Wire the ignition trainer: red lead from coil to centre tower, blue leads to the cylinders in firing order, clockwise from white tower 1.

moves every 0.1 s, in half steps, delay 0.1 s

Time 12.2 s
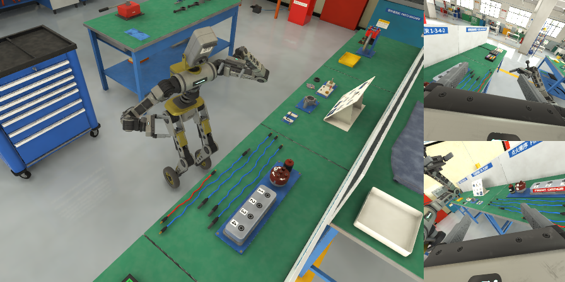C545 R460768539598513515512523403110e389801588 L538715592464514408407496536110e601759667

hold
B501500498
B502500492
B504500485
B506500477
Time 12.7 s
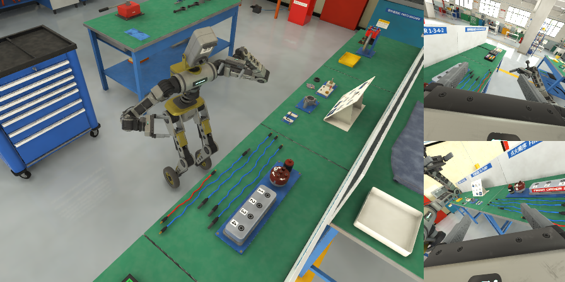C545 R459768539598513514510523403110e389801589 L537715591462514408407496538110e602759665

B509500470
R498500499 B511500463
L499500497 B512499456
B514499450
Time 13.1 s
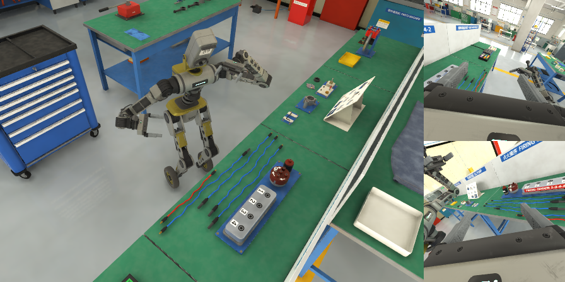C545 R449768539599513504501523403110e384801594 L532715582453514413412496547110e603759651

B516499444
R500500500 B517499439
B518499434
B520499430
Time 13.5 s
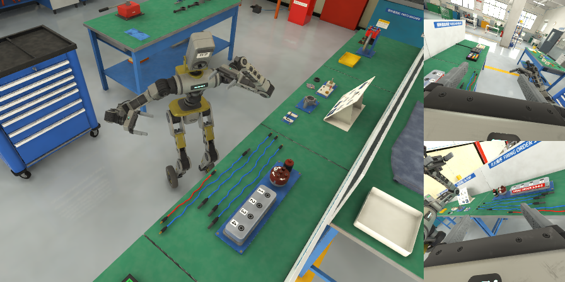C545 R430768540598513486483523404110e378801606 L520715568438514422421496562110e603759625

B521499426
B521498423
L497500501 B522498421
B523498420
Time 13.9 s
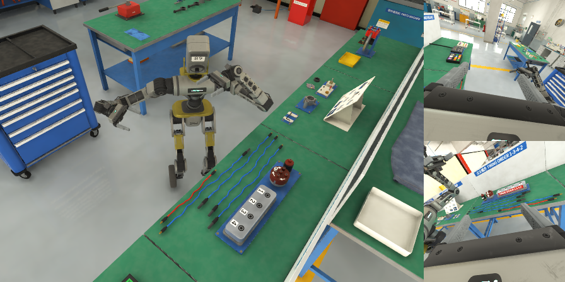C545 R408768547592513464462523411110e372801623 L501715554422514439438496578110e596759590

B523499419
R500500500 B522498418
R499500502 B522498419
B522498421
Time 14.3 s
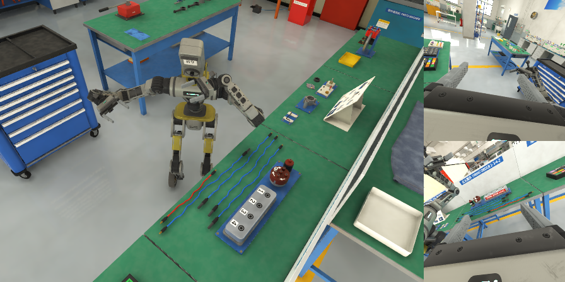C545 R386768561580513442440523423110e370801643 L478715543409514460459496591110e579759555

B522499422
B521499425
B520499428
B519499432
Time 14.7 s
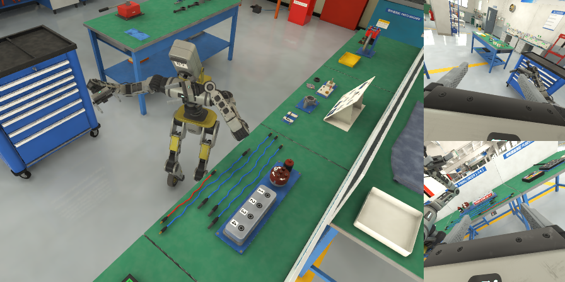C545 R369768578564513424424523439110e374801662 L455715539403514483482496598110e555759526

B518499437
R501500498 B516499442
B515499447
L502500501 B513499453
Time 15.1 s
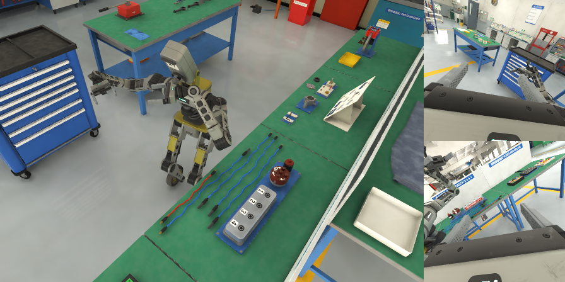C545 R359768594548513414414523455110e380801676 L435715540401514502501496600110e530759508

B511499460
B509500467
B507500474
R501500498 L501500498 B505500482
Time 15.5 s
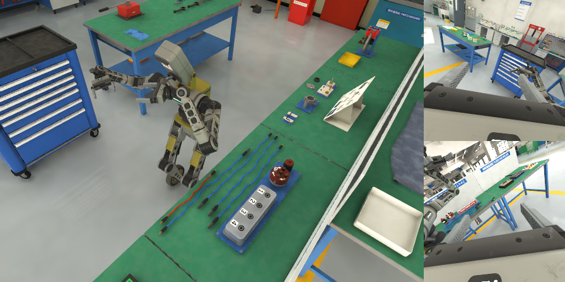C545 R354768605538513408409523466110e385801685 L424715542402514513513496599110e513759498

R501500498 B503500489
L503500499
B502500504
B503500511
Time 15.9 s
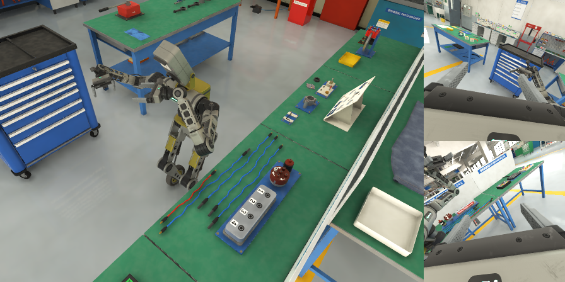C545 R353768607536513407408523468110e387801687 L421715543402514516516496599110e507759496

B504500518
B506500524
R501500498 B508500531
B510501537
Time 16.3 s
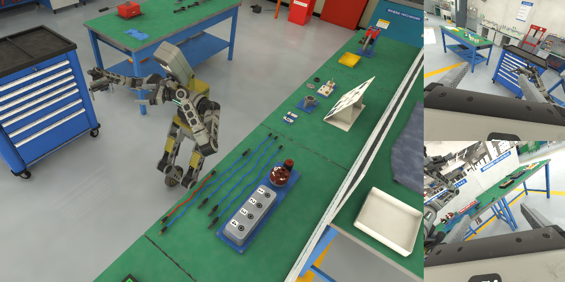C545 R353768598541513410410523462110e382801681 L425715538402514510509496599110e513759496

L501500498 B511501544
B512501549
R501500498 B514500555
B515500560
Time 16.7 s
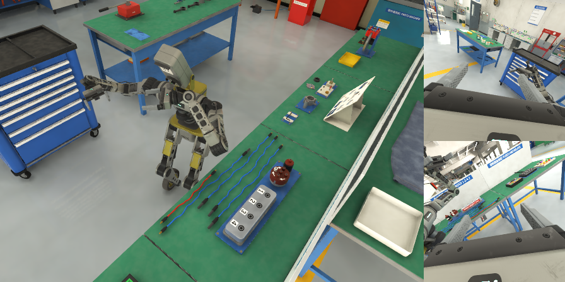C545 R354768575554513417417523450110e371801663 L433715526401514496495496600110e525759497

B516501564
B517501568
B518501572
B519501575
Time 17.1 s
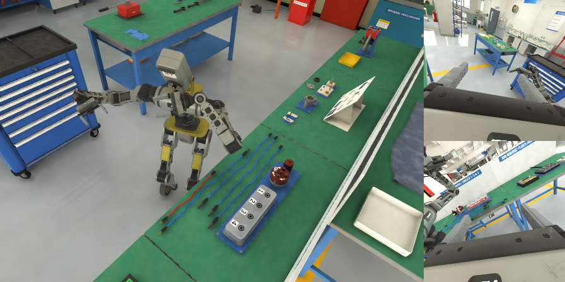C545 R360768544569513429429523434110e360800635 L448715512404514476475496597110e543759503

B520502578
B520502580
L503500499 B520502581
B521501582
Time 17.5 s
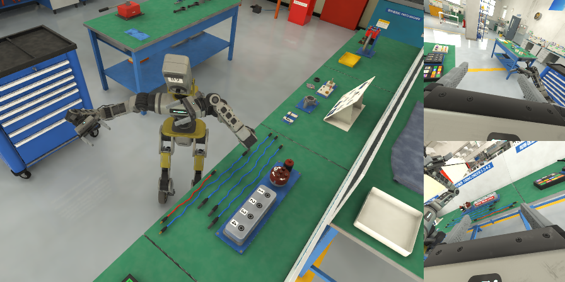C545 R376768509585513448447523419110e354800598 L469715500413514453452496588110e564759513

B521501582
R501500498 B521502582
B520502581
B520501580
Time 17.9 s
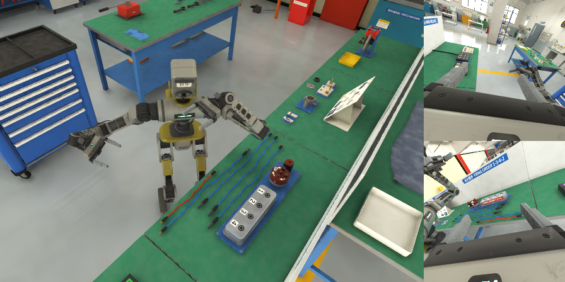C545 R402768478595513471469523408110e357800558 L494715493427514433432496573110e582759530

B519501577
B519501574
B518502571
B517501568
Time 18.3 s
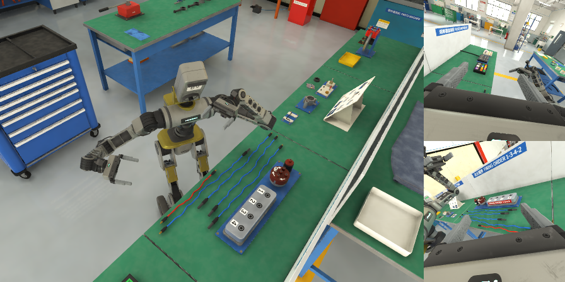C545 R431768456599513495492523403110e369800523 L518715492445514418416496555110e595759549

R499500502 B516501564
R497500501 B515501559
L498500499 B513501554
B512500548
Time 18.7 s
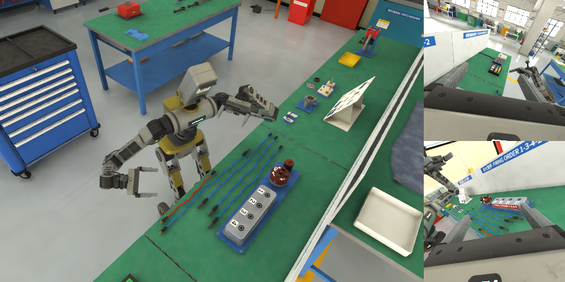C545 R459768444598513514510523403110e386800497 L537715496462514409407496538110e601759567

B511500542
R498500499 B509500536
B507501530
B506501524
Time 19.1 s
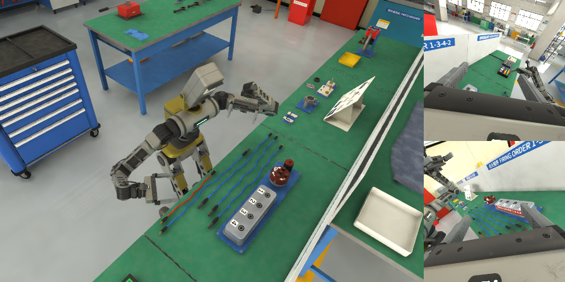C545 R478768439596513526522523405110e400800481 L549715500474514405403496526110e604759580

R497500501 B504500517
L499500497 B502499509
hold
hold
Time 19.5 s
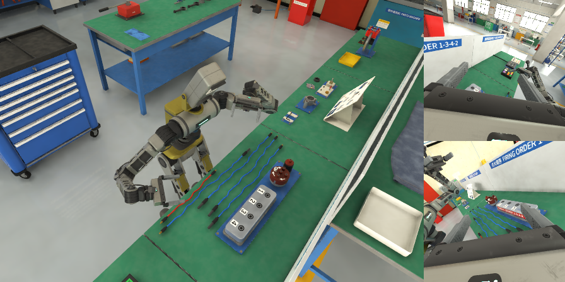C545 R484768438595513530526523406110e406801476 L552715502478514403402496522110e604759585

hold
hold
hold
R495516502493496512495 L492530503513502495495
R489536506483492525485 L482564508527506487484
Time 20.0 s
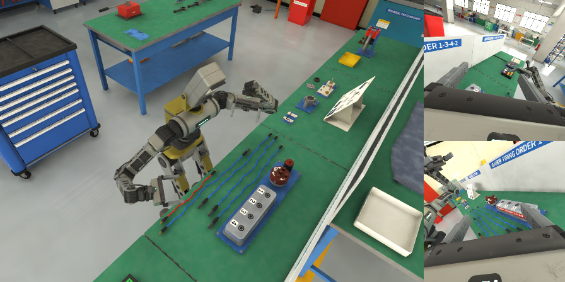C545 R484768438594514530526523406110e406801476 L552716502478515404402496522110e604759585

R482552508474488537500 L473596513539508479500
R477564510470484546490 L467622517549510475490
R475568509469482550500 L466632520556510473500
R474568506467482549490 L467634523559510472489
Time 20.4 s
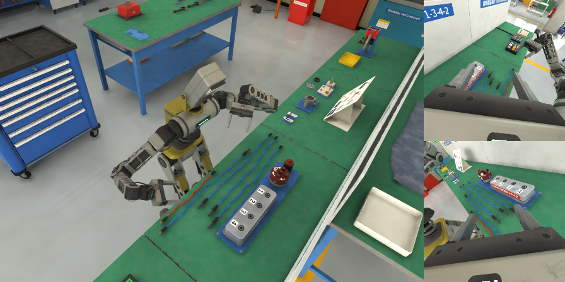C545 R479780440582547533531512406085e404795474 L546739505477549416404504528084e604758584

R470568505467484549500 L467632523557512472500
R469566507466484551490 L467630523557512472490
R470564505466482551500 L468630526557512472500
R469564502467482549490e487468499 L469628528557510472489
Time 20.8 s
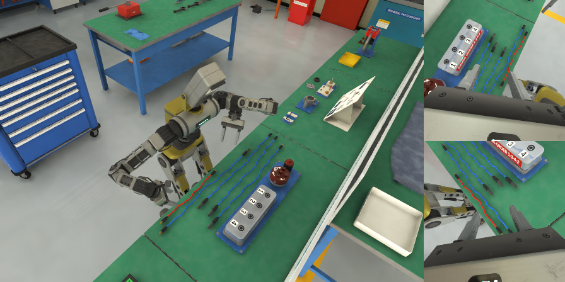C545 R473795441553581525541501409065e402789472 L538768510486584448409509539063e601755575

R469562502467484549500e487466499 L471624527557510472500
R469560502466484551491 L470622526557512472490e454502418
R469558502467484549500 L469622528557512472500e448486422
R467556502467484549490 L471618527556510473491e436494419
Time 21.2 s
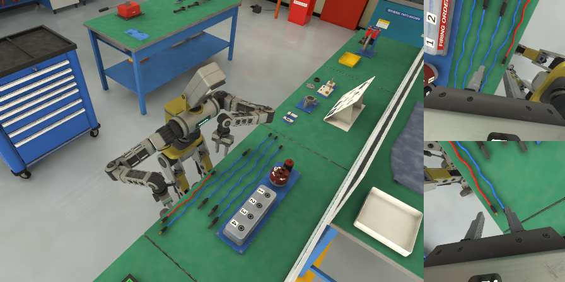C545 R466809442515599505553496415046e400783472 L531796516503599490415508551042e593755558

R468560500467484549500 L472614525554510475500e429502421
R470564499467484549492 L476612522549510477495e425518426
R472574499471484544500e513470475 L482606518536506480500
R478580500477486536500e522474468 L486596514525504487500
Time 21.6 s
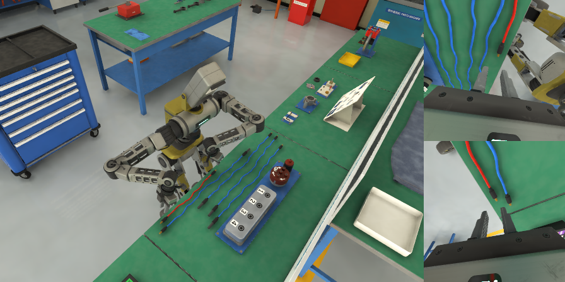C545 R459823442479596480564498423028e400776469 L526822521523593528420502560028e578755541

R487570499485492522500e520482472 L492578508513504495500
R494552498492498508500e517486481 L497558503504502500500
R498528499e508494492 L499532502
Re502504501 L501508498500500500500
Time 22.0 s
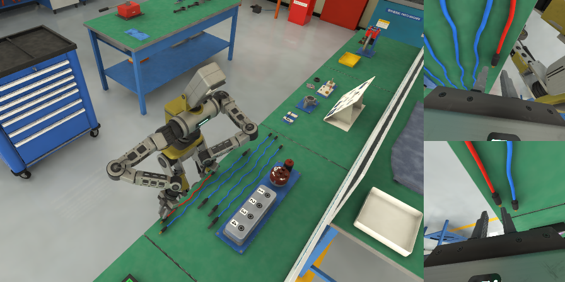C545 R456837441467589469568500427028e404772463 L524837523528589536421500561028e570766535

hold
hold
hold
hold
R507512499500488500500 L500512500500502500500
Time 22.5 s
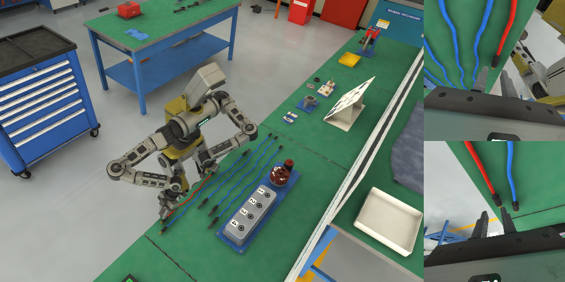C545 R456837442467589470568500427028e404772463 L524838523528589536421500561028e570766535

R513524495500478500500 L500522500
R511530494500480500500e510494491 L500526500500502500500
R509534495500486500500e512490487 L502526501500504500500
R506530496500492500500e519478480 L499530502
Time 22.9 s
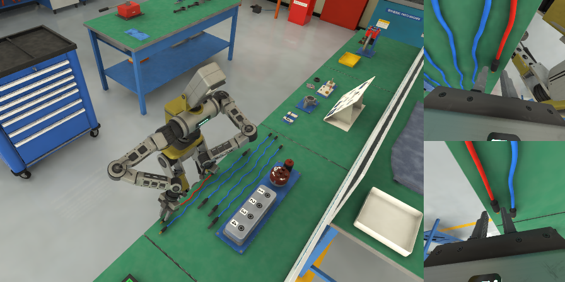C545 R458842441471589466576500435028e406771461 L525841523528589536422500562028e569768534

R503524499500496500500e522472479 L500530500
R500514500e513482488 L500520500
hold
R499508502503500499472 L500508500500500500472
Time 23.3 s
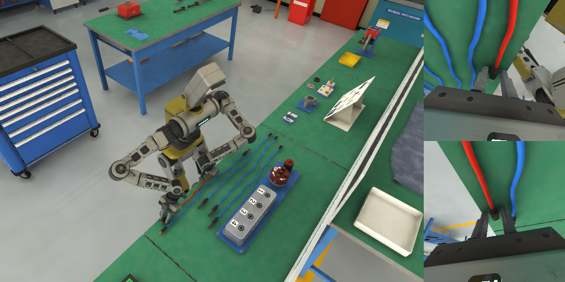C545 R459846440472589464579500438028e410765457 L525846523529589535423500563028e568771534

hold
hold
hold
hold
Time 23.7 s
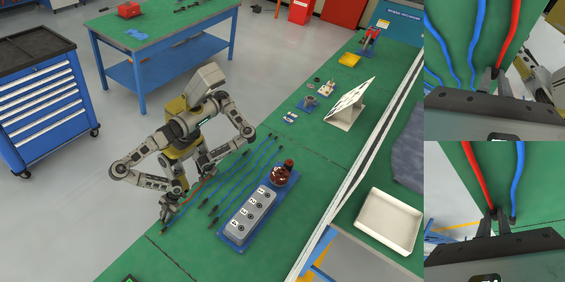C545 R459846440472589464579500439015e409766458 L524846523529589535423500563015e568771534

hold
R510496496509506489500e467548534 L507496488487496505500
R524482495519510475500e449584561 L514482476471490512500
R539462494527514461500e458574560 L520462467456484518500
R552448495530518454500e476552542 L526448463446482521500
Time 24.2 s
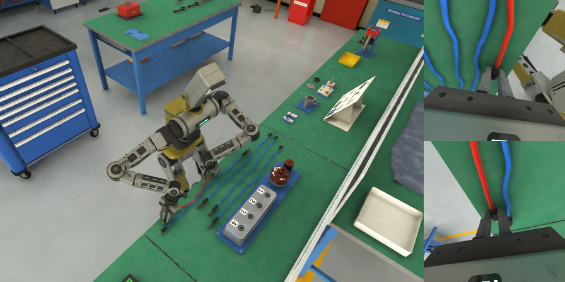C545 R463844440483595475575496434015e404775464 L526844519522595523419504559015e573769537

R569444500531518450500 L540444465443482522500
R582444510534518449500 L555442473445482523500
R597440521534518449500 L570440483445482523500
R609438530534518449500 L579440492443482522500
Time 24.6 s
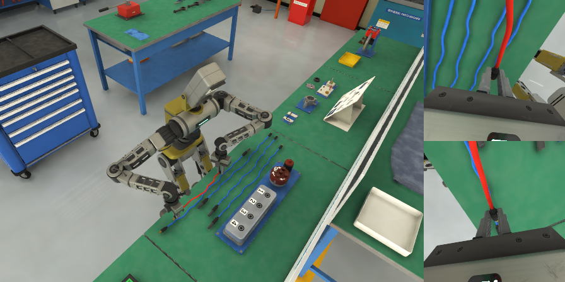C545 R479831441518598500562488422015e402784469 L536831513504598482411512543015e592761555

R614436532534518449500 L586438496443480522500
R617436531534520449500 L590436498443480522500
R616434533534520449500 L591436499443482522500e513516683
R614434532534518449500 L592434501446482521500
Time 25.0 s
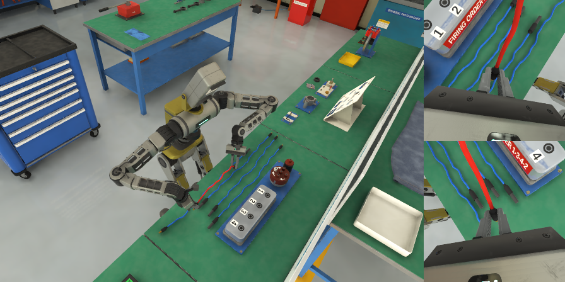C545 R504817448555582518545489411015e407783464 L555817512494581442404511524015e605762592

R614438534531516452500 L595436511451482519500
R614444538528516459500 L597442521456482518500
R612452548522514468500 L600452530464484513500
R609460556514512476500 L597462542473488508500
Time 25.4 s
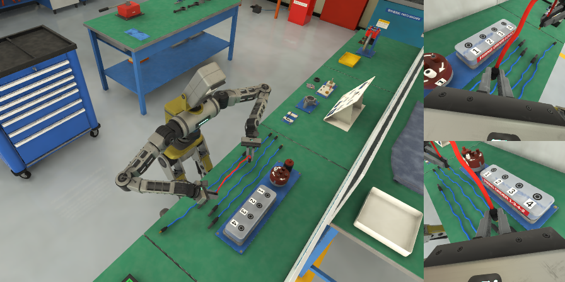C545 R529803456580555525531497405015e415787459 L576803515494555416400503509015e599764627

R602470562509508484500e593568484 L592470551482490506500
R593480564504506491500e604560489 L586478555492490503500
R593486569502504496500 L586482559496492500500
R597486570501504498500 L590484565498492499500
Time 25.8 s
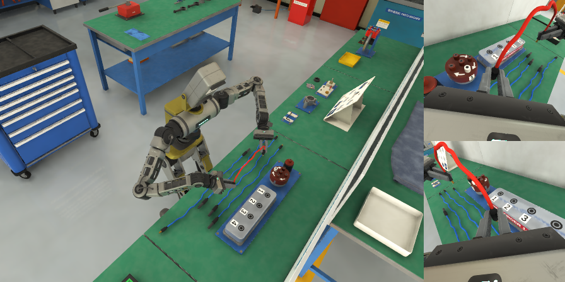C545 R551797469587544523526500403015e434800455 L596797527500545411400500500015e588763645

R600486572501504498500 L593486569498492499500
R600486573501504498500 L591486568497494501500
R600486573499506497500 L592484566497494501500
R600488572 L592484566498492499500
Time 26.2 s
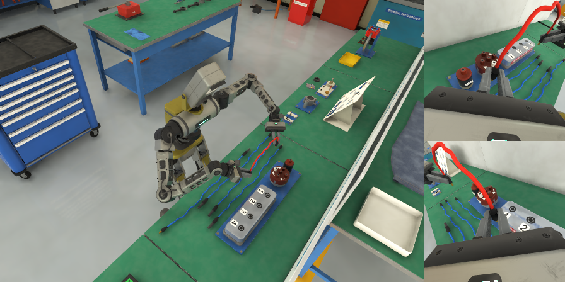C545 R573793485588543521524500403015e462808456 L617794542505544410400500495015e580763654

R602496568501504498500 L585494552498492499500
R603508564501504498500 L577508529500494500500
R604532552 L557530489500496500500
R602554536 L537552448
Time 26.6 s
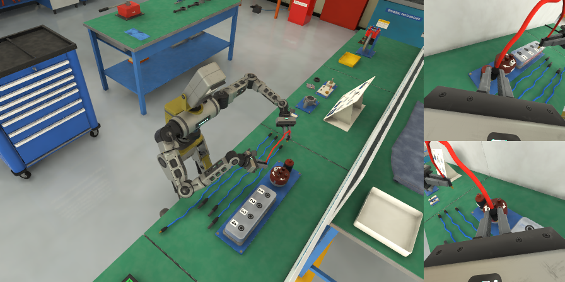C545 R596793500589542519521500402015e488809466 L635794551509543410401500490015e580763654

R596558524 L521558422
R587552519500502500500e529500529 L511550416e552498437
R574538515e546490541 L505534424500498500500
R558524511 L505516440
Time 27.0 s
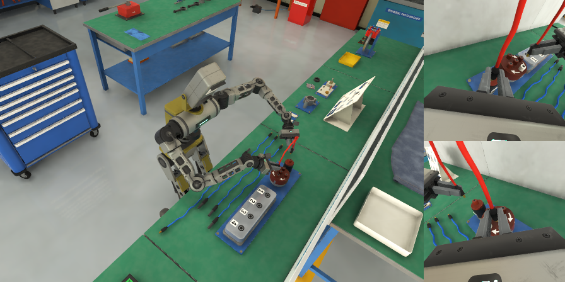C545 R616805505589542519520501402015e501808476 L639805535510543410401500489015e591764642

R534512507 L502512464
R512508503
hold
hold
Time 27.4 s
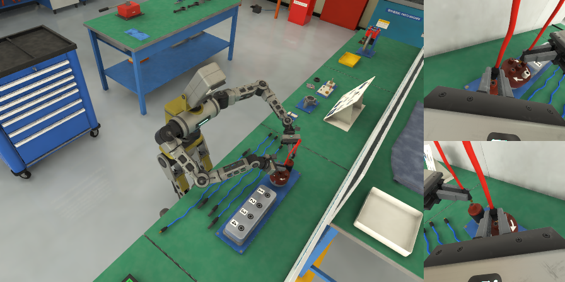C545 R622807506589542518520500402015e507806481 L640807528510543410401500488015e595763635

R500500500
hold
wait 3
R496502505 L495502502502500501500
R494502508499500502500 L492504503
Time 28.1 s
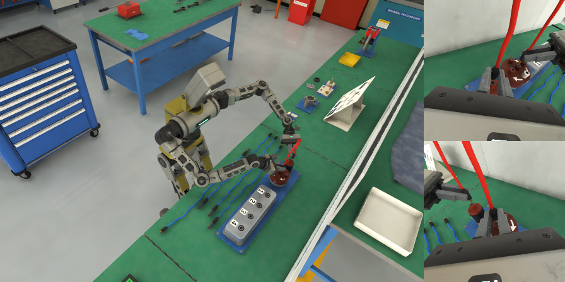C545 R622807507589542518520500402015e507806481 L640807528510543410401500489015e595763635

R496506505 L494504504503500499500
R499508502499500502500 L497508501
R500512500 L500510500
R500514500 L500514500
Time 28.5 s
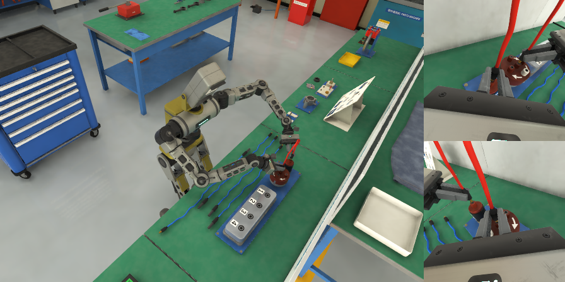C545 R622808508588543518520500402015e506807481 L639808529510544411401500489015e595763636

R498518499499500502500 L499520502502500501500
R496522498498500504500 L499522502504500500500
R498522499500500506500 L499520502
R498520499
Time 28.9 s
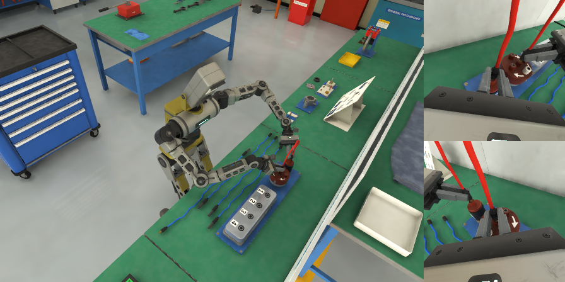C545 R621810508589543518520500402015e506807482 L639811529511545411401501488015e595764635

hold
hold
R498520499 L500520504506500502500
R496530498500500506500 L500530504
R496542498498500510500 L500540504507500503500
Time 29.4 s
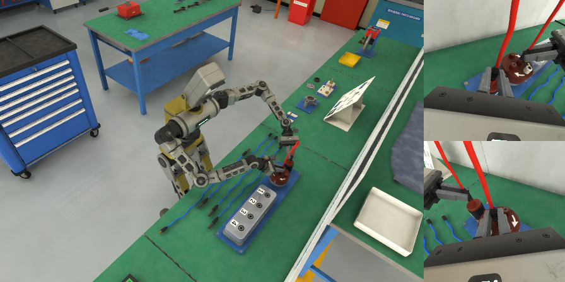C545 R621811508588543518520500402015e506808482 L639811529511545411401501488015e596764635

R494552498498500514500 L500550506512502503500
R494560500499500519500 L499554508516502504500
R492560499498500521500 L499560508517500505500
R492562499 L498562510
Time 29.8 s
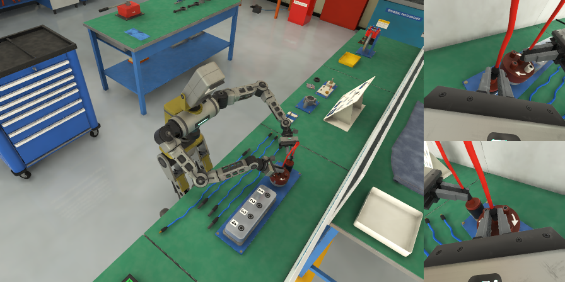C545 R621813508588543517520499402015e506808482 L639813529511546412401501488015e596764634

hold
hold
R496538498499500513500 L500536506507502503500
R498516499502500505500 L501514503501502503500
R501504498502498501500 L500502500499502502500
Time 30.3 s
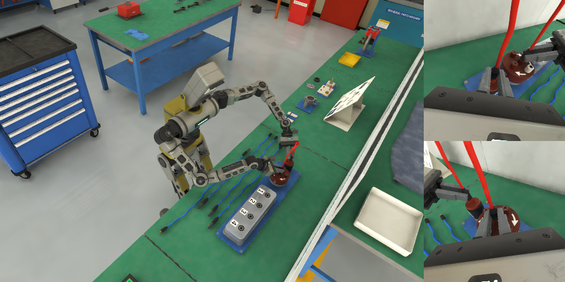C545 R621813508588543517520499402015e506808482 L639813529511545411401501488015e596765634

R501496498500498500500 L500496500497502501500
R503494499500500500500 L500494500
hold
L500494500498500499500
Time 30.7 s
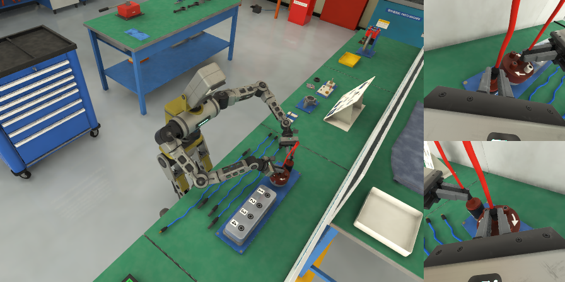C545 R621813507588544518520500402015e505808482 L639813529510544411401500489015e595765635

hold
hold
R500496500501500498504 L500496500498500499504
R500500500501500498510 L500500500500500500510
R500500500501500498508 L500500500500500500508
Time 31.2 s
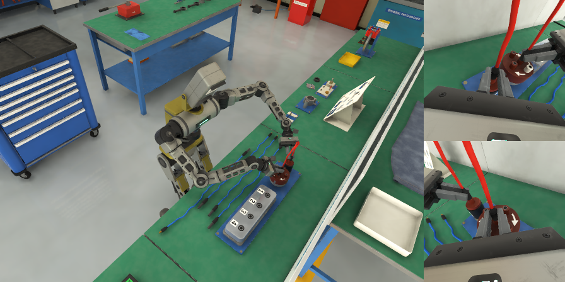C545 R621813507588544518520500402015e505808482 L639813529510544411401500489015e595765635

R496502498 L497506503
R480490496498500506500 L497498512503500499500
R458474491496500509500 L497488523504500500500
R432456487496502516500 L496478537508500501500
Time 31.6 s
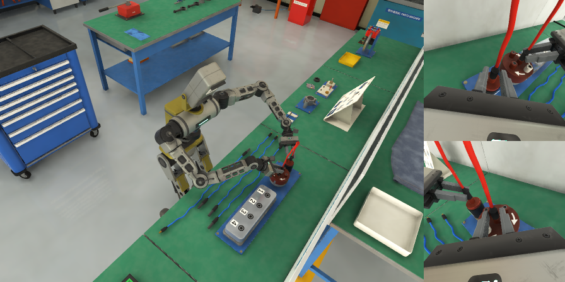C545 R620812507587545518520500402023e504808481 L639812530510545411401500489025e595764636

R413448481495502522500 L495472550512500503500
R402446475495502524500 L492464557513500501500
R398452469493500523500 L492462562514500502500
R397470455493500517500 L487464564519502501500
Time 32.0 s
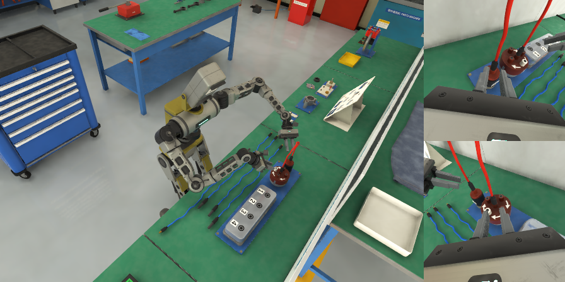C545 R602801503581557515519499402023e499805471 L637806540510551415401500489023e590762644

R400488444495498511503 L479466563522506498500
R400500437494498508500 L464478550526512495500
R403502436494498508500 L453494535531518493503
R403504436494498510500 L447506519534522492500
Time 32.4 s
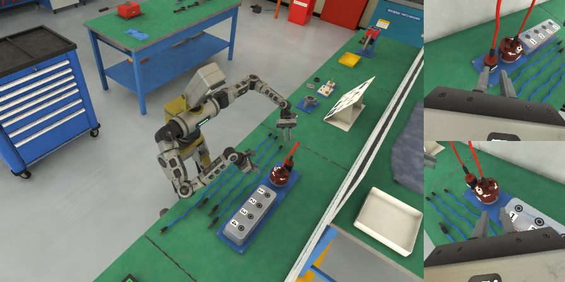C545 R582796493575565513520497402026e485803460 L634799552508563422400502491023e583763651

R404504434491498511500 L444514509532524490500
R402504434489498515500 L443518507531526489500
R403506432490498520500e417476475 L441518506532524491500
R403508430487498527500 L442520504532522491500
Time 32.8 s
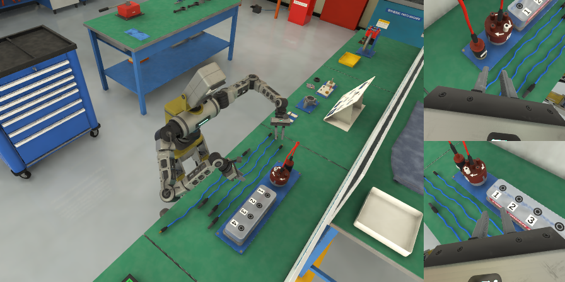C545 R558797477569572509521491403026e466800451 L620801557501581442401510513026e583763651

R402510429484498533500 L444522505532522490503
R400510427482498538500 L445524508532522490500
R399512426482496544500 L446524510532522490500
R399514424479496550500e455432484 L446528510533520488500
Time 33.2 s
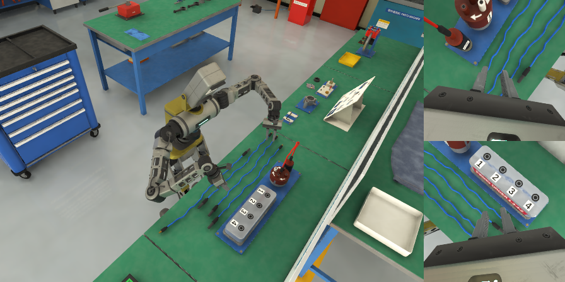C545 R536799461550586500525485404026e450792447 L608806558500593463406512532029e587761647

R398514423479496556500e457416482 L446530510533518488500
R392518425478496558500e459418490 L445532512534516486500e529478456
R387522432480494559500e462434497 L447534513536514487500
R384528441483490558500e462444504 L449534514536514487500
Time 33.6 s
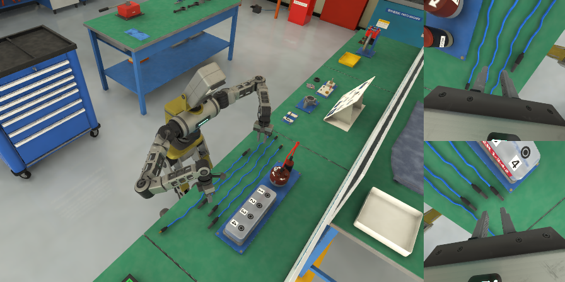C545 R513802445512598486535482408026e440775444 L595812560506599488413511548029e593758639

R384536450485486552500e452462511 L448536515534514486500
R385548459493474538500e429480525 L448538515534512486500
R384560465502464527500 L449540514534512486500
R387568471503460519500 L454544511531510487500
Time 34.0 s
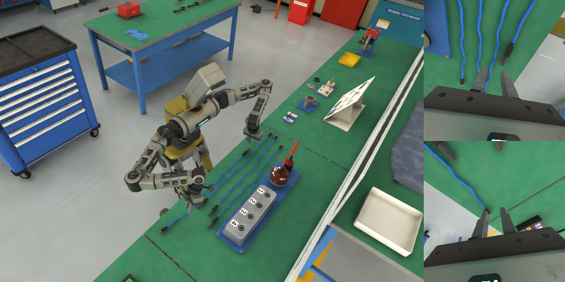C545 R488810433478594475552489416026e428767447 L584820564517598514419506558029e601754622

R393570476499460517500 L464550509524508488500
R412572483492470518500 L476552505516506493500
R437574489487482521500 L486550503510504497500
R467564495490492513500 L493540501
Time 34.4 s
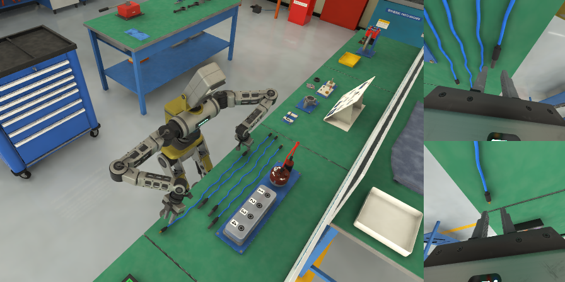C545 R465826427472590467574498433026e410764457 L576831566527591531424501565029e605757601

R487550499496498505500 L497528501e500512489
R496528500 L500514500500500500500e500502494
hold
L500500500
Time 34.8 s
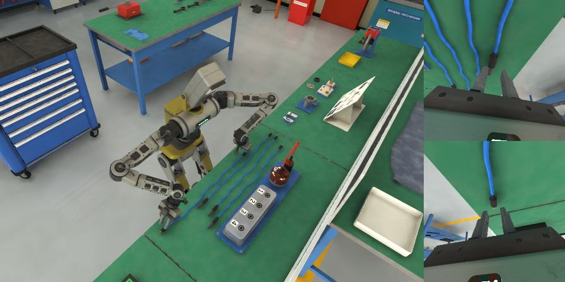C545 R460837427468587462577500436026e410765457 L575837566528591532424500565029e605760597

hold
R502502501500502500503 L500502500
R502520501500514500500 L503520497
R501538498500522500500 L507540494500498500500
R499542497502516501500 L507542494
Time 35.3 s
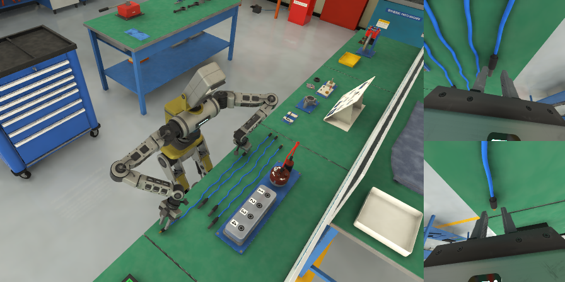C545 R460839427467587463574500432029e412766456 L575839566528591532424500565029e605761596

R500536500500508500500 L503534499
R500520500 L500520500
R500506500500500500500
hold
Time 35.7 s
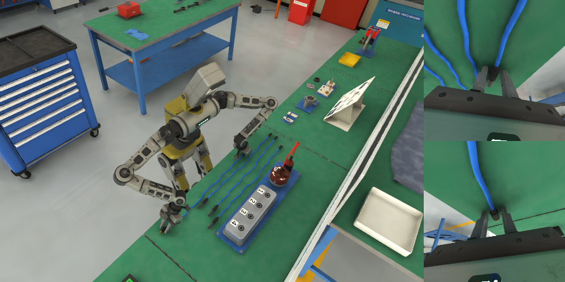C545 R460846427463587466568500427029e415769454 L576846565527590533424500564029e605765595

R500502500500500500471 L500502500500500500471
hold
hold
hold
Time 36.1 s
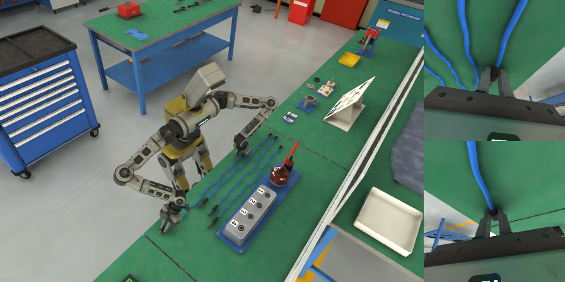C545 R460846427463587466568500427015e415769454 L576846565528590533424500564017e605765595

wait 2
R513490495511502489500 L505490487488496508500
R528476490521502476500 L511476474473492517500
R539458488530504463500 L515458463460490524500
R548448487536506454500 L513446451451490530500
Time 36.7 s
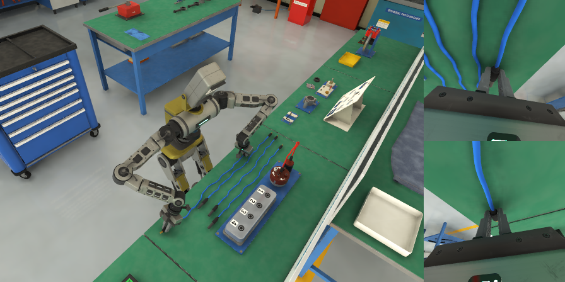C545 R463844426471592474567500426015e413767455 L577844562521595525422501562017e605763602

R550442484540508450500 L505442435448488531500
R549440481540506450500 L496440425448488531500
R548440479540506450500 L486438414448488533500e484492543
R544438477540508450500 L478436407448488533500
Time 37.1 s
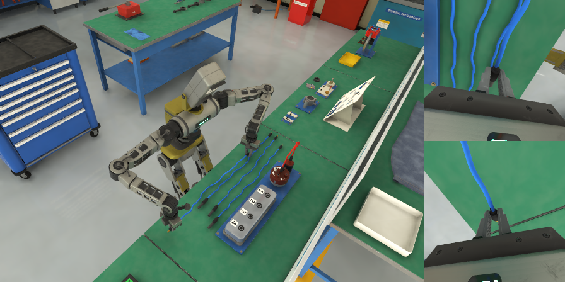C545 R473831422505600503563499422015e410763457 L579831549498599488416505554017e601760622

R542434476540506450500 L473436402448488533500
R542434476542506450500 L473434402448488533500
R543432474542508450500 L474432401450488533500
R540430471539508451500 L475432397451488534500
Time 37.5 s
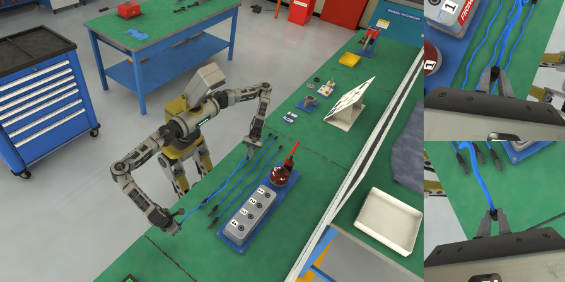C545 R483817417542585531559501419015e413765455 L573817528478583449410503544017e600760625

R535430467535512458500 L477434389456488534500e515508452
R530434465531516467500 L481440384466486531500e521506429
R522442463524518479500 L487450380480488527500e519502406
R513450462516520492500 L489462379492492525500e516500392
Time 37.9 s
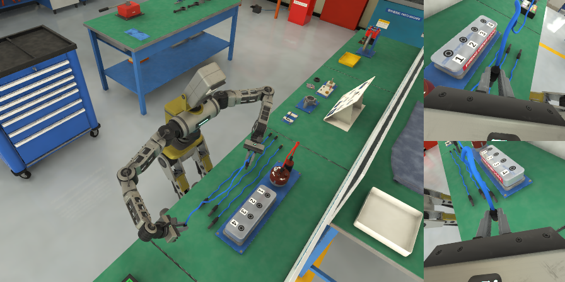C545 R490803411567560545553505415015e422768450 L569804507468559426407495536017e603762615

R507458462510522502500e512494496 L492472378502494522500e505496383
R504464463507524509500e509488495 L494478378508494518500e494498378
R503466462505524513500 L496480377511494515500
R502466464505524513500 L496484377511494515500
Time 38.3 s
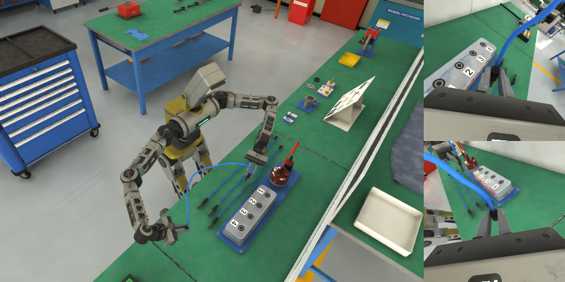C545 R493792401576552539537513408015e426767448 L568795476462549421407478530017e605762590

R503472467504522510500 L492498378
R503480471503518508500 L486514377497496497500
R507492479502510505500 L479534383486496481500
R508502486501504503500 L475554392478498469500
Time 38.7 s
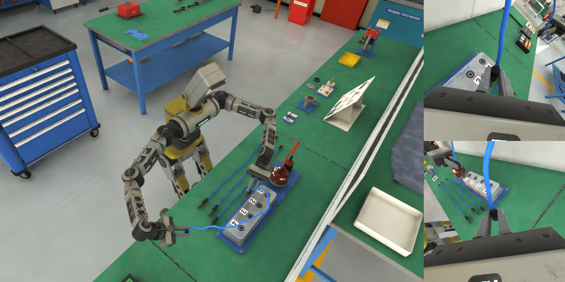C545 R493786394577557528520519404015e428764446 L566793449462549422408471527017e597765564

R508508490 L473566402474498468500
R509510493 L474566416477500471500
R507510494 L480558438486500481500
R506508496 L484544459
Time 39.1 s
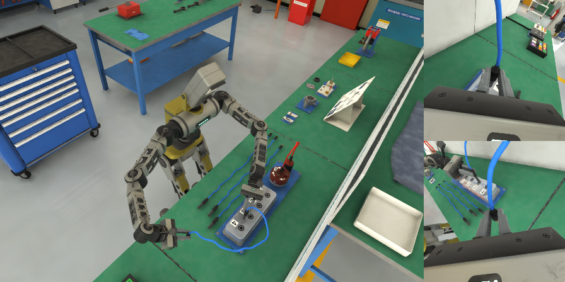C545 R495787391577558527518520404015e432764445 L561806427473542414404496529017e583774546

L491526479
L496510494501500498500
R500500500
hold
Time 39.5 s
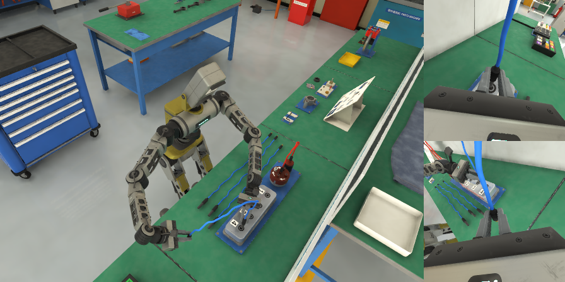C545 R496788391577558527519520404015e433765445 L559811422474541413404500528017e576780541

hold
hold
L497504503
L494506504503500499500
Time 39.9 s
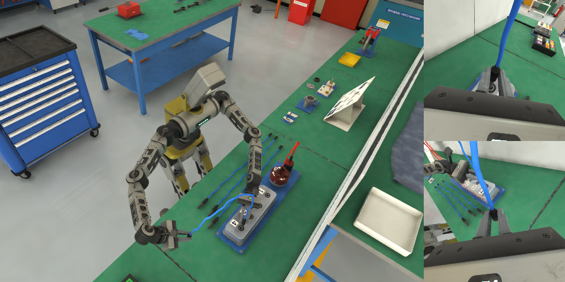C545 R496788391577558527519520404015e433765444 L559811422474541413404500528017e576780541

L495508502
L497508501
L500514500
L500516500
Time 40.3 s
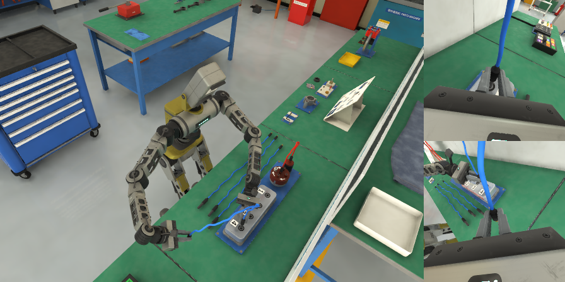C545 R496788391577558527519520404015e433765444 L558813422475542413404500528017e576780541

L499518502
L500524504503500499500
L500520506
hold
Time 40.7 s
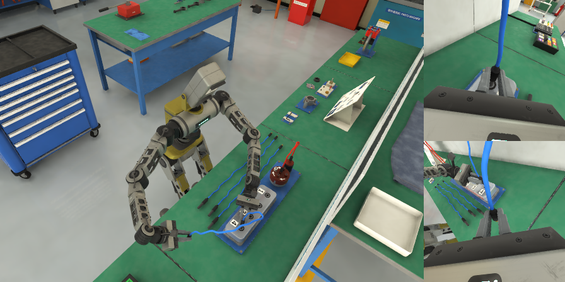C545 R496788391577558527519520404015e433765444 L558817422475542413404501528017e575782541

hold
hold
L501524503
L500540500
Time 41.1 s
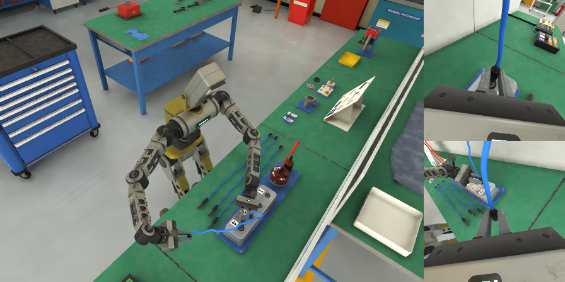C545 R496788390577558527519520404015e433765444 L558817422475541412404501528017e575782542

L501546503
L500550504507500499500
L502560505512500496500
L501566507514502497500
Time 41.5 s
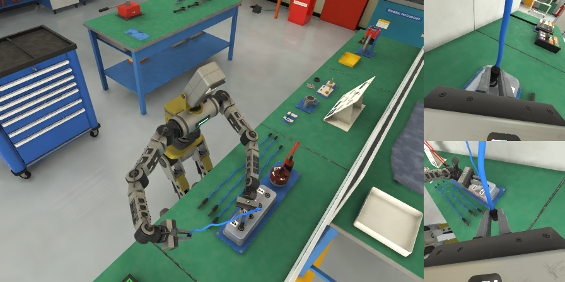C545 R496787391577558527519519404015e433764445 L558821422475541412404501528017e572786541

L503552510516502498500
L504560512519502497500
L504562512
hold
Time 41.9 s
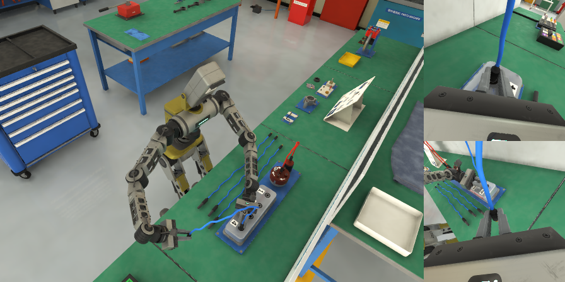C545 R496787391577558527519519404015e433765444 L558824422475542413404501528017e570788540

L504562512519500495500
hold
hold
hold
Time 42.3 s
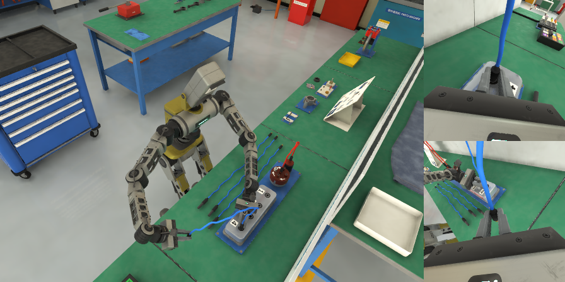C545 R496787391577558527519519404015e433765444 L558824422476542413404501527017e571788540

L501538507512502498500
L501516503504502500500
L499504502502502501500
L500496500499502502500
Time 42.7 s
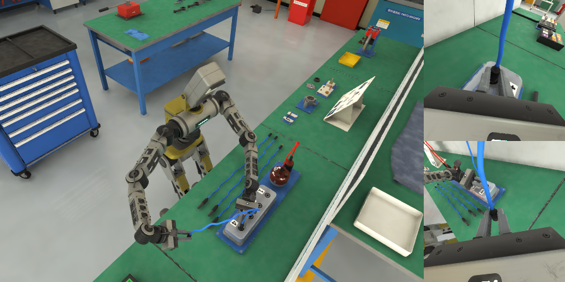C545 R496788391577558527519520404015e433765445 L558824422475542413404501528017e571788541

L500494500
hold
hold
L500496500
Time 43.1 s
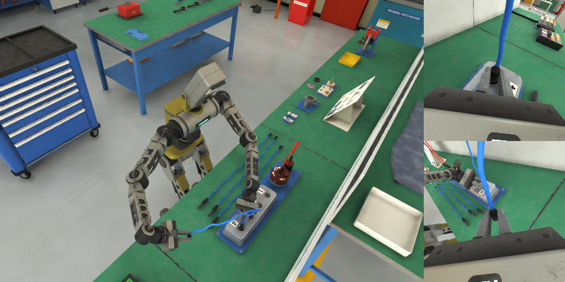C545 R496788391577558527519520404015e433765445 L558824422474542413404500528017e572788541

L500500500500500500510
L499500502500500500508
hold
L502504501
L503502503
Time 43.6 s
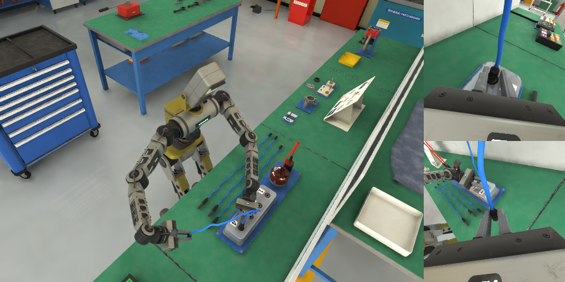C545 R496788391577558527519520404015e433765444 L558824422474542413404500528025e572788541

L506488522505500498500
L514472545510500496500
L520458571518500494500
R503500503 L525448592522500494500
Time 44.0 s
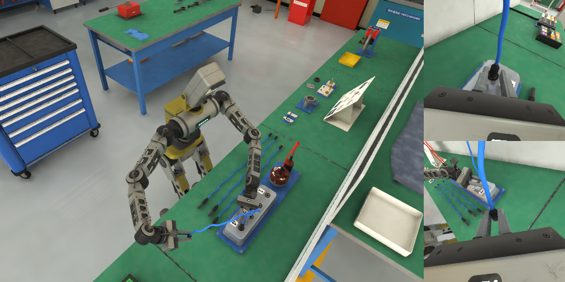C545 R496788391577558527519520404015e433765444 L560821427475546415404501528025e579782544

R515496521501500503500 L530450605521500496500e571390570
R531492541503498503500 L532458612517498496500e559410583
R549490565504494502500 L529466618e552430595
R565488585506492502500 L527474619502498501500e546452608
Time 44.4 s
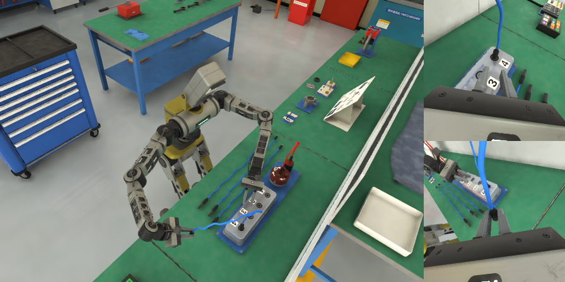C545 R500787395576559528519521404015e430764446 L566810449478558422404501527025e595758559

R570486594505492504500 L527476617497496501500
R571486596505492504500 L527480617497496501500
R573486597506490502500 L527482619497498501500
R573484595506490502500 L529480618497498501503e508490629
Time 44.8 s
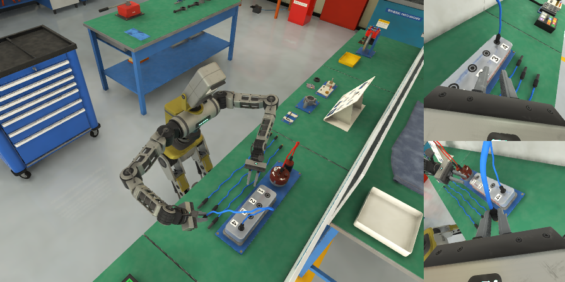C545 R514784415572560534524525406015e426765447 L573805475480557421403500524025e603752585

R573486595506492502500 L534482618503498499500
R574488593506492502500 L538486617506500496500
R579490591506490502500e546496482 L543492615511502494500
R583492588504490502500e558492481 L550498616516504492500
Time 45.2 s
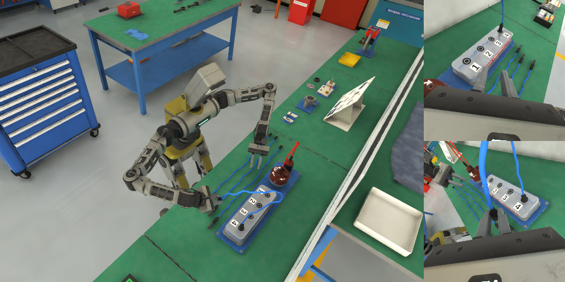C545 R529782434569560541529529409015e431765445 L579801498482558420403501522028e603750614

R588496581503488499500 L557502614524506488500
R592500577503488497500 L561506614529508486500
R597506570502488494500 L569510611535510482500
R598510566500488494500 L574514610541512480500
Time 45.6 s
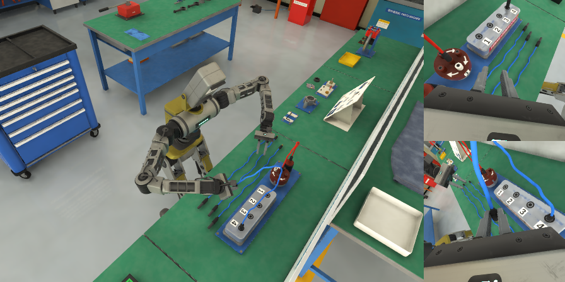C545 R550780455564559549537532413015e446765442 L592801527485572432404505526028e595755636

R601514559499486493500 L581520609546514478500
R604516552499486491500 L583526608550514477500
R608518547498486488500 L585532604554514475500e503488493
R609520545496486488500 L584538600556516473500e509482484
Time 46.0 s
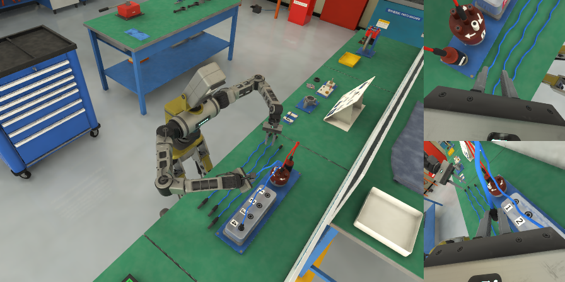C545 R573783469561556556548530418015e469768442 L608805551493591460407509537028e591757642

R608524542496486488500 L579544591558516474500
R608526542497486486500 L576550583559516472500
R605532545493488484500 L571554575559516472500
R599542549490490483500 L567558564556516473500
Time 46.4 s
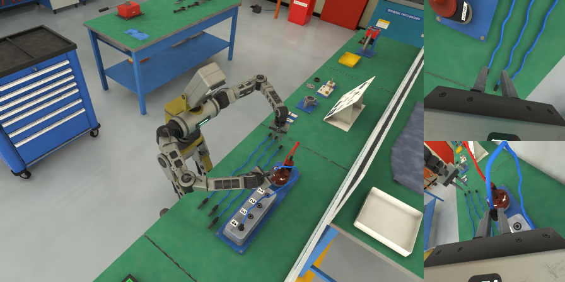C545 R597788479559551562560523424015e493771451 L625815571510600501414508551028e594754637

R588552554487494479500 L558568554551514476500e526512452
R579560556483498478500 L547576543541512480500e523530460
R570554555486500481500 L529570525524508488500
R566542551490502487500 L511556511
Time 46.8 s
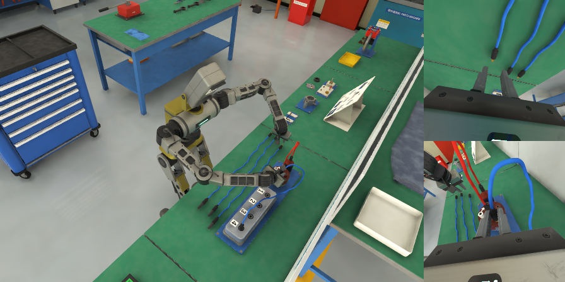C545 R617799492563549561567507426015e510776466 L638829583528589535421501561028e599757628

R552528541 L501530503503500499500
R537514530 L500510500
R519504517
R507502505
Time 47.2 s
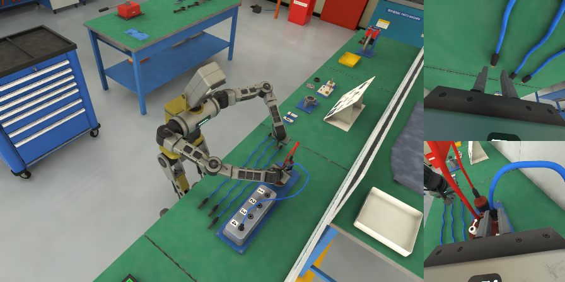C545 R628806501566548558566501425015e521776481 L639837584530587538422500562028e600759625

hold
hold
hold
R496502500502500494500
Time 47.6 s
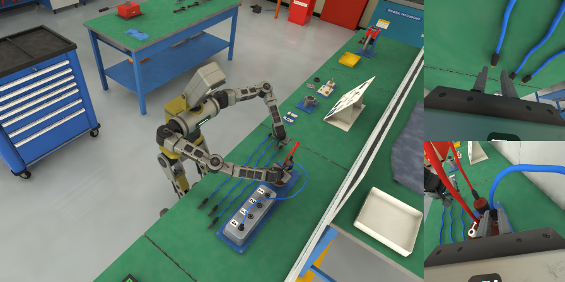C545 R629806502566548558566500425015e522776482 L639837584530587538422500562028e600759625

R490504503505500493500
R493508501504500495500
R497508501
R499510502 L500500500
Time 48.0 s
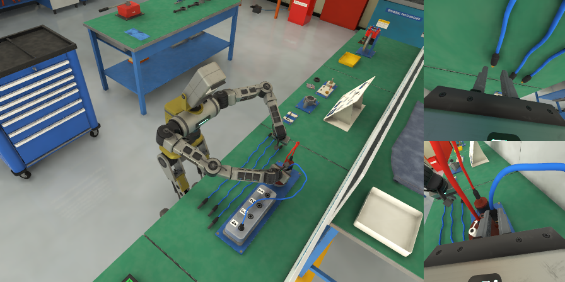C545 R628807502567544559566500425015e519779479 L639837584530587538422500562028e600759625

R500514500
R498520499499498502500
R498524499497498503500
R498520499496500505500
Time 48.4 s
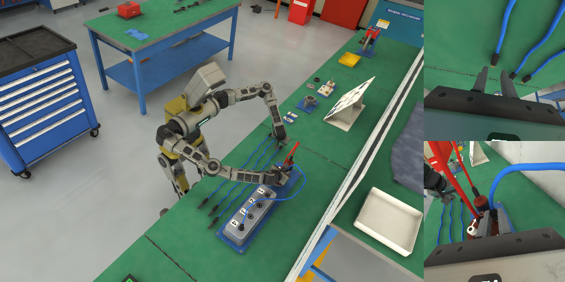C545 R628809502567544560566500425015e520780480 L639837584530587538422500562028e600759625

hold
hold
R497522497
R497532497496500505500
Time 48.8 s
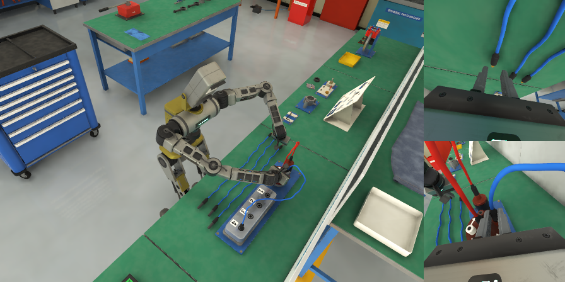C545 R628811503567545559566500425015e520780481 L639837584530587538422500562028e600759625

R495542496494500508500
R495552496494500510500
R493556495491500511500
R492562492490500513500
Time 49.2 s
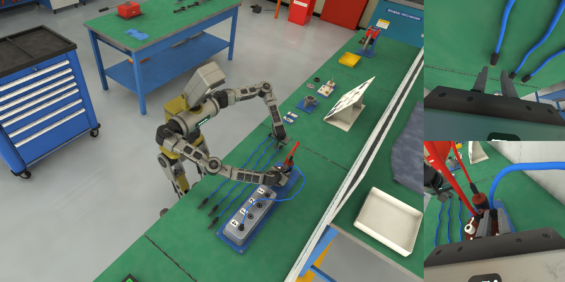C545 R628812503567545559566499425015e521780482 L639837584531587538422500562028e600759625

R492564492
hold
hold
R495538496497500507500
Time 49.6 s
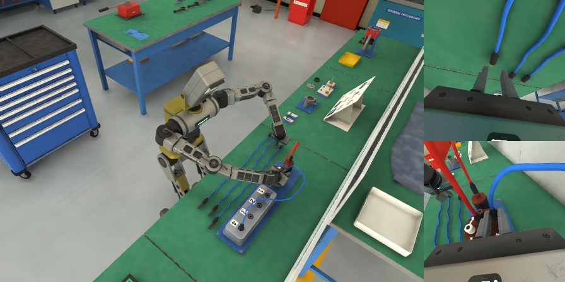C545 R628812503567546558566499425015e521780483 L638837585531587538422500562028e600759625

R497514497501500503500
R499502497503498499500
R501496498503500497500
R501494498
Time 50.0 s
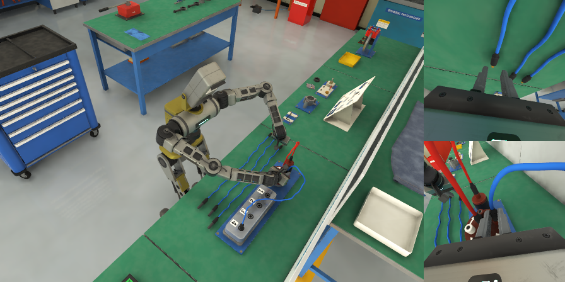C545 R628812503567544560567500425015e520781481 L639837584530587538422500562028e600759625

hold
hold
R501496498501500498504
R501500498500500500510
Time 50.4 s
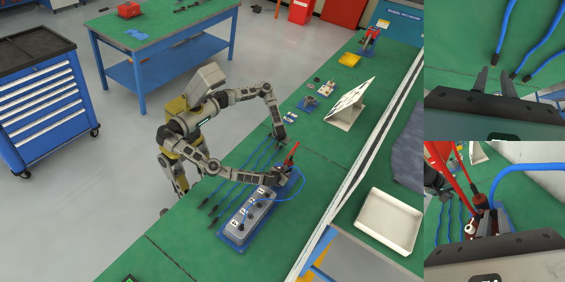C545 R628812502567544560566500425015e520781481 L639837584530587538422500562028e600759625

R501500498500500500508
R496502498
R484490487497500503500
R468476472492500508500
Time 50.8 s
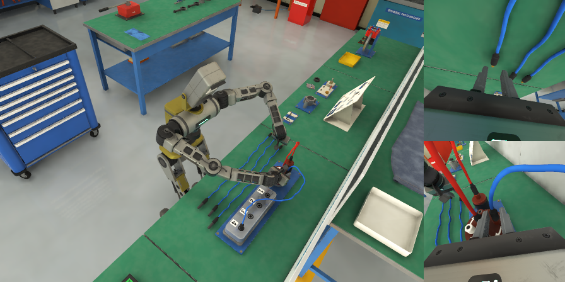C545 R627812502567544559566500425023e520781481 L639837584530587538422500562028e600759625

R449458455491500511500
R432448444488500514500
R419448439484500517500
R409456443483500521500e432442429
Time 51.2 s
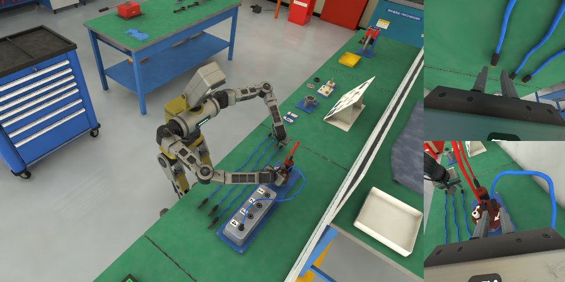C545 R615802491563555555566499425023e510776466 L639837584530587538422500562028e600759625

R398478454479500524500e429440436
R387500464475502524503e420448443
R382514471474502526500
R381516475474502526500
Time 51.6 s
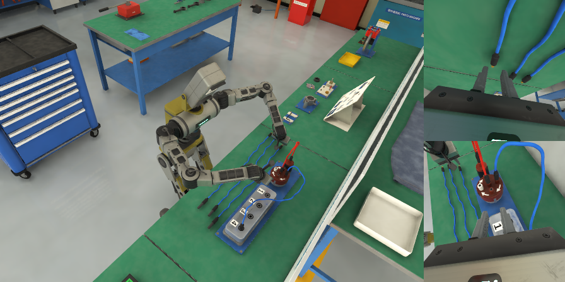C545 R592798481553574542565498424026e494764451 L639837584530587538422500562028e600760625

R379520474474502526500
R380522472474502526500
R379524468471500529500
R382528462469500533503
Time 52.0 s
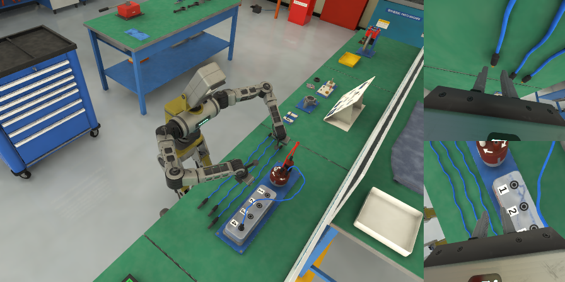C545 R565803475538589525564495423026e477756444 L639837584530587538422500562028e600759625

R389536450466496536500
R398544438462494540500
R412550429460490544500e503482503
R430552424461488547500
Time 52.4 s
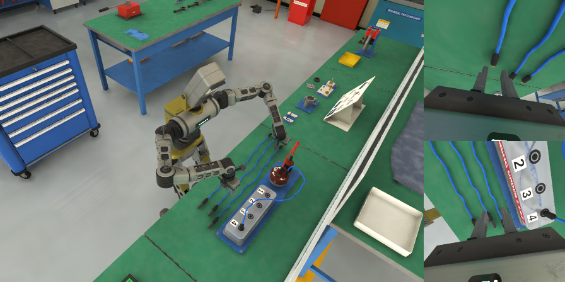C545 R541811463511599500568492427029e467752442 L639837584530587538422500562028e600760625

R443554418461488549500
R451560419463486548500
R463568433469488539500
R473574450475492529500
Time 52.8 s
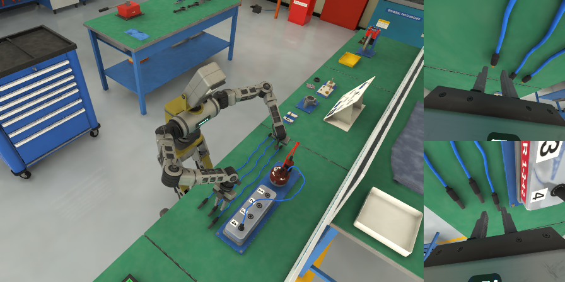C545 R529824446479594472576498435029e473752443 L639837584530587538422500562028e600759625

R484566472487494516500
R494550489495496507500
R501528498
hold
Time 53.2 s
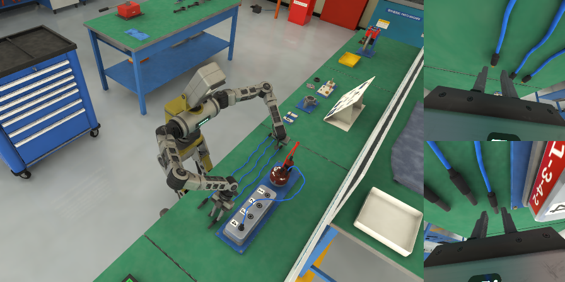C545 R526837441470588463579501439029e479758444 L639837584530587538422500562028e600759625

hold
hold
R501520503 L500522496
R502540505 L499542493
R503544503 L500544496
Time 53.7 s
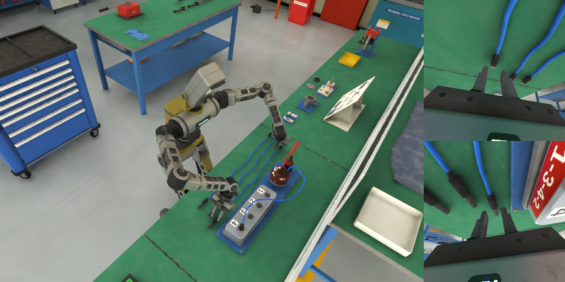C545 R527839441470588463579500438029e480760445 L639839584530587538422500562028e601760624

R502536501 L501534498
R500520500 L500518500
hold
hold
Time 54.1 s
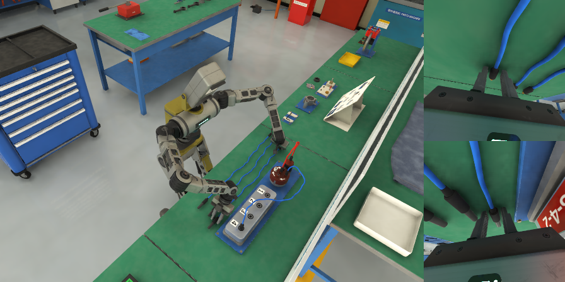C545 R527846441470588462579500438029e482764445 L639846583530587538422500562028e602762621

R500502500500500500471 L500502500500500500472
hold
hold
hold
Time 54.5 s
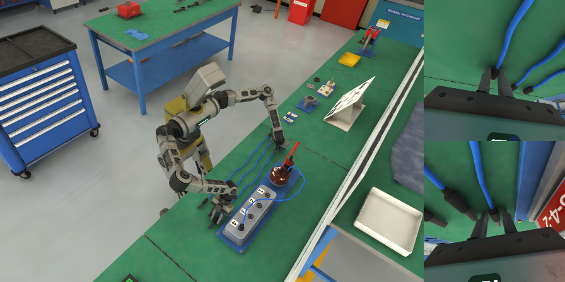C545 R527846441470588462579500438029e482764445 L639846583530587538422500562015e602762621

hold
hold
R500502500
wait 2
R500490504509504489500 L497488497487498505500
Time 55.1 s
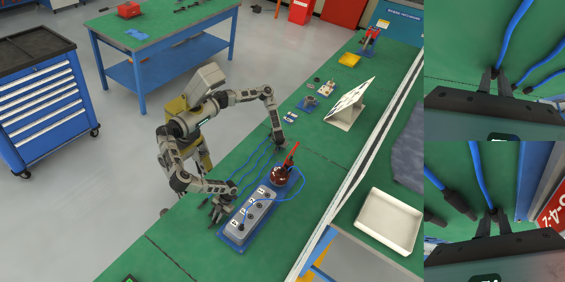C545 R527846441470588462579500438017e482764445 L639846583530587539422500562015e602762621

R503476510521508476500 L494476493472494515500
R505458515530512465500e423476481 L489460491459490520500e488498530
R509450519536512459500 L484450487451486525500e467498571
R514444519538514455500 L481444479445486527500e462502566
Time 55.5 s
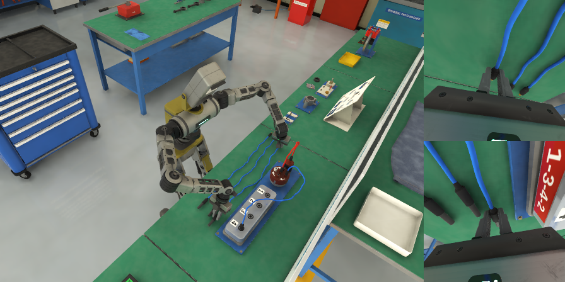C545 R528840444487597480574496433017e471761442 L637840581518597519418504557015e598761629

R518442520538514455500 L479444472445486529500
R524442521539514453500 L477442460447486530500
R528442522541514454500 L474442453447486528500
R532440522541514454500 L471438445445486527500
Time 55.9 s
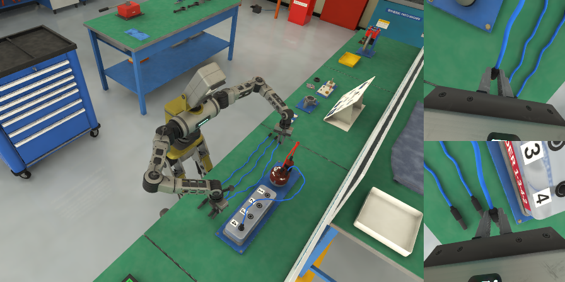C545 R532827449521597509564493424017e451760441 L632827574497598478411507545015e591761642

R535438521541514454500 L471438445445486529500
R533438520539514453500 L473436445447486530500
R532434517538516455500 L473434444447484528500
R531428504540520460500 L473428439451478530500
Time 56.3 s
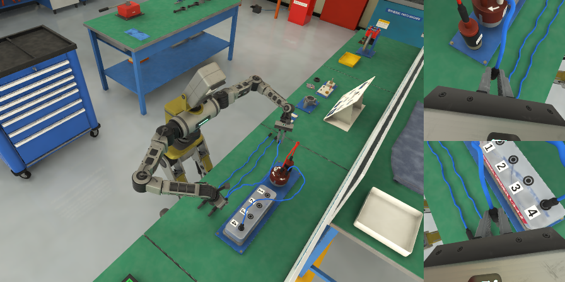C545 R539813453555577531553497415017e439763443 L626813562482578440405503532015e587762647

R529426488541524469500 L474424437458470533500
R521432459537530489500e493490501 L482430439481460531500e492500508
R514442434530532506500 L492444440502452527500e504494495
R529466425517530511500 L500466431511452515500
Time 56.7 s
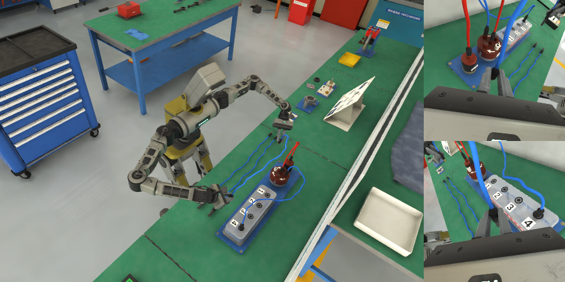C545 R545797447573557537535515407017e434764444 L622797549487559420401486506015e585763650

R550498430505528509500 L509492421509454504500
R576532462489518491500 L515522417493470486500
R592554497475508472500 L516544418475488470500
R587562514474502470500 L516548420475496470500e531502452
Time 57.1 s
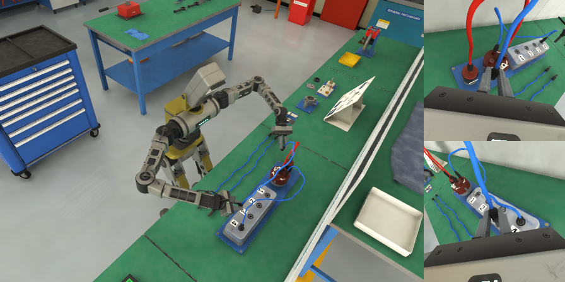C545 R558799436579556524520514403017e443763442 L624798531510558419403489480015e590761643

R571558516481500477500 L515540422482498480500e537496442
R550546510489500489500 L512528434491500490500e533494440
R533532509 L509520452
R515518506 L508510475
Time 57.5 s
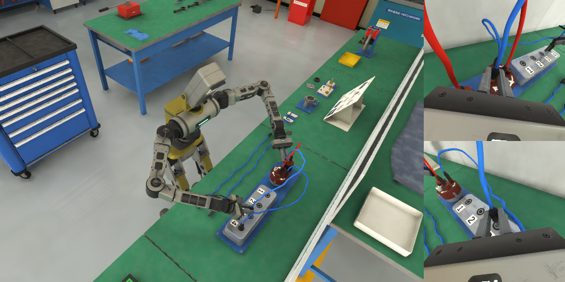C545 R572810439587547518520500402017e453771441 L626805515517546413402500480015e597761631

hold
R500498500
hold
hold
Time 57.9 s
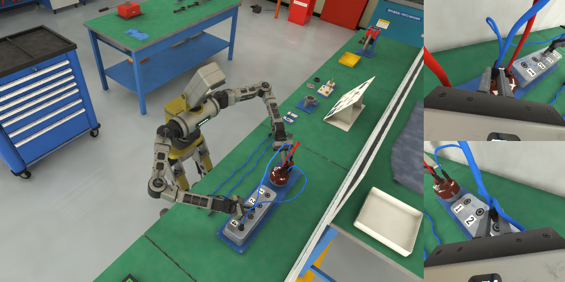C545 R573811439587547518520500402017e456773441 L627806513518547413402500480015e599760628

R500500500
hold
hold
R498502504 L496502500
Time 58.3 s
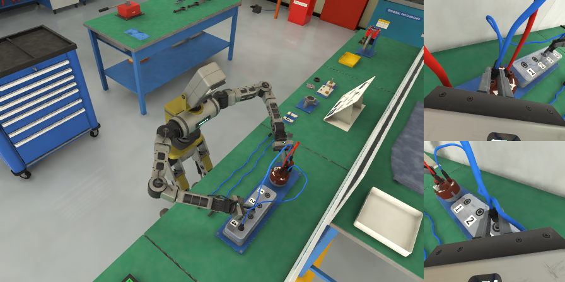C545 R573811439587547518520500402017e456772441 L627806513518547413402500480015e599760628

R499506508 L493504501498500499500
R500508506 L495508502
R498508504 L497510501
R499512502 L500512500
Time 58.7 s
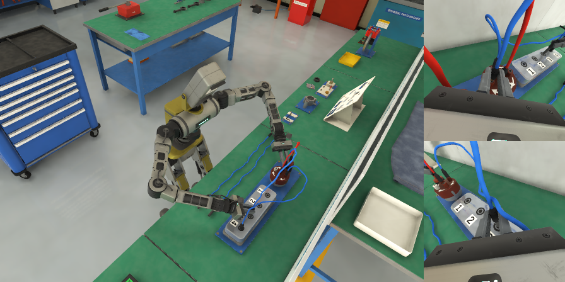C545 R573813440587547517520500402017e455773441 L626807513518546413402500480015e599761628

R500514500 L500514500
R498520499 L500520500502500501500
R494522498499500502500 L499522502504500500500
R494516498 L500518504
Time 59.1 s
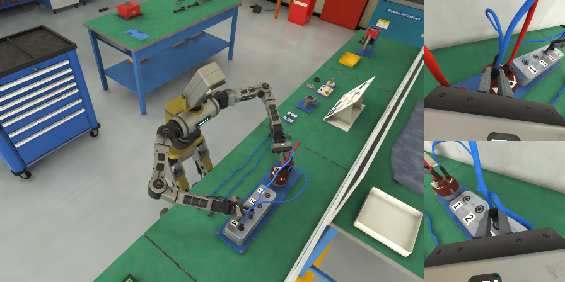C545 R573816440587546518520500402017e456775442 L626810513518546413402500480015e599762628

L500512504504500502500
hold
hold
hold
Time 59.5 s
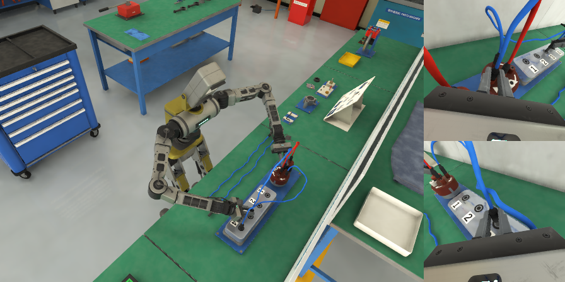C545 R573817440587546518520499402017e456776442 L626811513518546413402500480015e599762627

R498522499 L500514504
R500538500 L500518504
R498546499500500504500 L500522504506500502500
R498550499500500506500 L498526504508500501500
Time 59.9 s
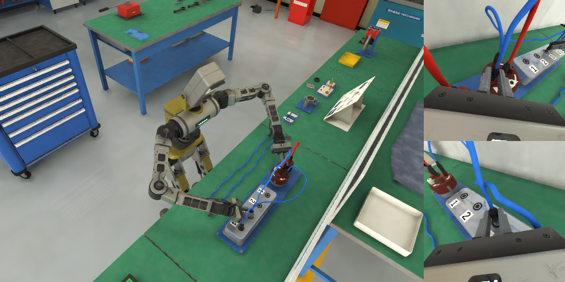C545 R573820440587546517520499402017e456778442 L626811513518546413402500480015e599763627

R496562498499500513500 L498538504512500503500
R494572500498500516500 L500548506513500505500
R490574498498500516500 L499556508517500507500
R487562499499498517500 L498558510517498505500
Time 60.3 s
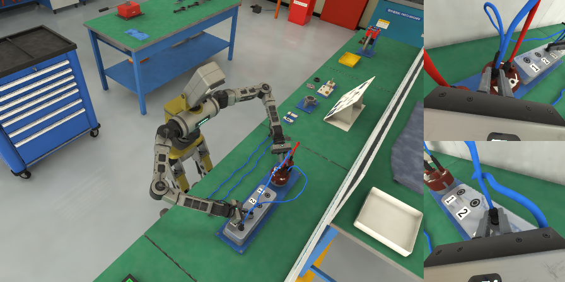C545 R573824440586548517519499402017e457779443 L626812513518546413402501480015e600763626

R487564499499498519500 L500560511
hold
hold
hold
R492538499500498511500 L500536506511500505500
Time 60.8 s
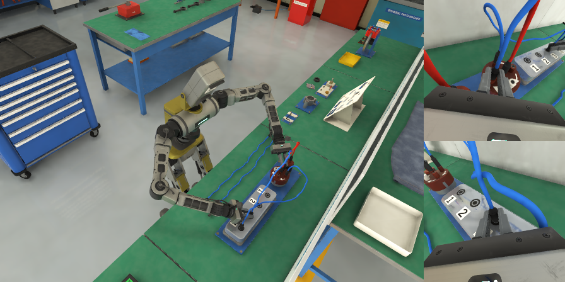C545 R573824440586547517519499402017e458780443 L626812513518546413402501480015e600763626

R496514498501498503500 L500514504503500503500
R500502500502498501500 L501502503499500502500
R500494500501498498500 L500494500497500501500
hold
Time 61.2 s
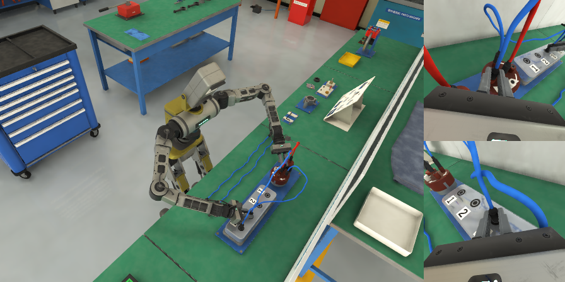C545 R573824440587547517520500402017e456780443 L626812513518546413402500480015e599764627

R500494500501500498500
hold
hold
R500496500 L500496500498500499504
R500500500500500500510 L499500502501500498510
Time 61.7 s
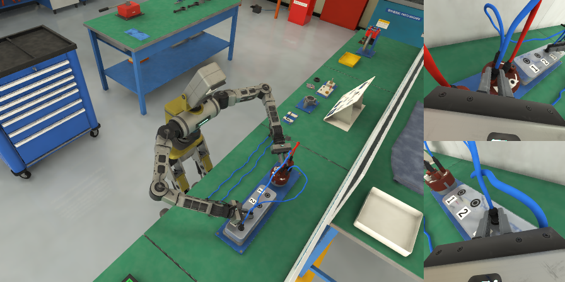C545 R573824440587546518520500402017e456780443 L626812513518546413402500480015e599763627

R500500500500500500508 L499500502501500498508
hold
hold
R497502501 L500500504
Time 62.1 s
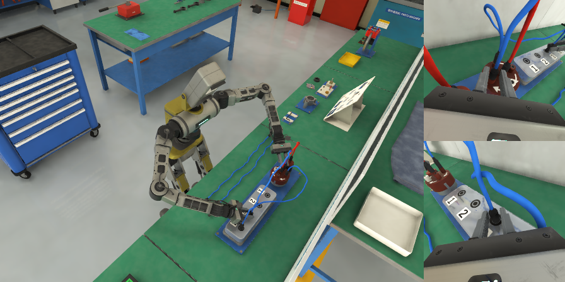C545 R573823440587546517520499402025e456780443 L626812513518546413402500480024e599763627

R482492497500500504500e499500497 L498490521504500502500e494482515
R464478494498500510500e471458492 L494476541510500502500
R440460488498500516500e459432490 L487456564516500502500
R423450488495498522500 L482446586520500504500
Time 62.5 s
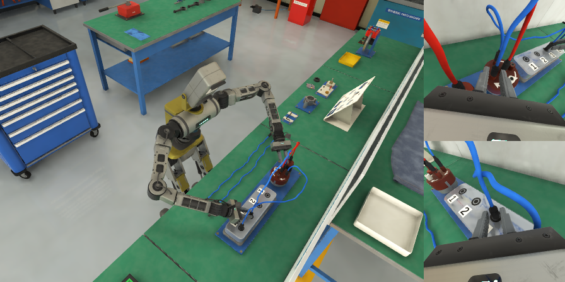C545 R569821439585550517520500402025e453776442 L626809518518549415402500480024e597761631

R413448497490494529500 L483448599524504504500
R412454509486488535500 L489460606532512500500
R425468525480480539500 L502484607539522494500
R436484539475474539503 L512506607545532490503
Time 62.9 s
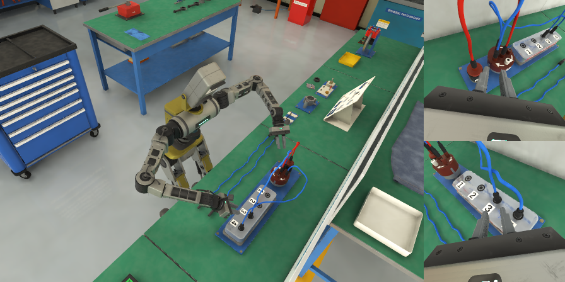C545 R551810439572567516525497403025e441763442 L622798539514565425401503484024e587761647

R446492547474470541500 L518520603548536489500
R450496547474470543500 L521526602549536490500
R456504543472472542500 L522532600550534488500
R462514539472472542500e543466496 L523536596551532486500
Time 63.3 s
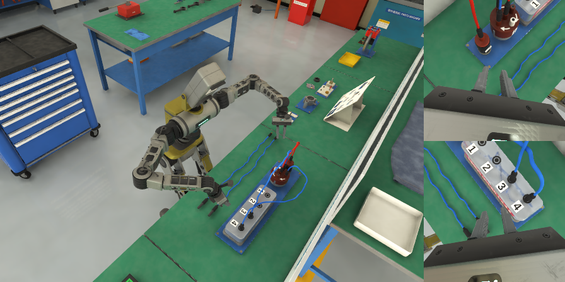C545 R538807448545588513546490412028e441756443 L625801562504586449401511511027e584762650

R469522533472474542500e555464497 L522540593554530485500
R473528528472478542500 L521544591554528483500
R478538521469480544500 L520548588554524483500
R484544517469482544500 L517552585555520482500
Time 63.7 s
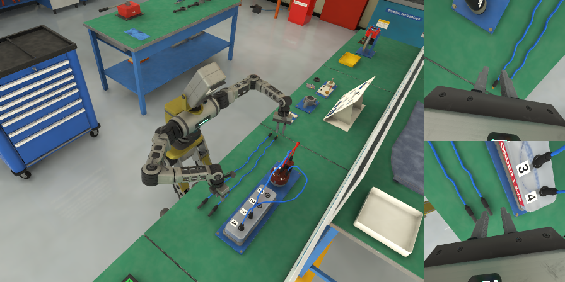C545 R531811455514599498565489425028e453749442 L630810582506599484409512539027e585762649

R487550516469482544500 L516556578556518480500
R490558513470484542500 L513558573554516479500
R492568510473486534500 L512568561546512482500
R494574508479488526500 L510576549537510485500
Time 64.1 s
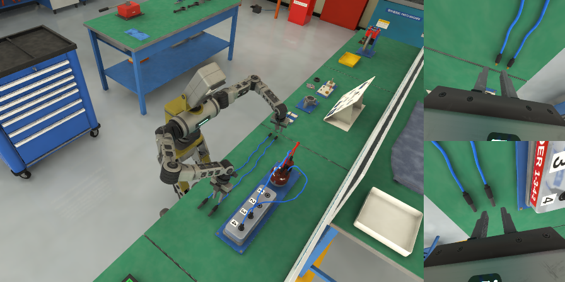C545 R527823459483595473577496437028e475748445 L633822600521595524416504555027e585763649

R496564505489494515500 L506566528521506491500
R499546502496498505500 L501550509508502497500
R499524502 L499526502
R499508502500500500500 L500508500
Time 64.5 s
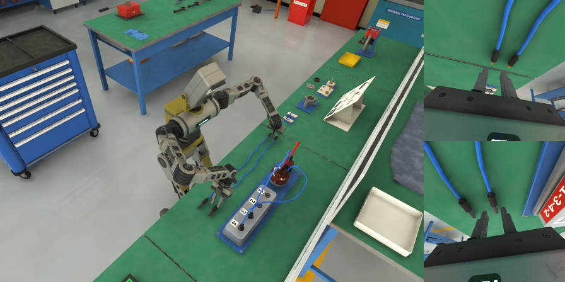C545 R527836460473589462581500441028e486755448 L634836607528587539419500559027e588764646

hold
hold
R500520500500500500503 L499520493498502499503
R500540500 L498540488
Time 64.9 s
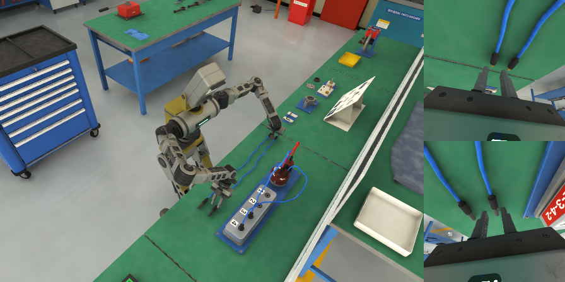C545 R526837460473588462581500441028e487755448 L634837607529587539419500559027e588764646

R500544500502502501500 L499544493
R500534500 L501534498
R499520502 L500518500500500500500
L500506500
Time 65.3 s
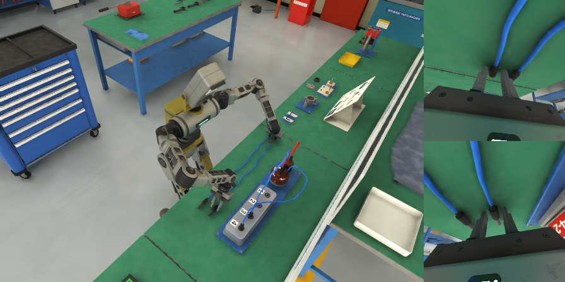C545 R526846460472589463580501440031e489760448 L634845605529588539420500560030e590765643

hold
R500502500500500500469 L500502500500500500471
hold
R500502500
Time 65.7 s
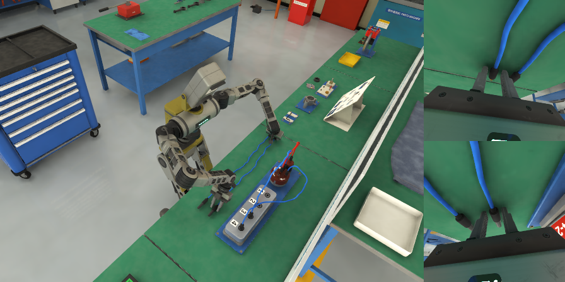C545 R526846460472589463580500440022e489761448 L634846605529587539420500560030e591766642

hold
hold
hold
hold
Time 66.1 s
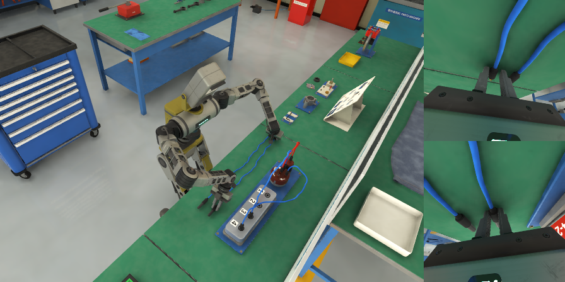C545 R527846460472589463580500440017e489761448 L634846606529587539420500560016e591766642

hold
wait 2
R503490503509502489500 L500490496486498507500
R506476507520506478500 L497476492472494515500
R508460512529512466500 L490460487462490519500
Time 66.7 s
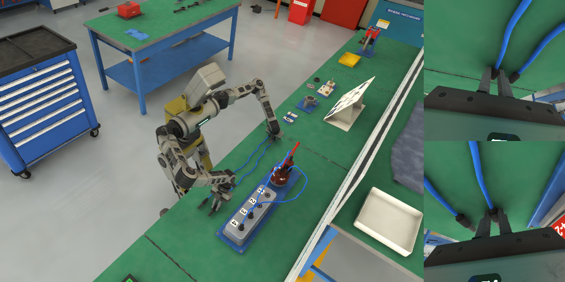C545 R527846460474590465580500440017e487760447 L634846605527590536419501559015e589765644

R511450515536514459500 L487450484453488524500
R513446516538516455500 L485446474447486528500
R517444518540516456500 L481444466445486527500
R518444518540514456500 L477442456446488525500
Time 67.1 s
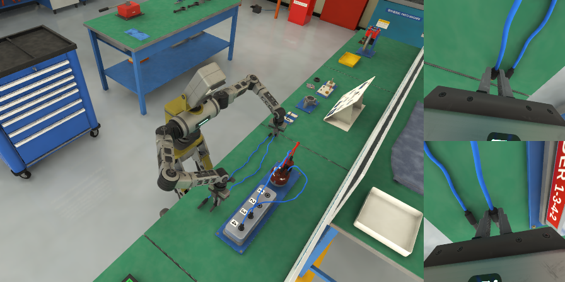C545 R529835463501600491572493431017e466757442 L631835601508600504414505550015e581764653

R520442519540516456500 L473442445445488527500
R521440522540516456500e414508508 L469440438445486527500
R522438520538514455500e426506513 L468438435445486527500
R522436520538514455500e431514515 L468436435445486527500
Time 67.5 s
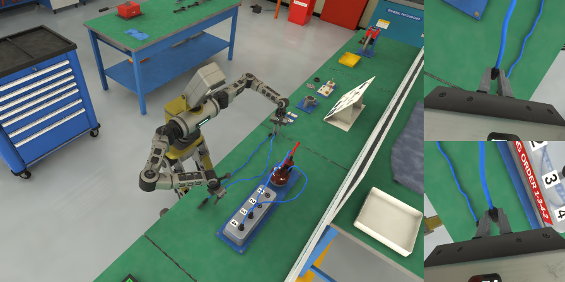C545 R533822468534592519561494421017e445759442 L625822590491593464408506539015e576765657

R521436517540516456500 L469436433447486528500e486512507
R525434508540518460500 L467434424452480528500
R532432496538520466500 L465432412457472526500
R536440480533522479500 L462440402472464521500
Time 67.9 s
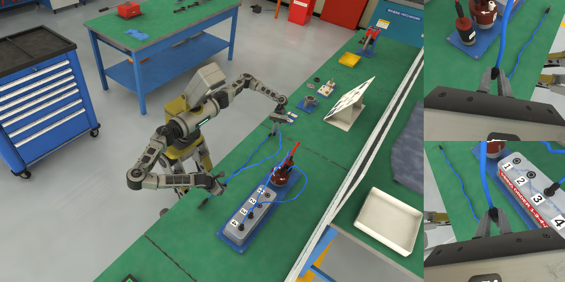C545 R538808471564567537549500413017e432762445 L619808574481568429403500525015e573767659

R538452470525520493500 L465452401489460517500
R536468465518518503500 L469468412504460512500
R532478464513514510500 L474478422511464509500
R530482465510512513500 L476482427514466508500
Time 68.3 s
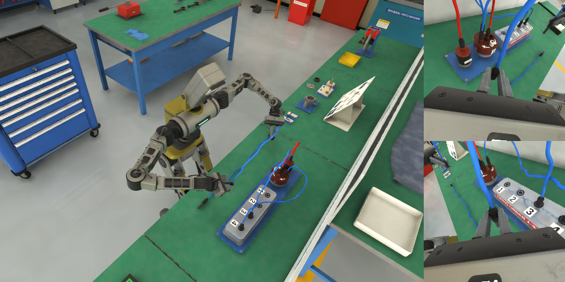C545 R547797465575554538536515408017e433762445 L611797553496559419401489497015e574765659

R530486463507512514500 L478486426514464508500
R533488462505514513500 L478486426514464508500
R543494464503514510500 L483492420512464503500
R565508468496512498500e558488491 L493504406503462493500
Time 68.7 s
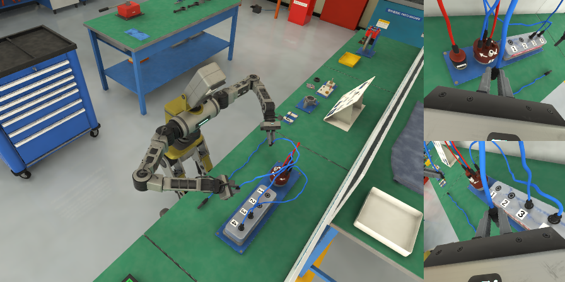C545 R554793457573559534525524406017e441760442 L606794537512567427406485470015e586762648

R585528479488510487500 L506520401492466484500
R590544496478506474500 L522536414478480474500
R587554510474502468500 L533544429474494470500
R576556514478502474500 L537542435478500476500e515554454
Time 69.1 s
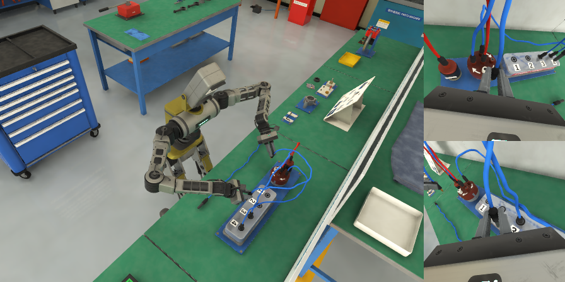C545 R571799453580555524520515403017e455760441 L607797516536561429413494451015e600762627

R566554514484500481500 L539538436485500483500e513546447
R547544511491500490500 L535528447493498491500
R527530507 L527516461
R511512505 L514508482
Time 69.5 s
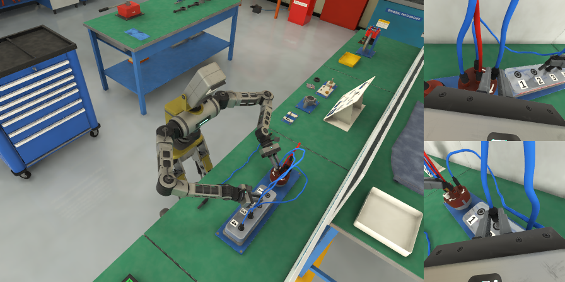C545 R585810455587545518520500402017e467767442 L614805502543546423413500451015e603770615

L506504496
hold
R500500500
hold
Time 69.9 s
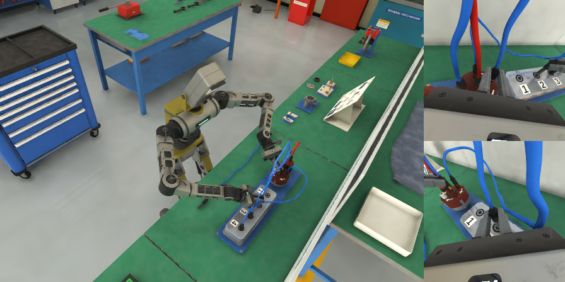C545 R587811456587545518520500402017e469767442 L616806500544546423413500451015e603771613

hold
hold
hold
hold
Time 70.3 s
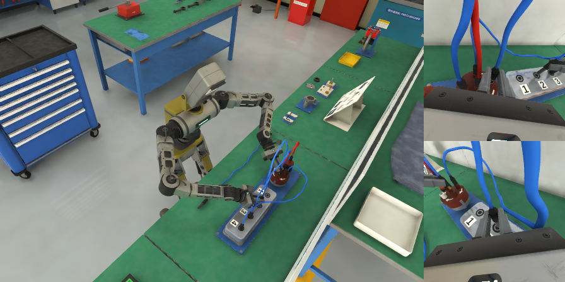C545 R587812456587545518520500402017e469767442 L616806500544546423413500451015e603771613

R498502504 L497502501
R497504507 L497506503
R500506506 L499508502
R501510503 L500508500
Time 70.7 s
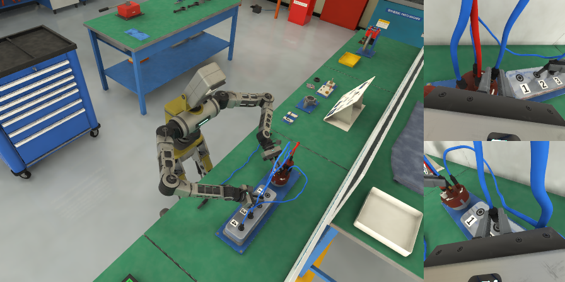C545 R586812457587545518520500402017e469767442 L616807500544546423413500451015e603772613

R500514500 L498510499
R498514499 L498514499502500501500
R498518499499500502500 L499520502504500502500
R496522498498500504500 L498522504504500502500
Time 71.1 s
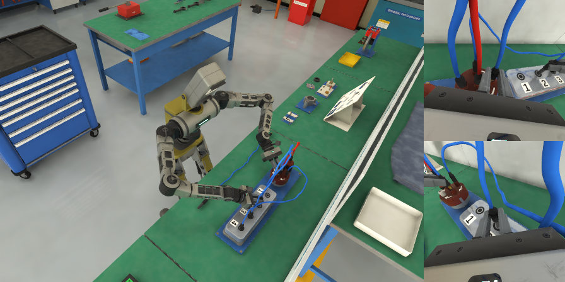C545 R586815457587545518520500402017e470768442 L616809500544547423413500451015e603773613

R494518498 L500522504
hold
hold
hold
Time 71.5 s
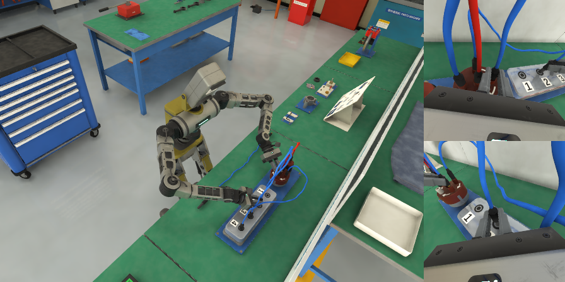C545 R586817457587545518520499402017e470769442 L616811500543547423413500451015e603774613

R498520499 L498514504506500502500
R500538500 L498518504
R498546499 L498522504
R496550498500500506500 L498526504505500504500
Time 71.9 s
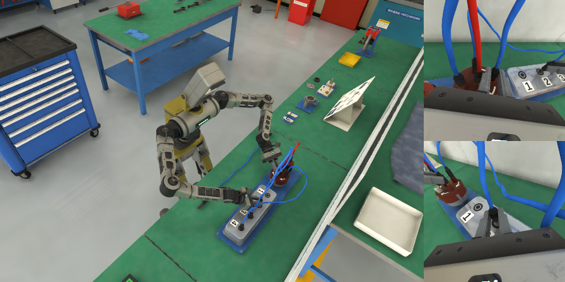C545 R586820457587545517520499402017e471771443 L616811500544547423413501451015e603774612

R496562498499500513500 L498538504508500508500
R494574498498500516500 L498548506511500509500
R492580499499498519500 L497554507515500511500e501500492
R488562497499498519500 L496558509518498509500e503498488
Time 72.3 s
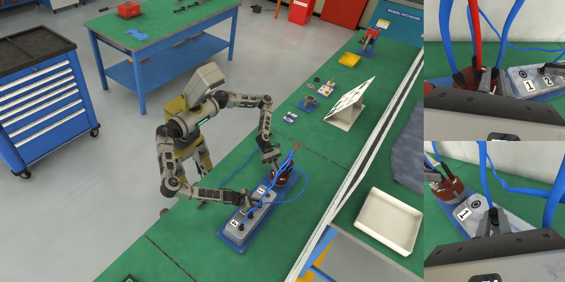C545 R587824457587546517519499402018e472774443 L616812500543547423413500451015e603775612

R488564497 L496560509e502502490
Le501504492
hold
hold
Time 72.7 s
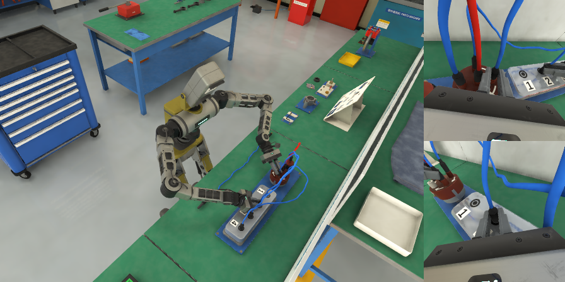C545 R587824457587546517519499402017e472775443 L616812500544547423413501451015e603774612

hold
R494538500500498511500 L498536506510500506500
R498514499500498504500 L498514504503500503500
R500502500502498501500 L499504502500500500500
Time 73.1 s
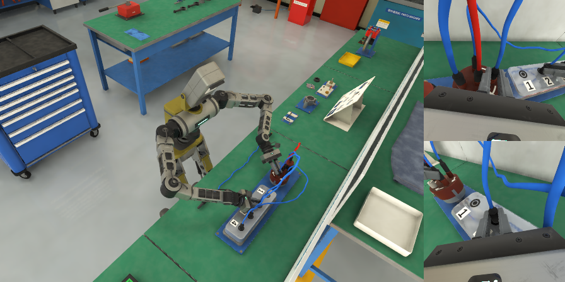C545 R586824457587546517519499402017e471775443 L616812500543547423413500451015e603774612

R501494498501500498500 L500496500498500499500
R500492500501500498500 L500494500
hold
hold
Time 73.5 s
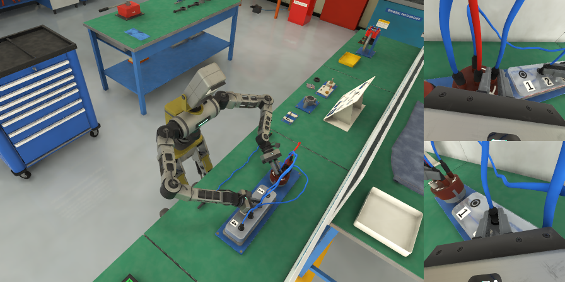C545 R586824457587545518520500402017e470775443 L616812500543546423413500451015e603775613

hold
R500496500 L500496500500500500504
R500498500500500500510 L499500502500500500510
R500500500500500500508 L499500502499500497506
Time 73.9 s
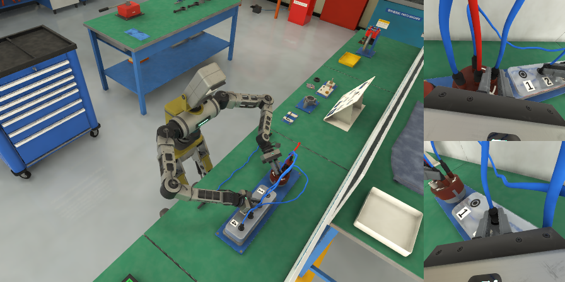C545 R586824457587546518520500402018e470775443 L616812500543547423413500451025e603774613

hold
hold
R496502500 L498500504502500501500
R481492499500500506500 L490488520505500504500
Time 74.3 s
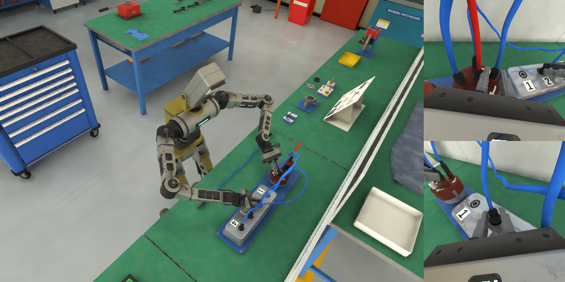C545 R586824457587545518520500402025e470775443 L616812500544546423413500451021e603775613

R464480494498500510500 L479472541508500506500
R443460492497500514500 L464452565514500508500e491452548
R423452488495498522500 L455440583521500511500
R411450491490494529500 L463446601529508510500
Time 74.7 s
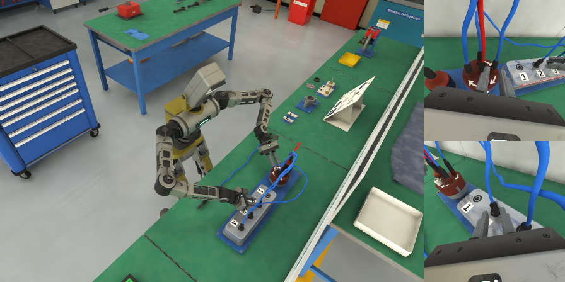C545 R577817455583553517520500402025e465766441 L610804511541555427413500451021e602768620

R406456498486488533500 L478464612534520506503
R413468507483482536500 L499488612539534501500
R421480517480476539503e474456506 L519510607539542499500
R428490522477474540500 L530520605540548497500
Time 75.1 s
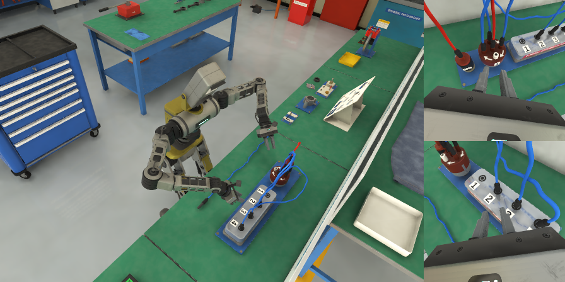C545 R557809455565574517530495405027e451755441 L607798535527574438405509469024e593761639

R430494523474472541500 L534524611540550497500
R427502524474472543500 L534526616543550496500
R429510525473472545500 L534530618546548493503
R432520524471474544500 L533536620549544492500
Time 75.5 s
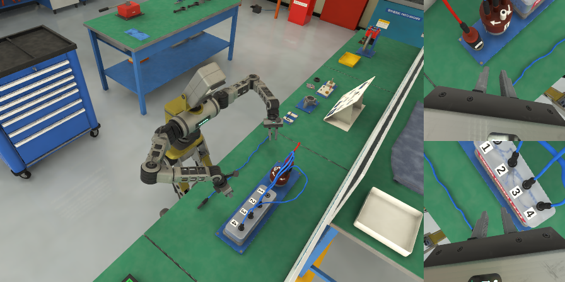C545 R541808460537592510551490414028e450747443 L614803560510590457402515509025e584762650

R434528525471478544500e540464508 L532542621552540489500
R435536525470480546500 L528548620555536486500
R435544525470482546500 L526552621559530483500
R438552524469484544500 L523556618561524482500
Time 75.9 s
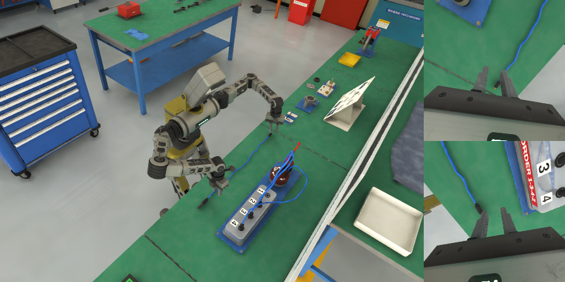C545 R526815465503600491567492427028e459740444 L620812586510599492410512543027e580762654

R441558523469484544500 L522558615560522479500e487506512
R451566519474486537500e594510519 L519568601553518481500e487508510
R463572515482490529500 L515576580544514483500
R478564511489494517500e556542506 L509570547527510487500
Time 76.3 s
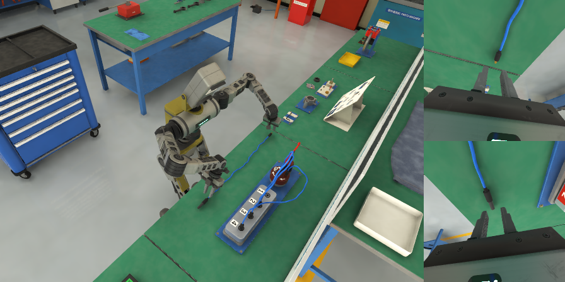C545 R514828470476592469577498436028e477740448 L624826610525592530419502559027e577764656

R491550505e523550497 L502560520
R497528501500500500500e501534492 L500536504503502499500
hold
hold
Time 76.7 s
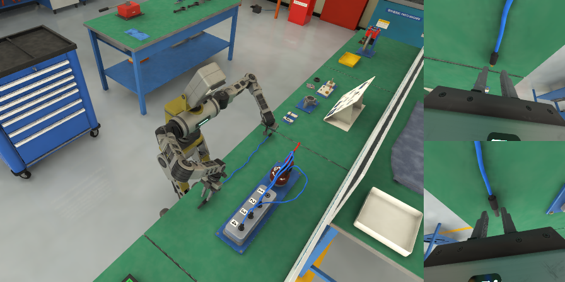C545 R512837471472590466578500437028e484748448 L625837614529588537422500562027e579764655

R502500501
R502502501500500500503 L500502500
R500518500 L500518496
R498536499 L500536489
R499542497e504534495 L500542489
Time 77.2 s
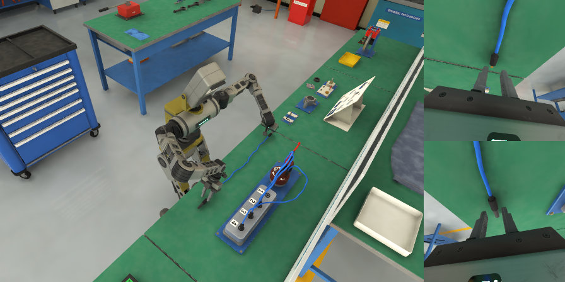C545 R512839471472590466578500437031e485750448 L625839614529588537422500562027e580764654

R501536498e500544496 L502538496
R500522500e494530493 L500522500
hold
L500502500
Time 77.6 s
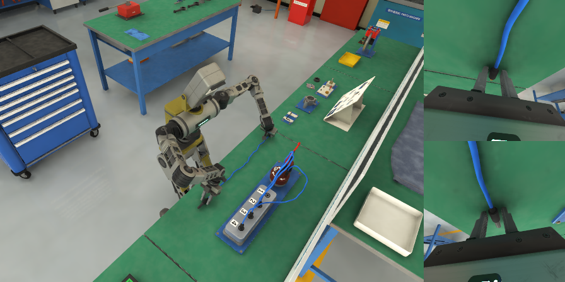C545 R512846471472590466578500437031e485757447 L625846613529588537422500562027e583765651

R500502500500500500469 L500502500500502500473
hold
hold
hold
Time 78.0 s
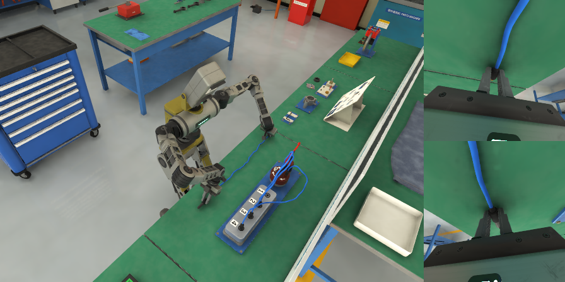C545 R512846471472590466578500437017e485757447 L625846613530588537422500563015e583764651

hold
hold
R503490503509502489500 L499490497486496507500
R508476508520506478500 L495476491472492515500
R508460512529512466500 L490458487461488521500
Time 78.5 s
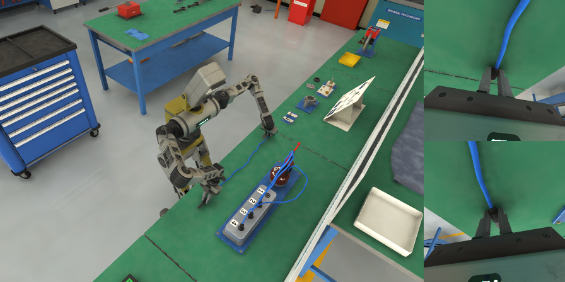C545 R513845471477593471577499436017e483757446 L624845612525592531421501561015e582764652

R512450513535514458500 L488448482451486525500e448500541
R520444515538514455500 L487444475445486527500
R528442516538514455500 L486442466445486527500
R535442514538514455500 L485442453447486528500
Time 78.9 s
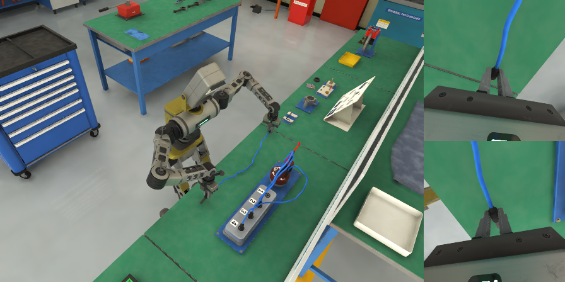C545 R516833474506600498568494427017e458754441 L622833607506600497414507551015e571764660

R541440515538514455500e415508513 L485440442447486530500
R546438515538514455500 L483438437445486529500
R548438515538514455500 L484438435445486529500
R549436513538514455500 L484436433447484530500e498514499
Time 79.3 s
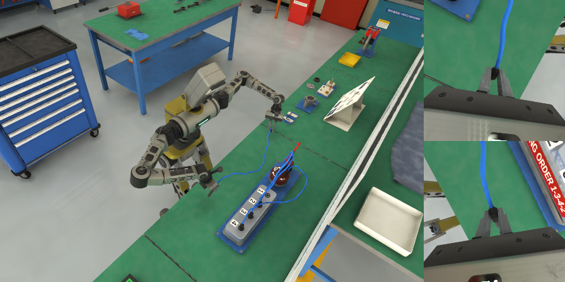C545 R526820478540589523558495419017e438756443 L618820595488589456408506538015e568764662

R551432508538516455500 L486432429447484528500
R562430502538520460500 L488430419453480530500
R577430493539524468500 L489430405461478532500
R590438481533524483500 L492438393477476529500
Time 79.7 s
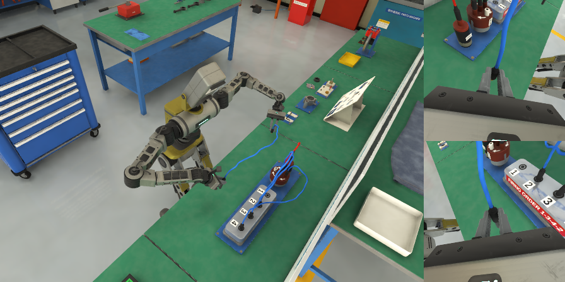C545 R538804479569562537545504411017e430760446 L616805578479563425403497524015e569766662

R596450471526524500500e576478479 L494448389494474526500
R601462464521526513500e598464482 L494462387508476523500
R606474464515524517500e606458490 L497474386514478519500
R612496470503520508500 L500492385508480508500
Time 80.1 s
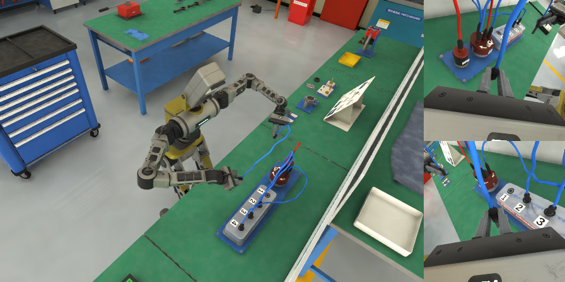C545 R560794472575557535527522406017e446756442 L615794553482558420402479506015e578764656

R610514480495516496500 L498506393498484495500
R581522492491510490500 L498516426492490488500
R549522501488504487500 L500518459490496487500
R533524505488502487500 L502518475490498487500
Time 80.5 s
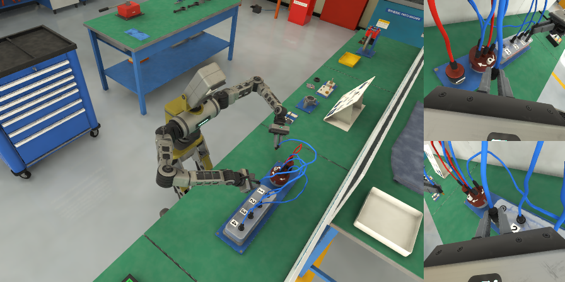C545 R581797469579555526519519404017e467751442 L614796533492557418402481496015e589762644

R533524505488502487500 L502520475489500485500
R533522505488500487500e539494510 L503522473489500485500
R536524508488498487500e532534502 L502522468488500487500
R547540511488500487500 L501526446489500485500
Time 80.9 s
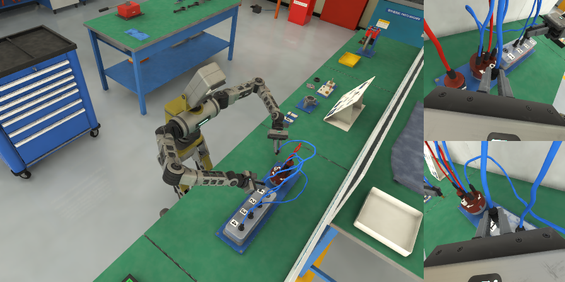C545 R589801471585548522520508402017e475750444 L615800527498550414400492497015e591763642

R557548508488502487500 L501530429489498485500
R549542503493502491500 L503526434
R531528504 L502514453497500497500
R514512503498500499500 L499504476
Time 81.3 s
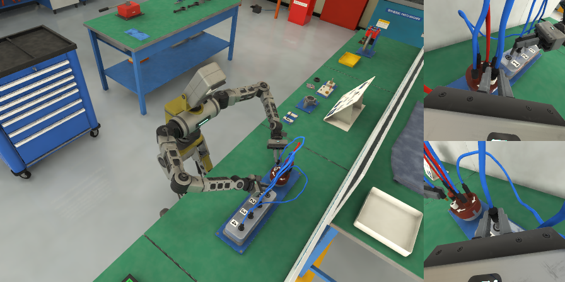C545 R599811473588543518520501402017e482767445 L615806513502545411400500497015e597764632

hold
hold
R498500499
hold
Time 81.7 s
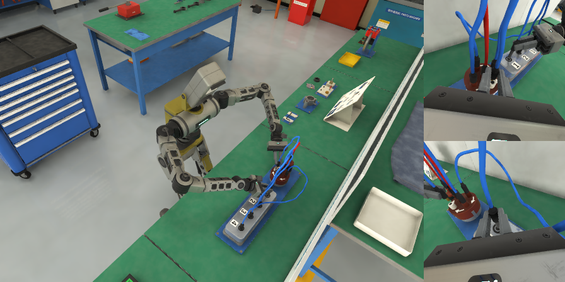C545 R600812473588543518520500402017e484769446 L615806512503545410400500497015e599764629

hold
hold
hold
hold
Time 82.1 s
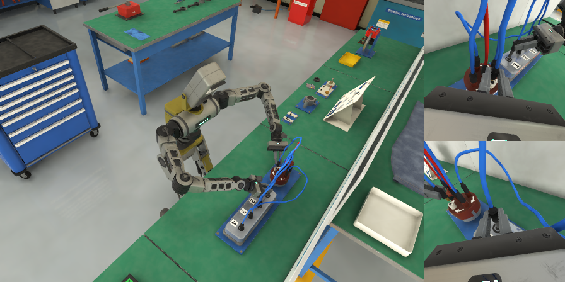C545 R600812473588543518520500402017e484769446 L615806512503545411400500497015e599764629

R500502504 L497502501
R500504506 L493506501
R498508506 L493508501
R499510502 L497508501
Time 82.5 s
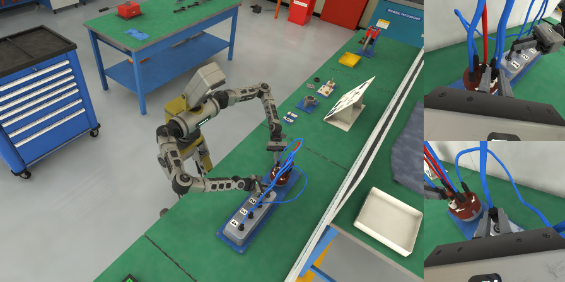C545 R600812474588543518520500402017e484770446 L614807512503545411400500497015e598764629

R500512500 L500512500
R500514500 L500514500
R498520499 L499520502502500501500e504496495
R496524498499500502500 L501522503504500500500e503494493
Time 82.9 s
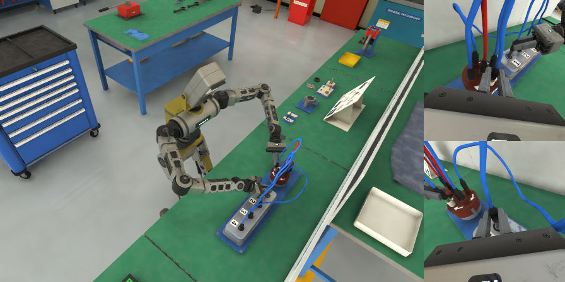C545 R600815474589543518520500402017e484772447 L614809512503544410400500497015e599765629

R496520498 L501520503506500500500
R496508498
L500510504
hold
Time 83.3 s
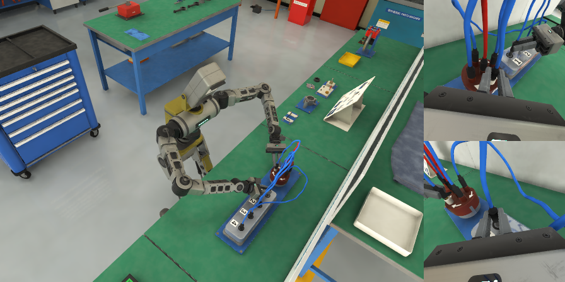C545 R600817474589542518520500402017e484775447 L614811512503545411400501497015e599764628

R496506498
R498520499 L500514504
R500534500 L500520504
R500544500 L500524504506500502500
R498548499500500506500 L500528504
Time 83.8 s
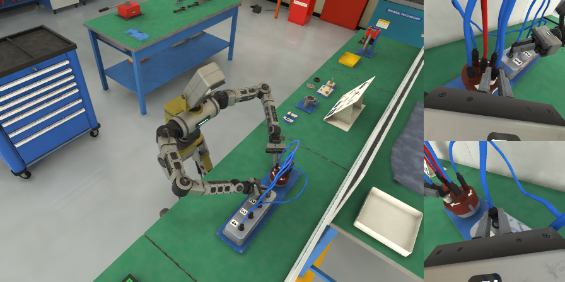C545 R600820474589542518520500402017e484777447 L614811512503545411400501497015e599764628

R496560498499500513500 L500538504510502502500
R494572498498500516500 L500548506514502503500
R492582499496502520500e517502507 L501556507517502505500
R488564497497502518500e516492504 L502560512517500505500
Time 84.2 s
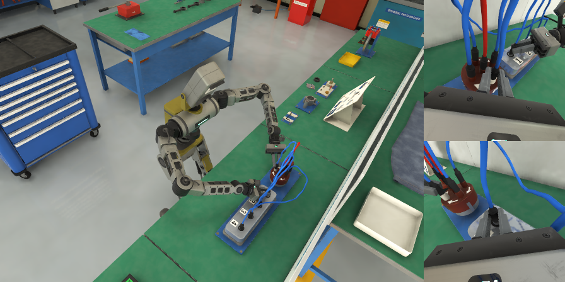C545 R600824474588543518521499402017e485778448 L614812512504545411400502497015e599764627

Re514490503 L502562512
R488564497
hold
hold
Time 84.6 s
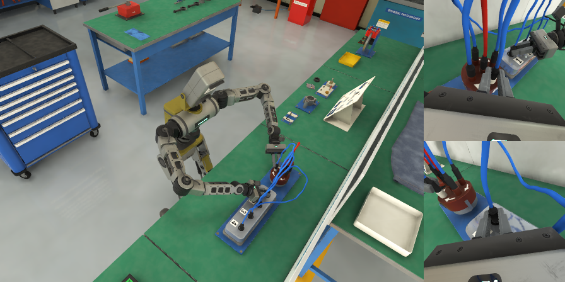C545 R600824474588543518520499402017e486778448 L614812512504545411400502496015e600764627

R494538500500500511500 L501538507511502505500
R498514499500500504500 L500516504503502503500
R498502499502500501500 L501504503499502502500
R501494498503500499500 L500496500499502502500
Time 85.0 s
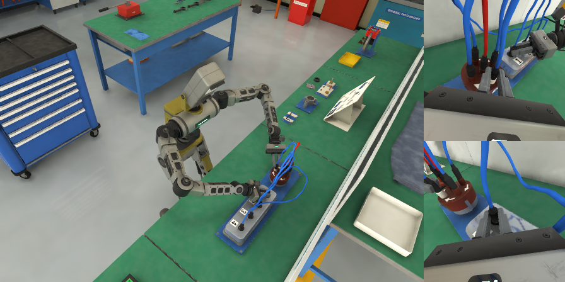C545 R600824474589543518520499402017e485779448 L614812512503545411400501497015e599765628

R501494498501500498500 L500494500
L500494500498500499500
hold
hold
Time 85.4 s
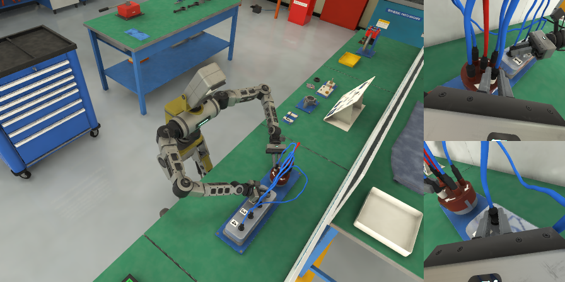C545 R600824474589543518520500402017e484779448 L614812512502544410400500498015e599766628

R500496500 L500498500500500500504
R500500500500500500510 L500500500500500500510
R500500500500500500508 L499500502500498500508
hold
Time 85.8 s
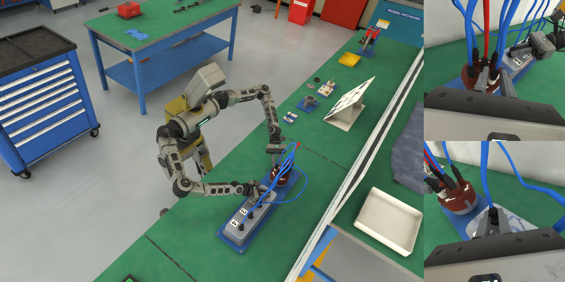C545 R600824474589543518520500402027e484779448 L614812512502544410400500498025e599766628

L500504500500500500500
R496500498 L501502503
R480490496500498506500 L499496513503500499500
R460476492500498511500 L498486525506500500500
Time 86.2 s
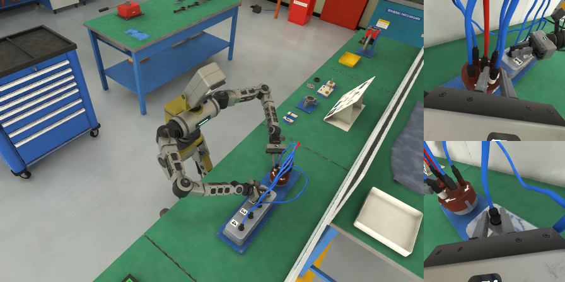C545 R600824474589543518520499402025e484779448 L614812512503544410400500497023e599766629

R434460488498500516500 L498474540511500500500
R415452485495500522504 L498468553513500501500
R405448485495498524500 L498462562513500501500
R398450484496498526514 L498460568515502500504
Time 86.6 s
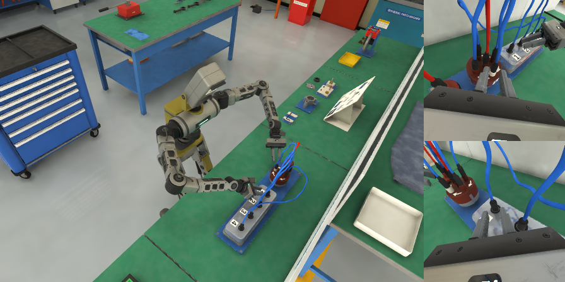C545 R586815471583553517520500402025e475763443 L614807521503551414400500497023e595762636

R391456486495496528500 L494460571520502499500
R388462488493494527526 L491464574523502501516
R388464488494492526500 L485474578530504501500
R388466488494492526510 L479482578534508501516
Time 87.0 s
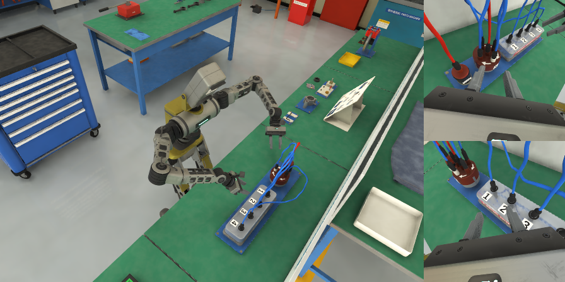C545 R563805467571569516522499402051e457747443 L613798537502562422400501498043e587762647

R392466490494494526500 L475490572535510499500
R399468489495494524505 L476496564533508498507
R421476491496494520500 L482500549526506500500
R447484493498496514500 L487502531519506501500
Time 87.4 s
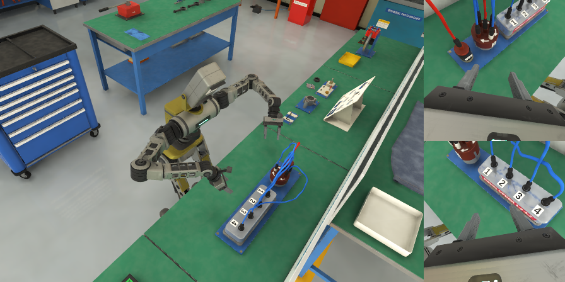C545 R539798465557581515527499404066e437746445 L608795553499580440400501503066e582763652

R474492496499498508500 L493502517511504500500
L498500504
hold
hold
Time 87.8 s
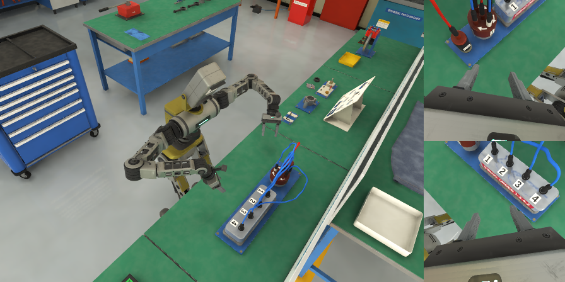C545 R532795464551585515528500404066e432747447 L606795557497585447400500506066e582763652

L500500500
hold
hold
hold
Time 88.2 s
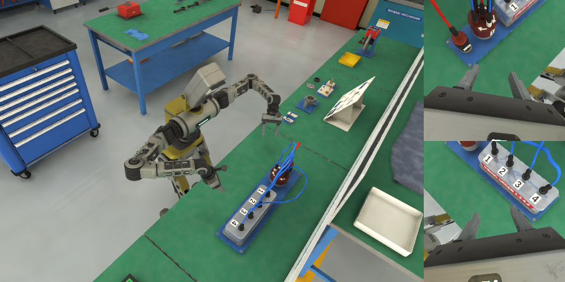C545 R532795464551585515529500404066e432747447 L606795557497585447400500506066e582763652

hold
hold
hold
hold
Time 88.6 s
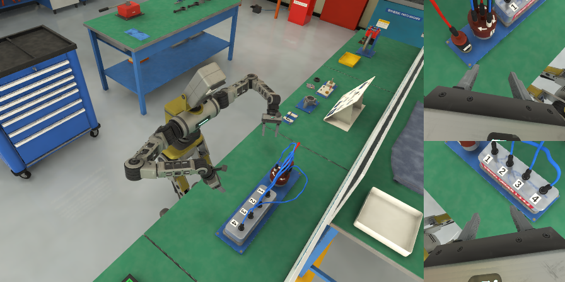C545 R532795464551585515528500404066e432747447 L606795557497585447400500506066e582763652

done
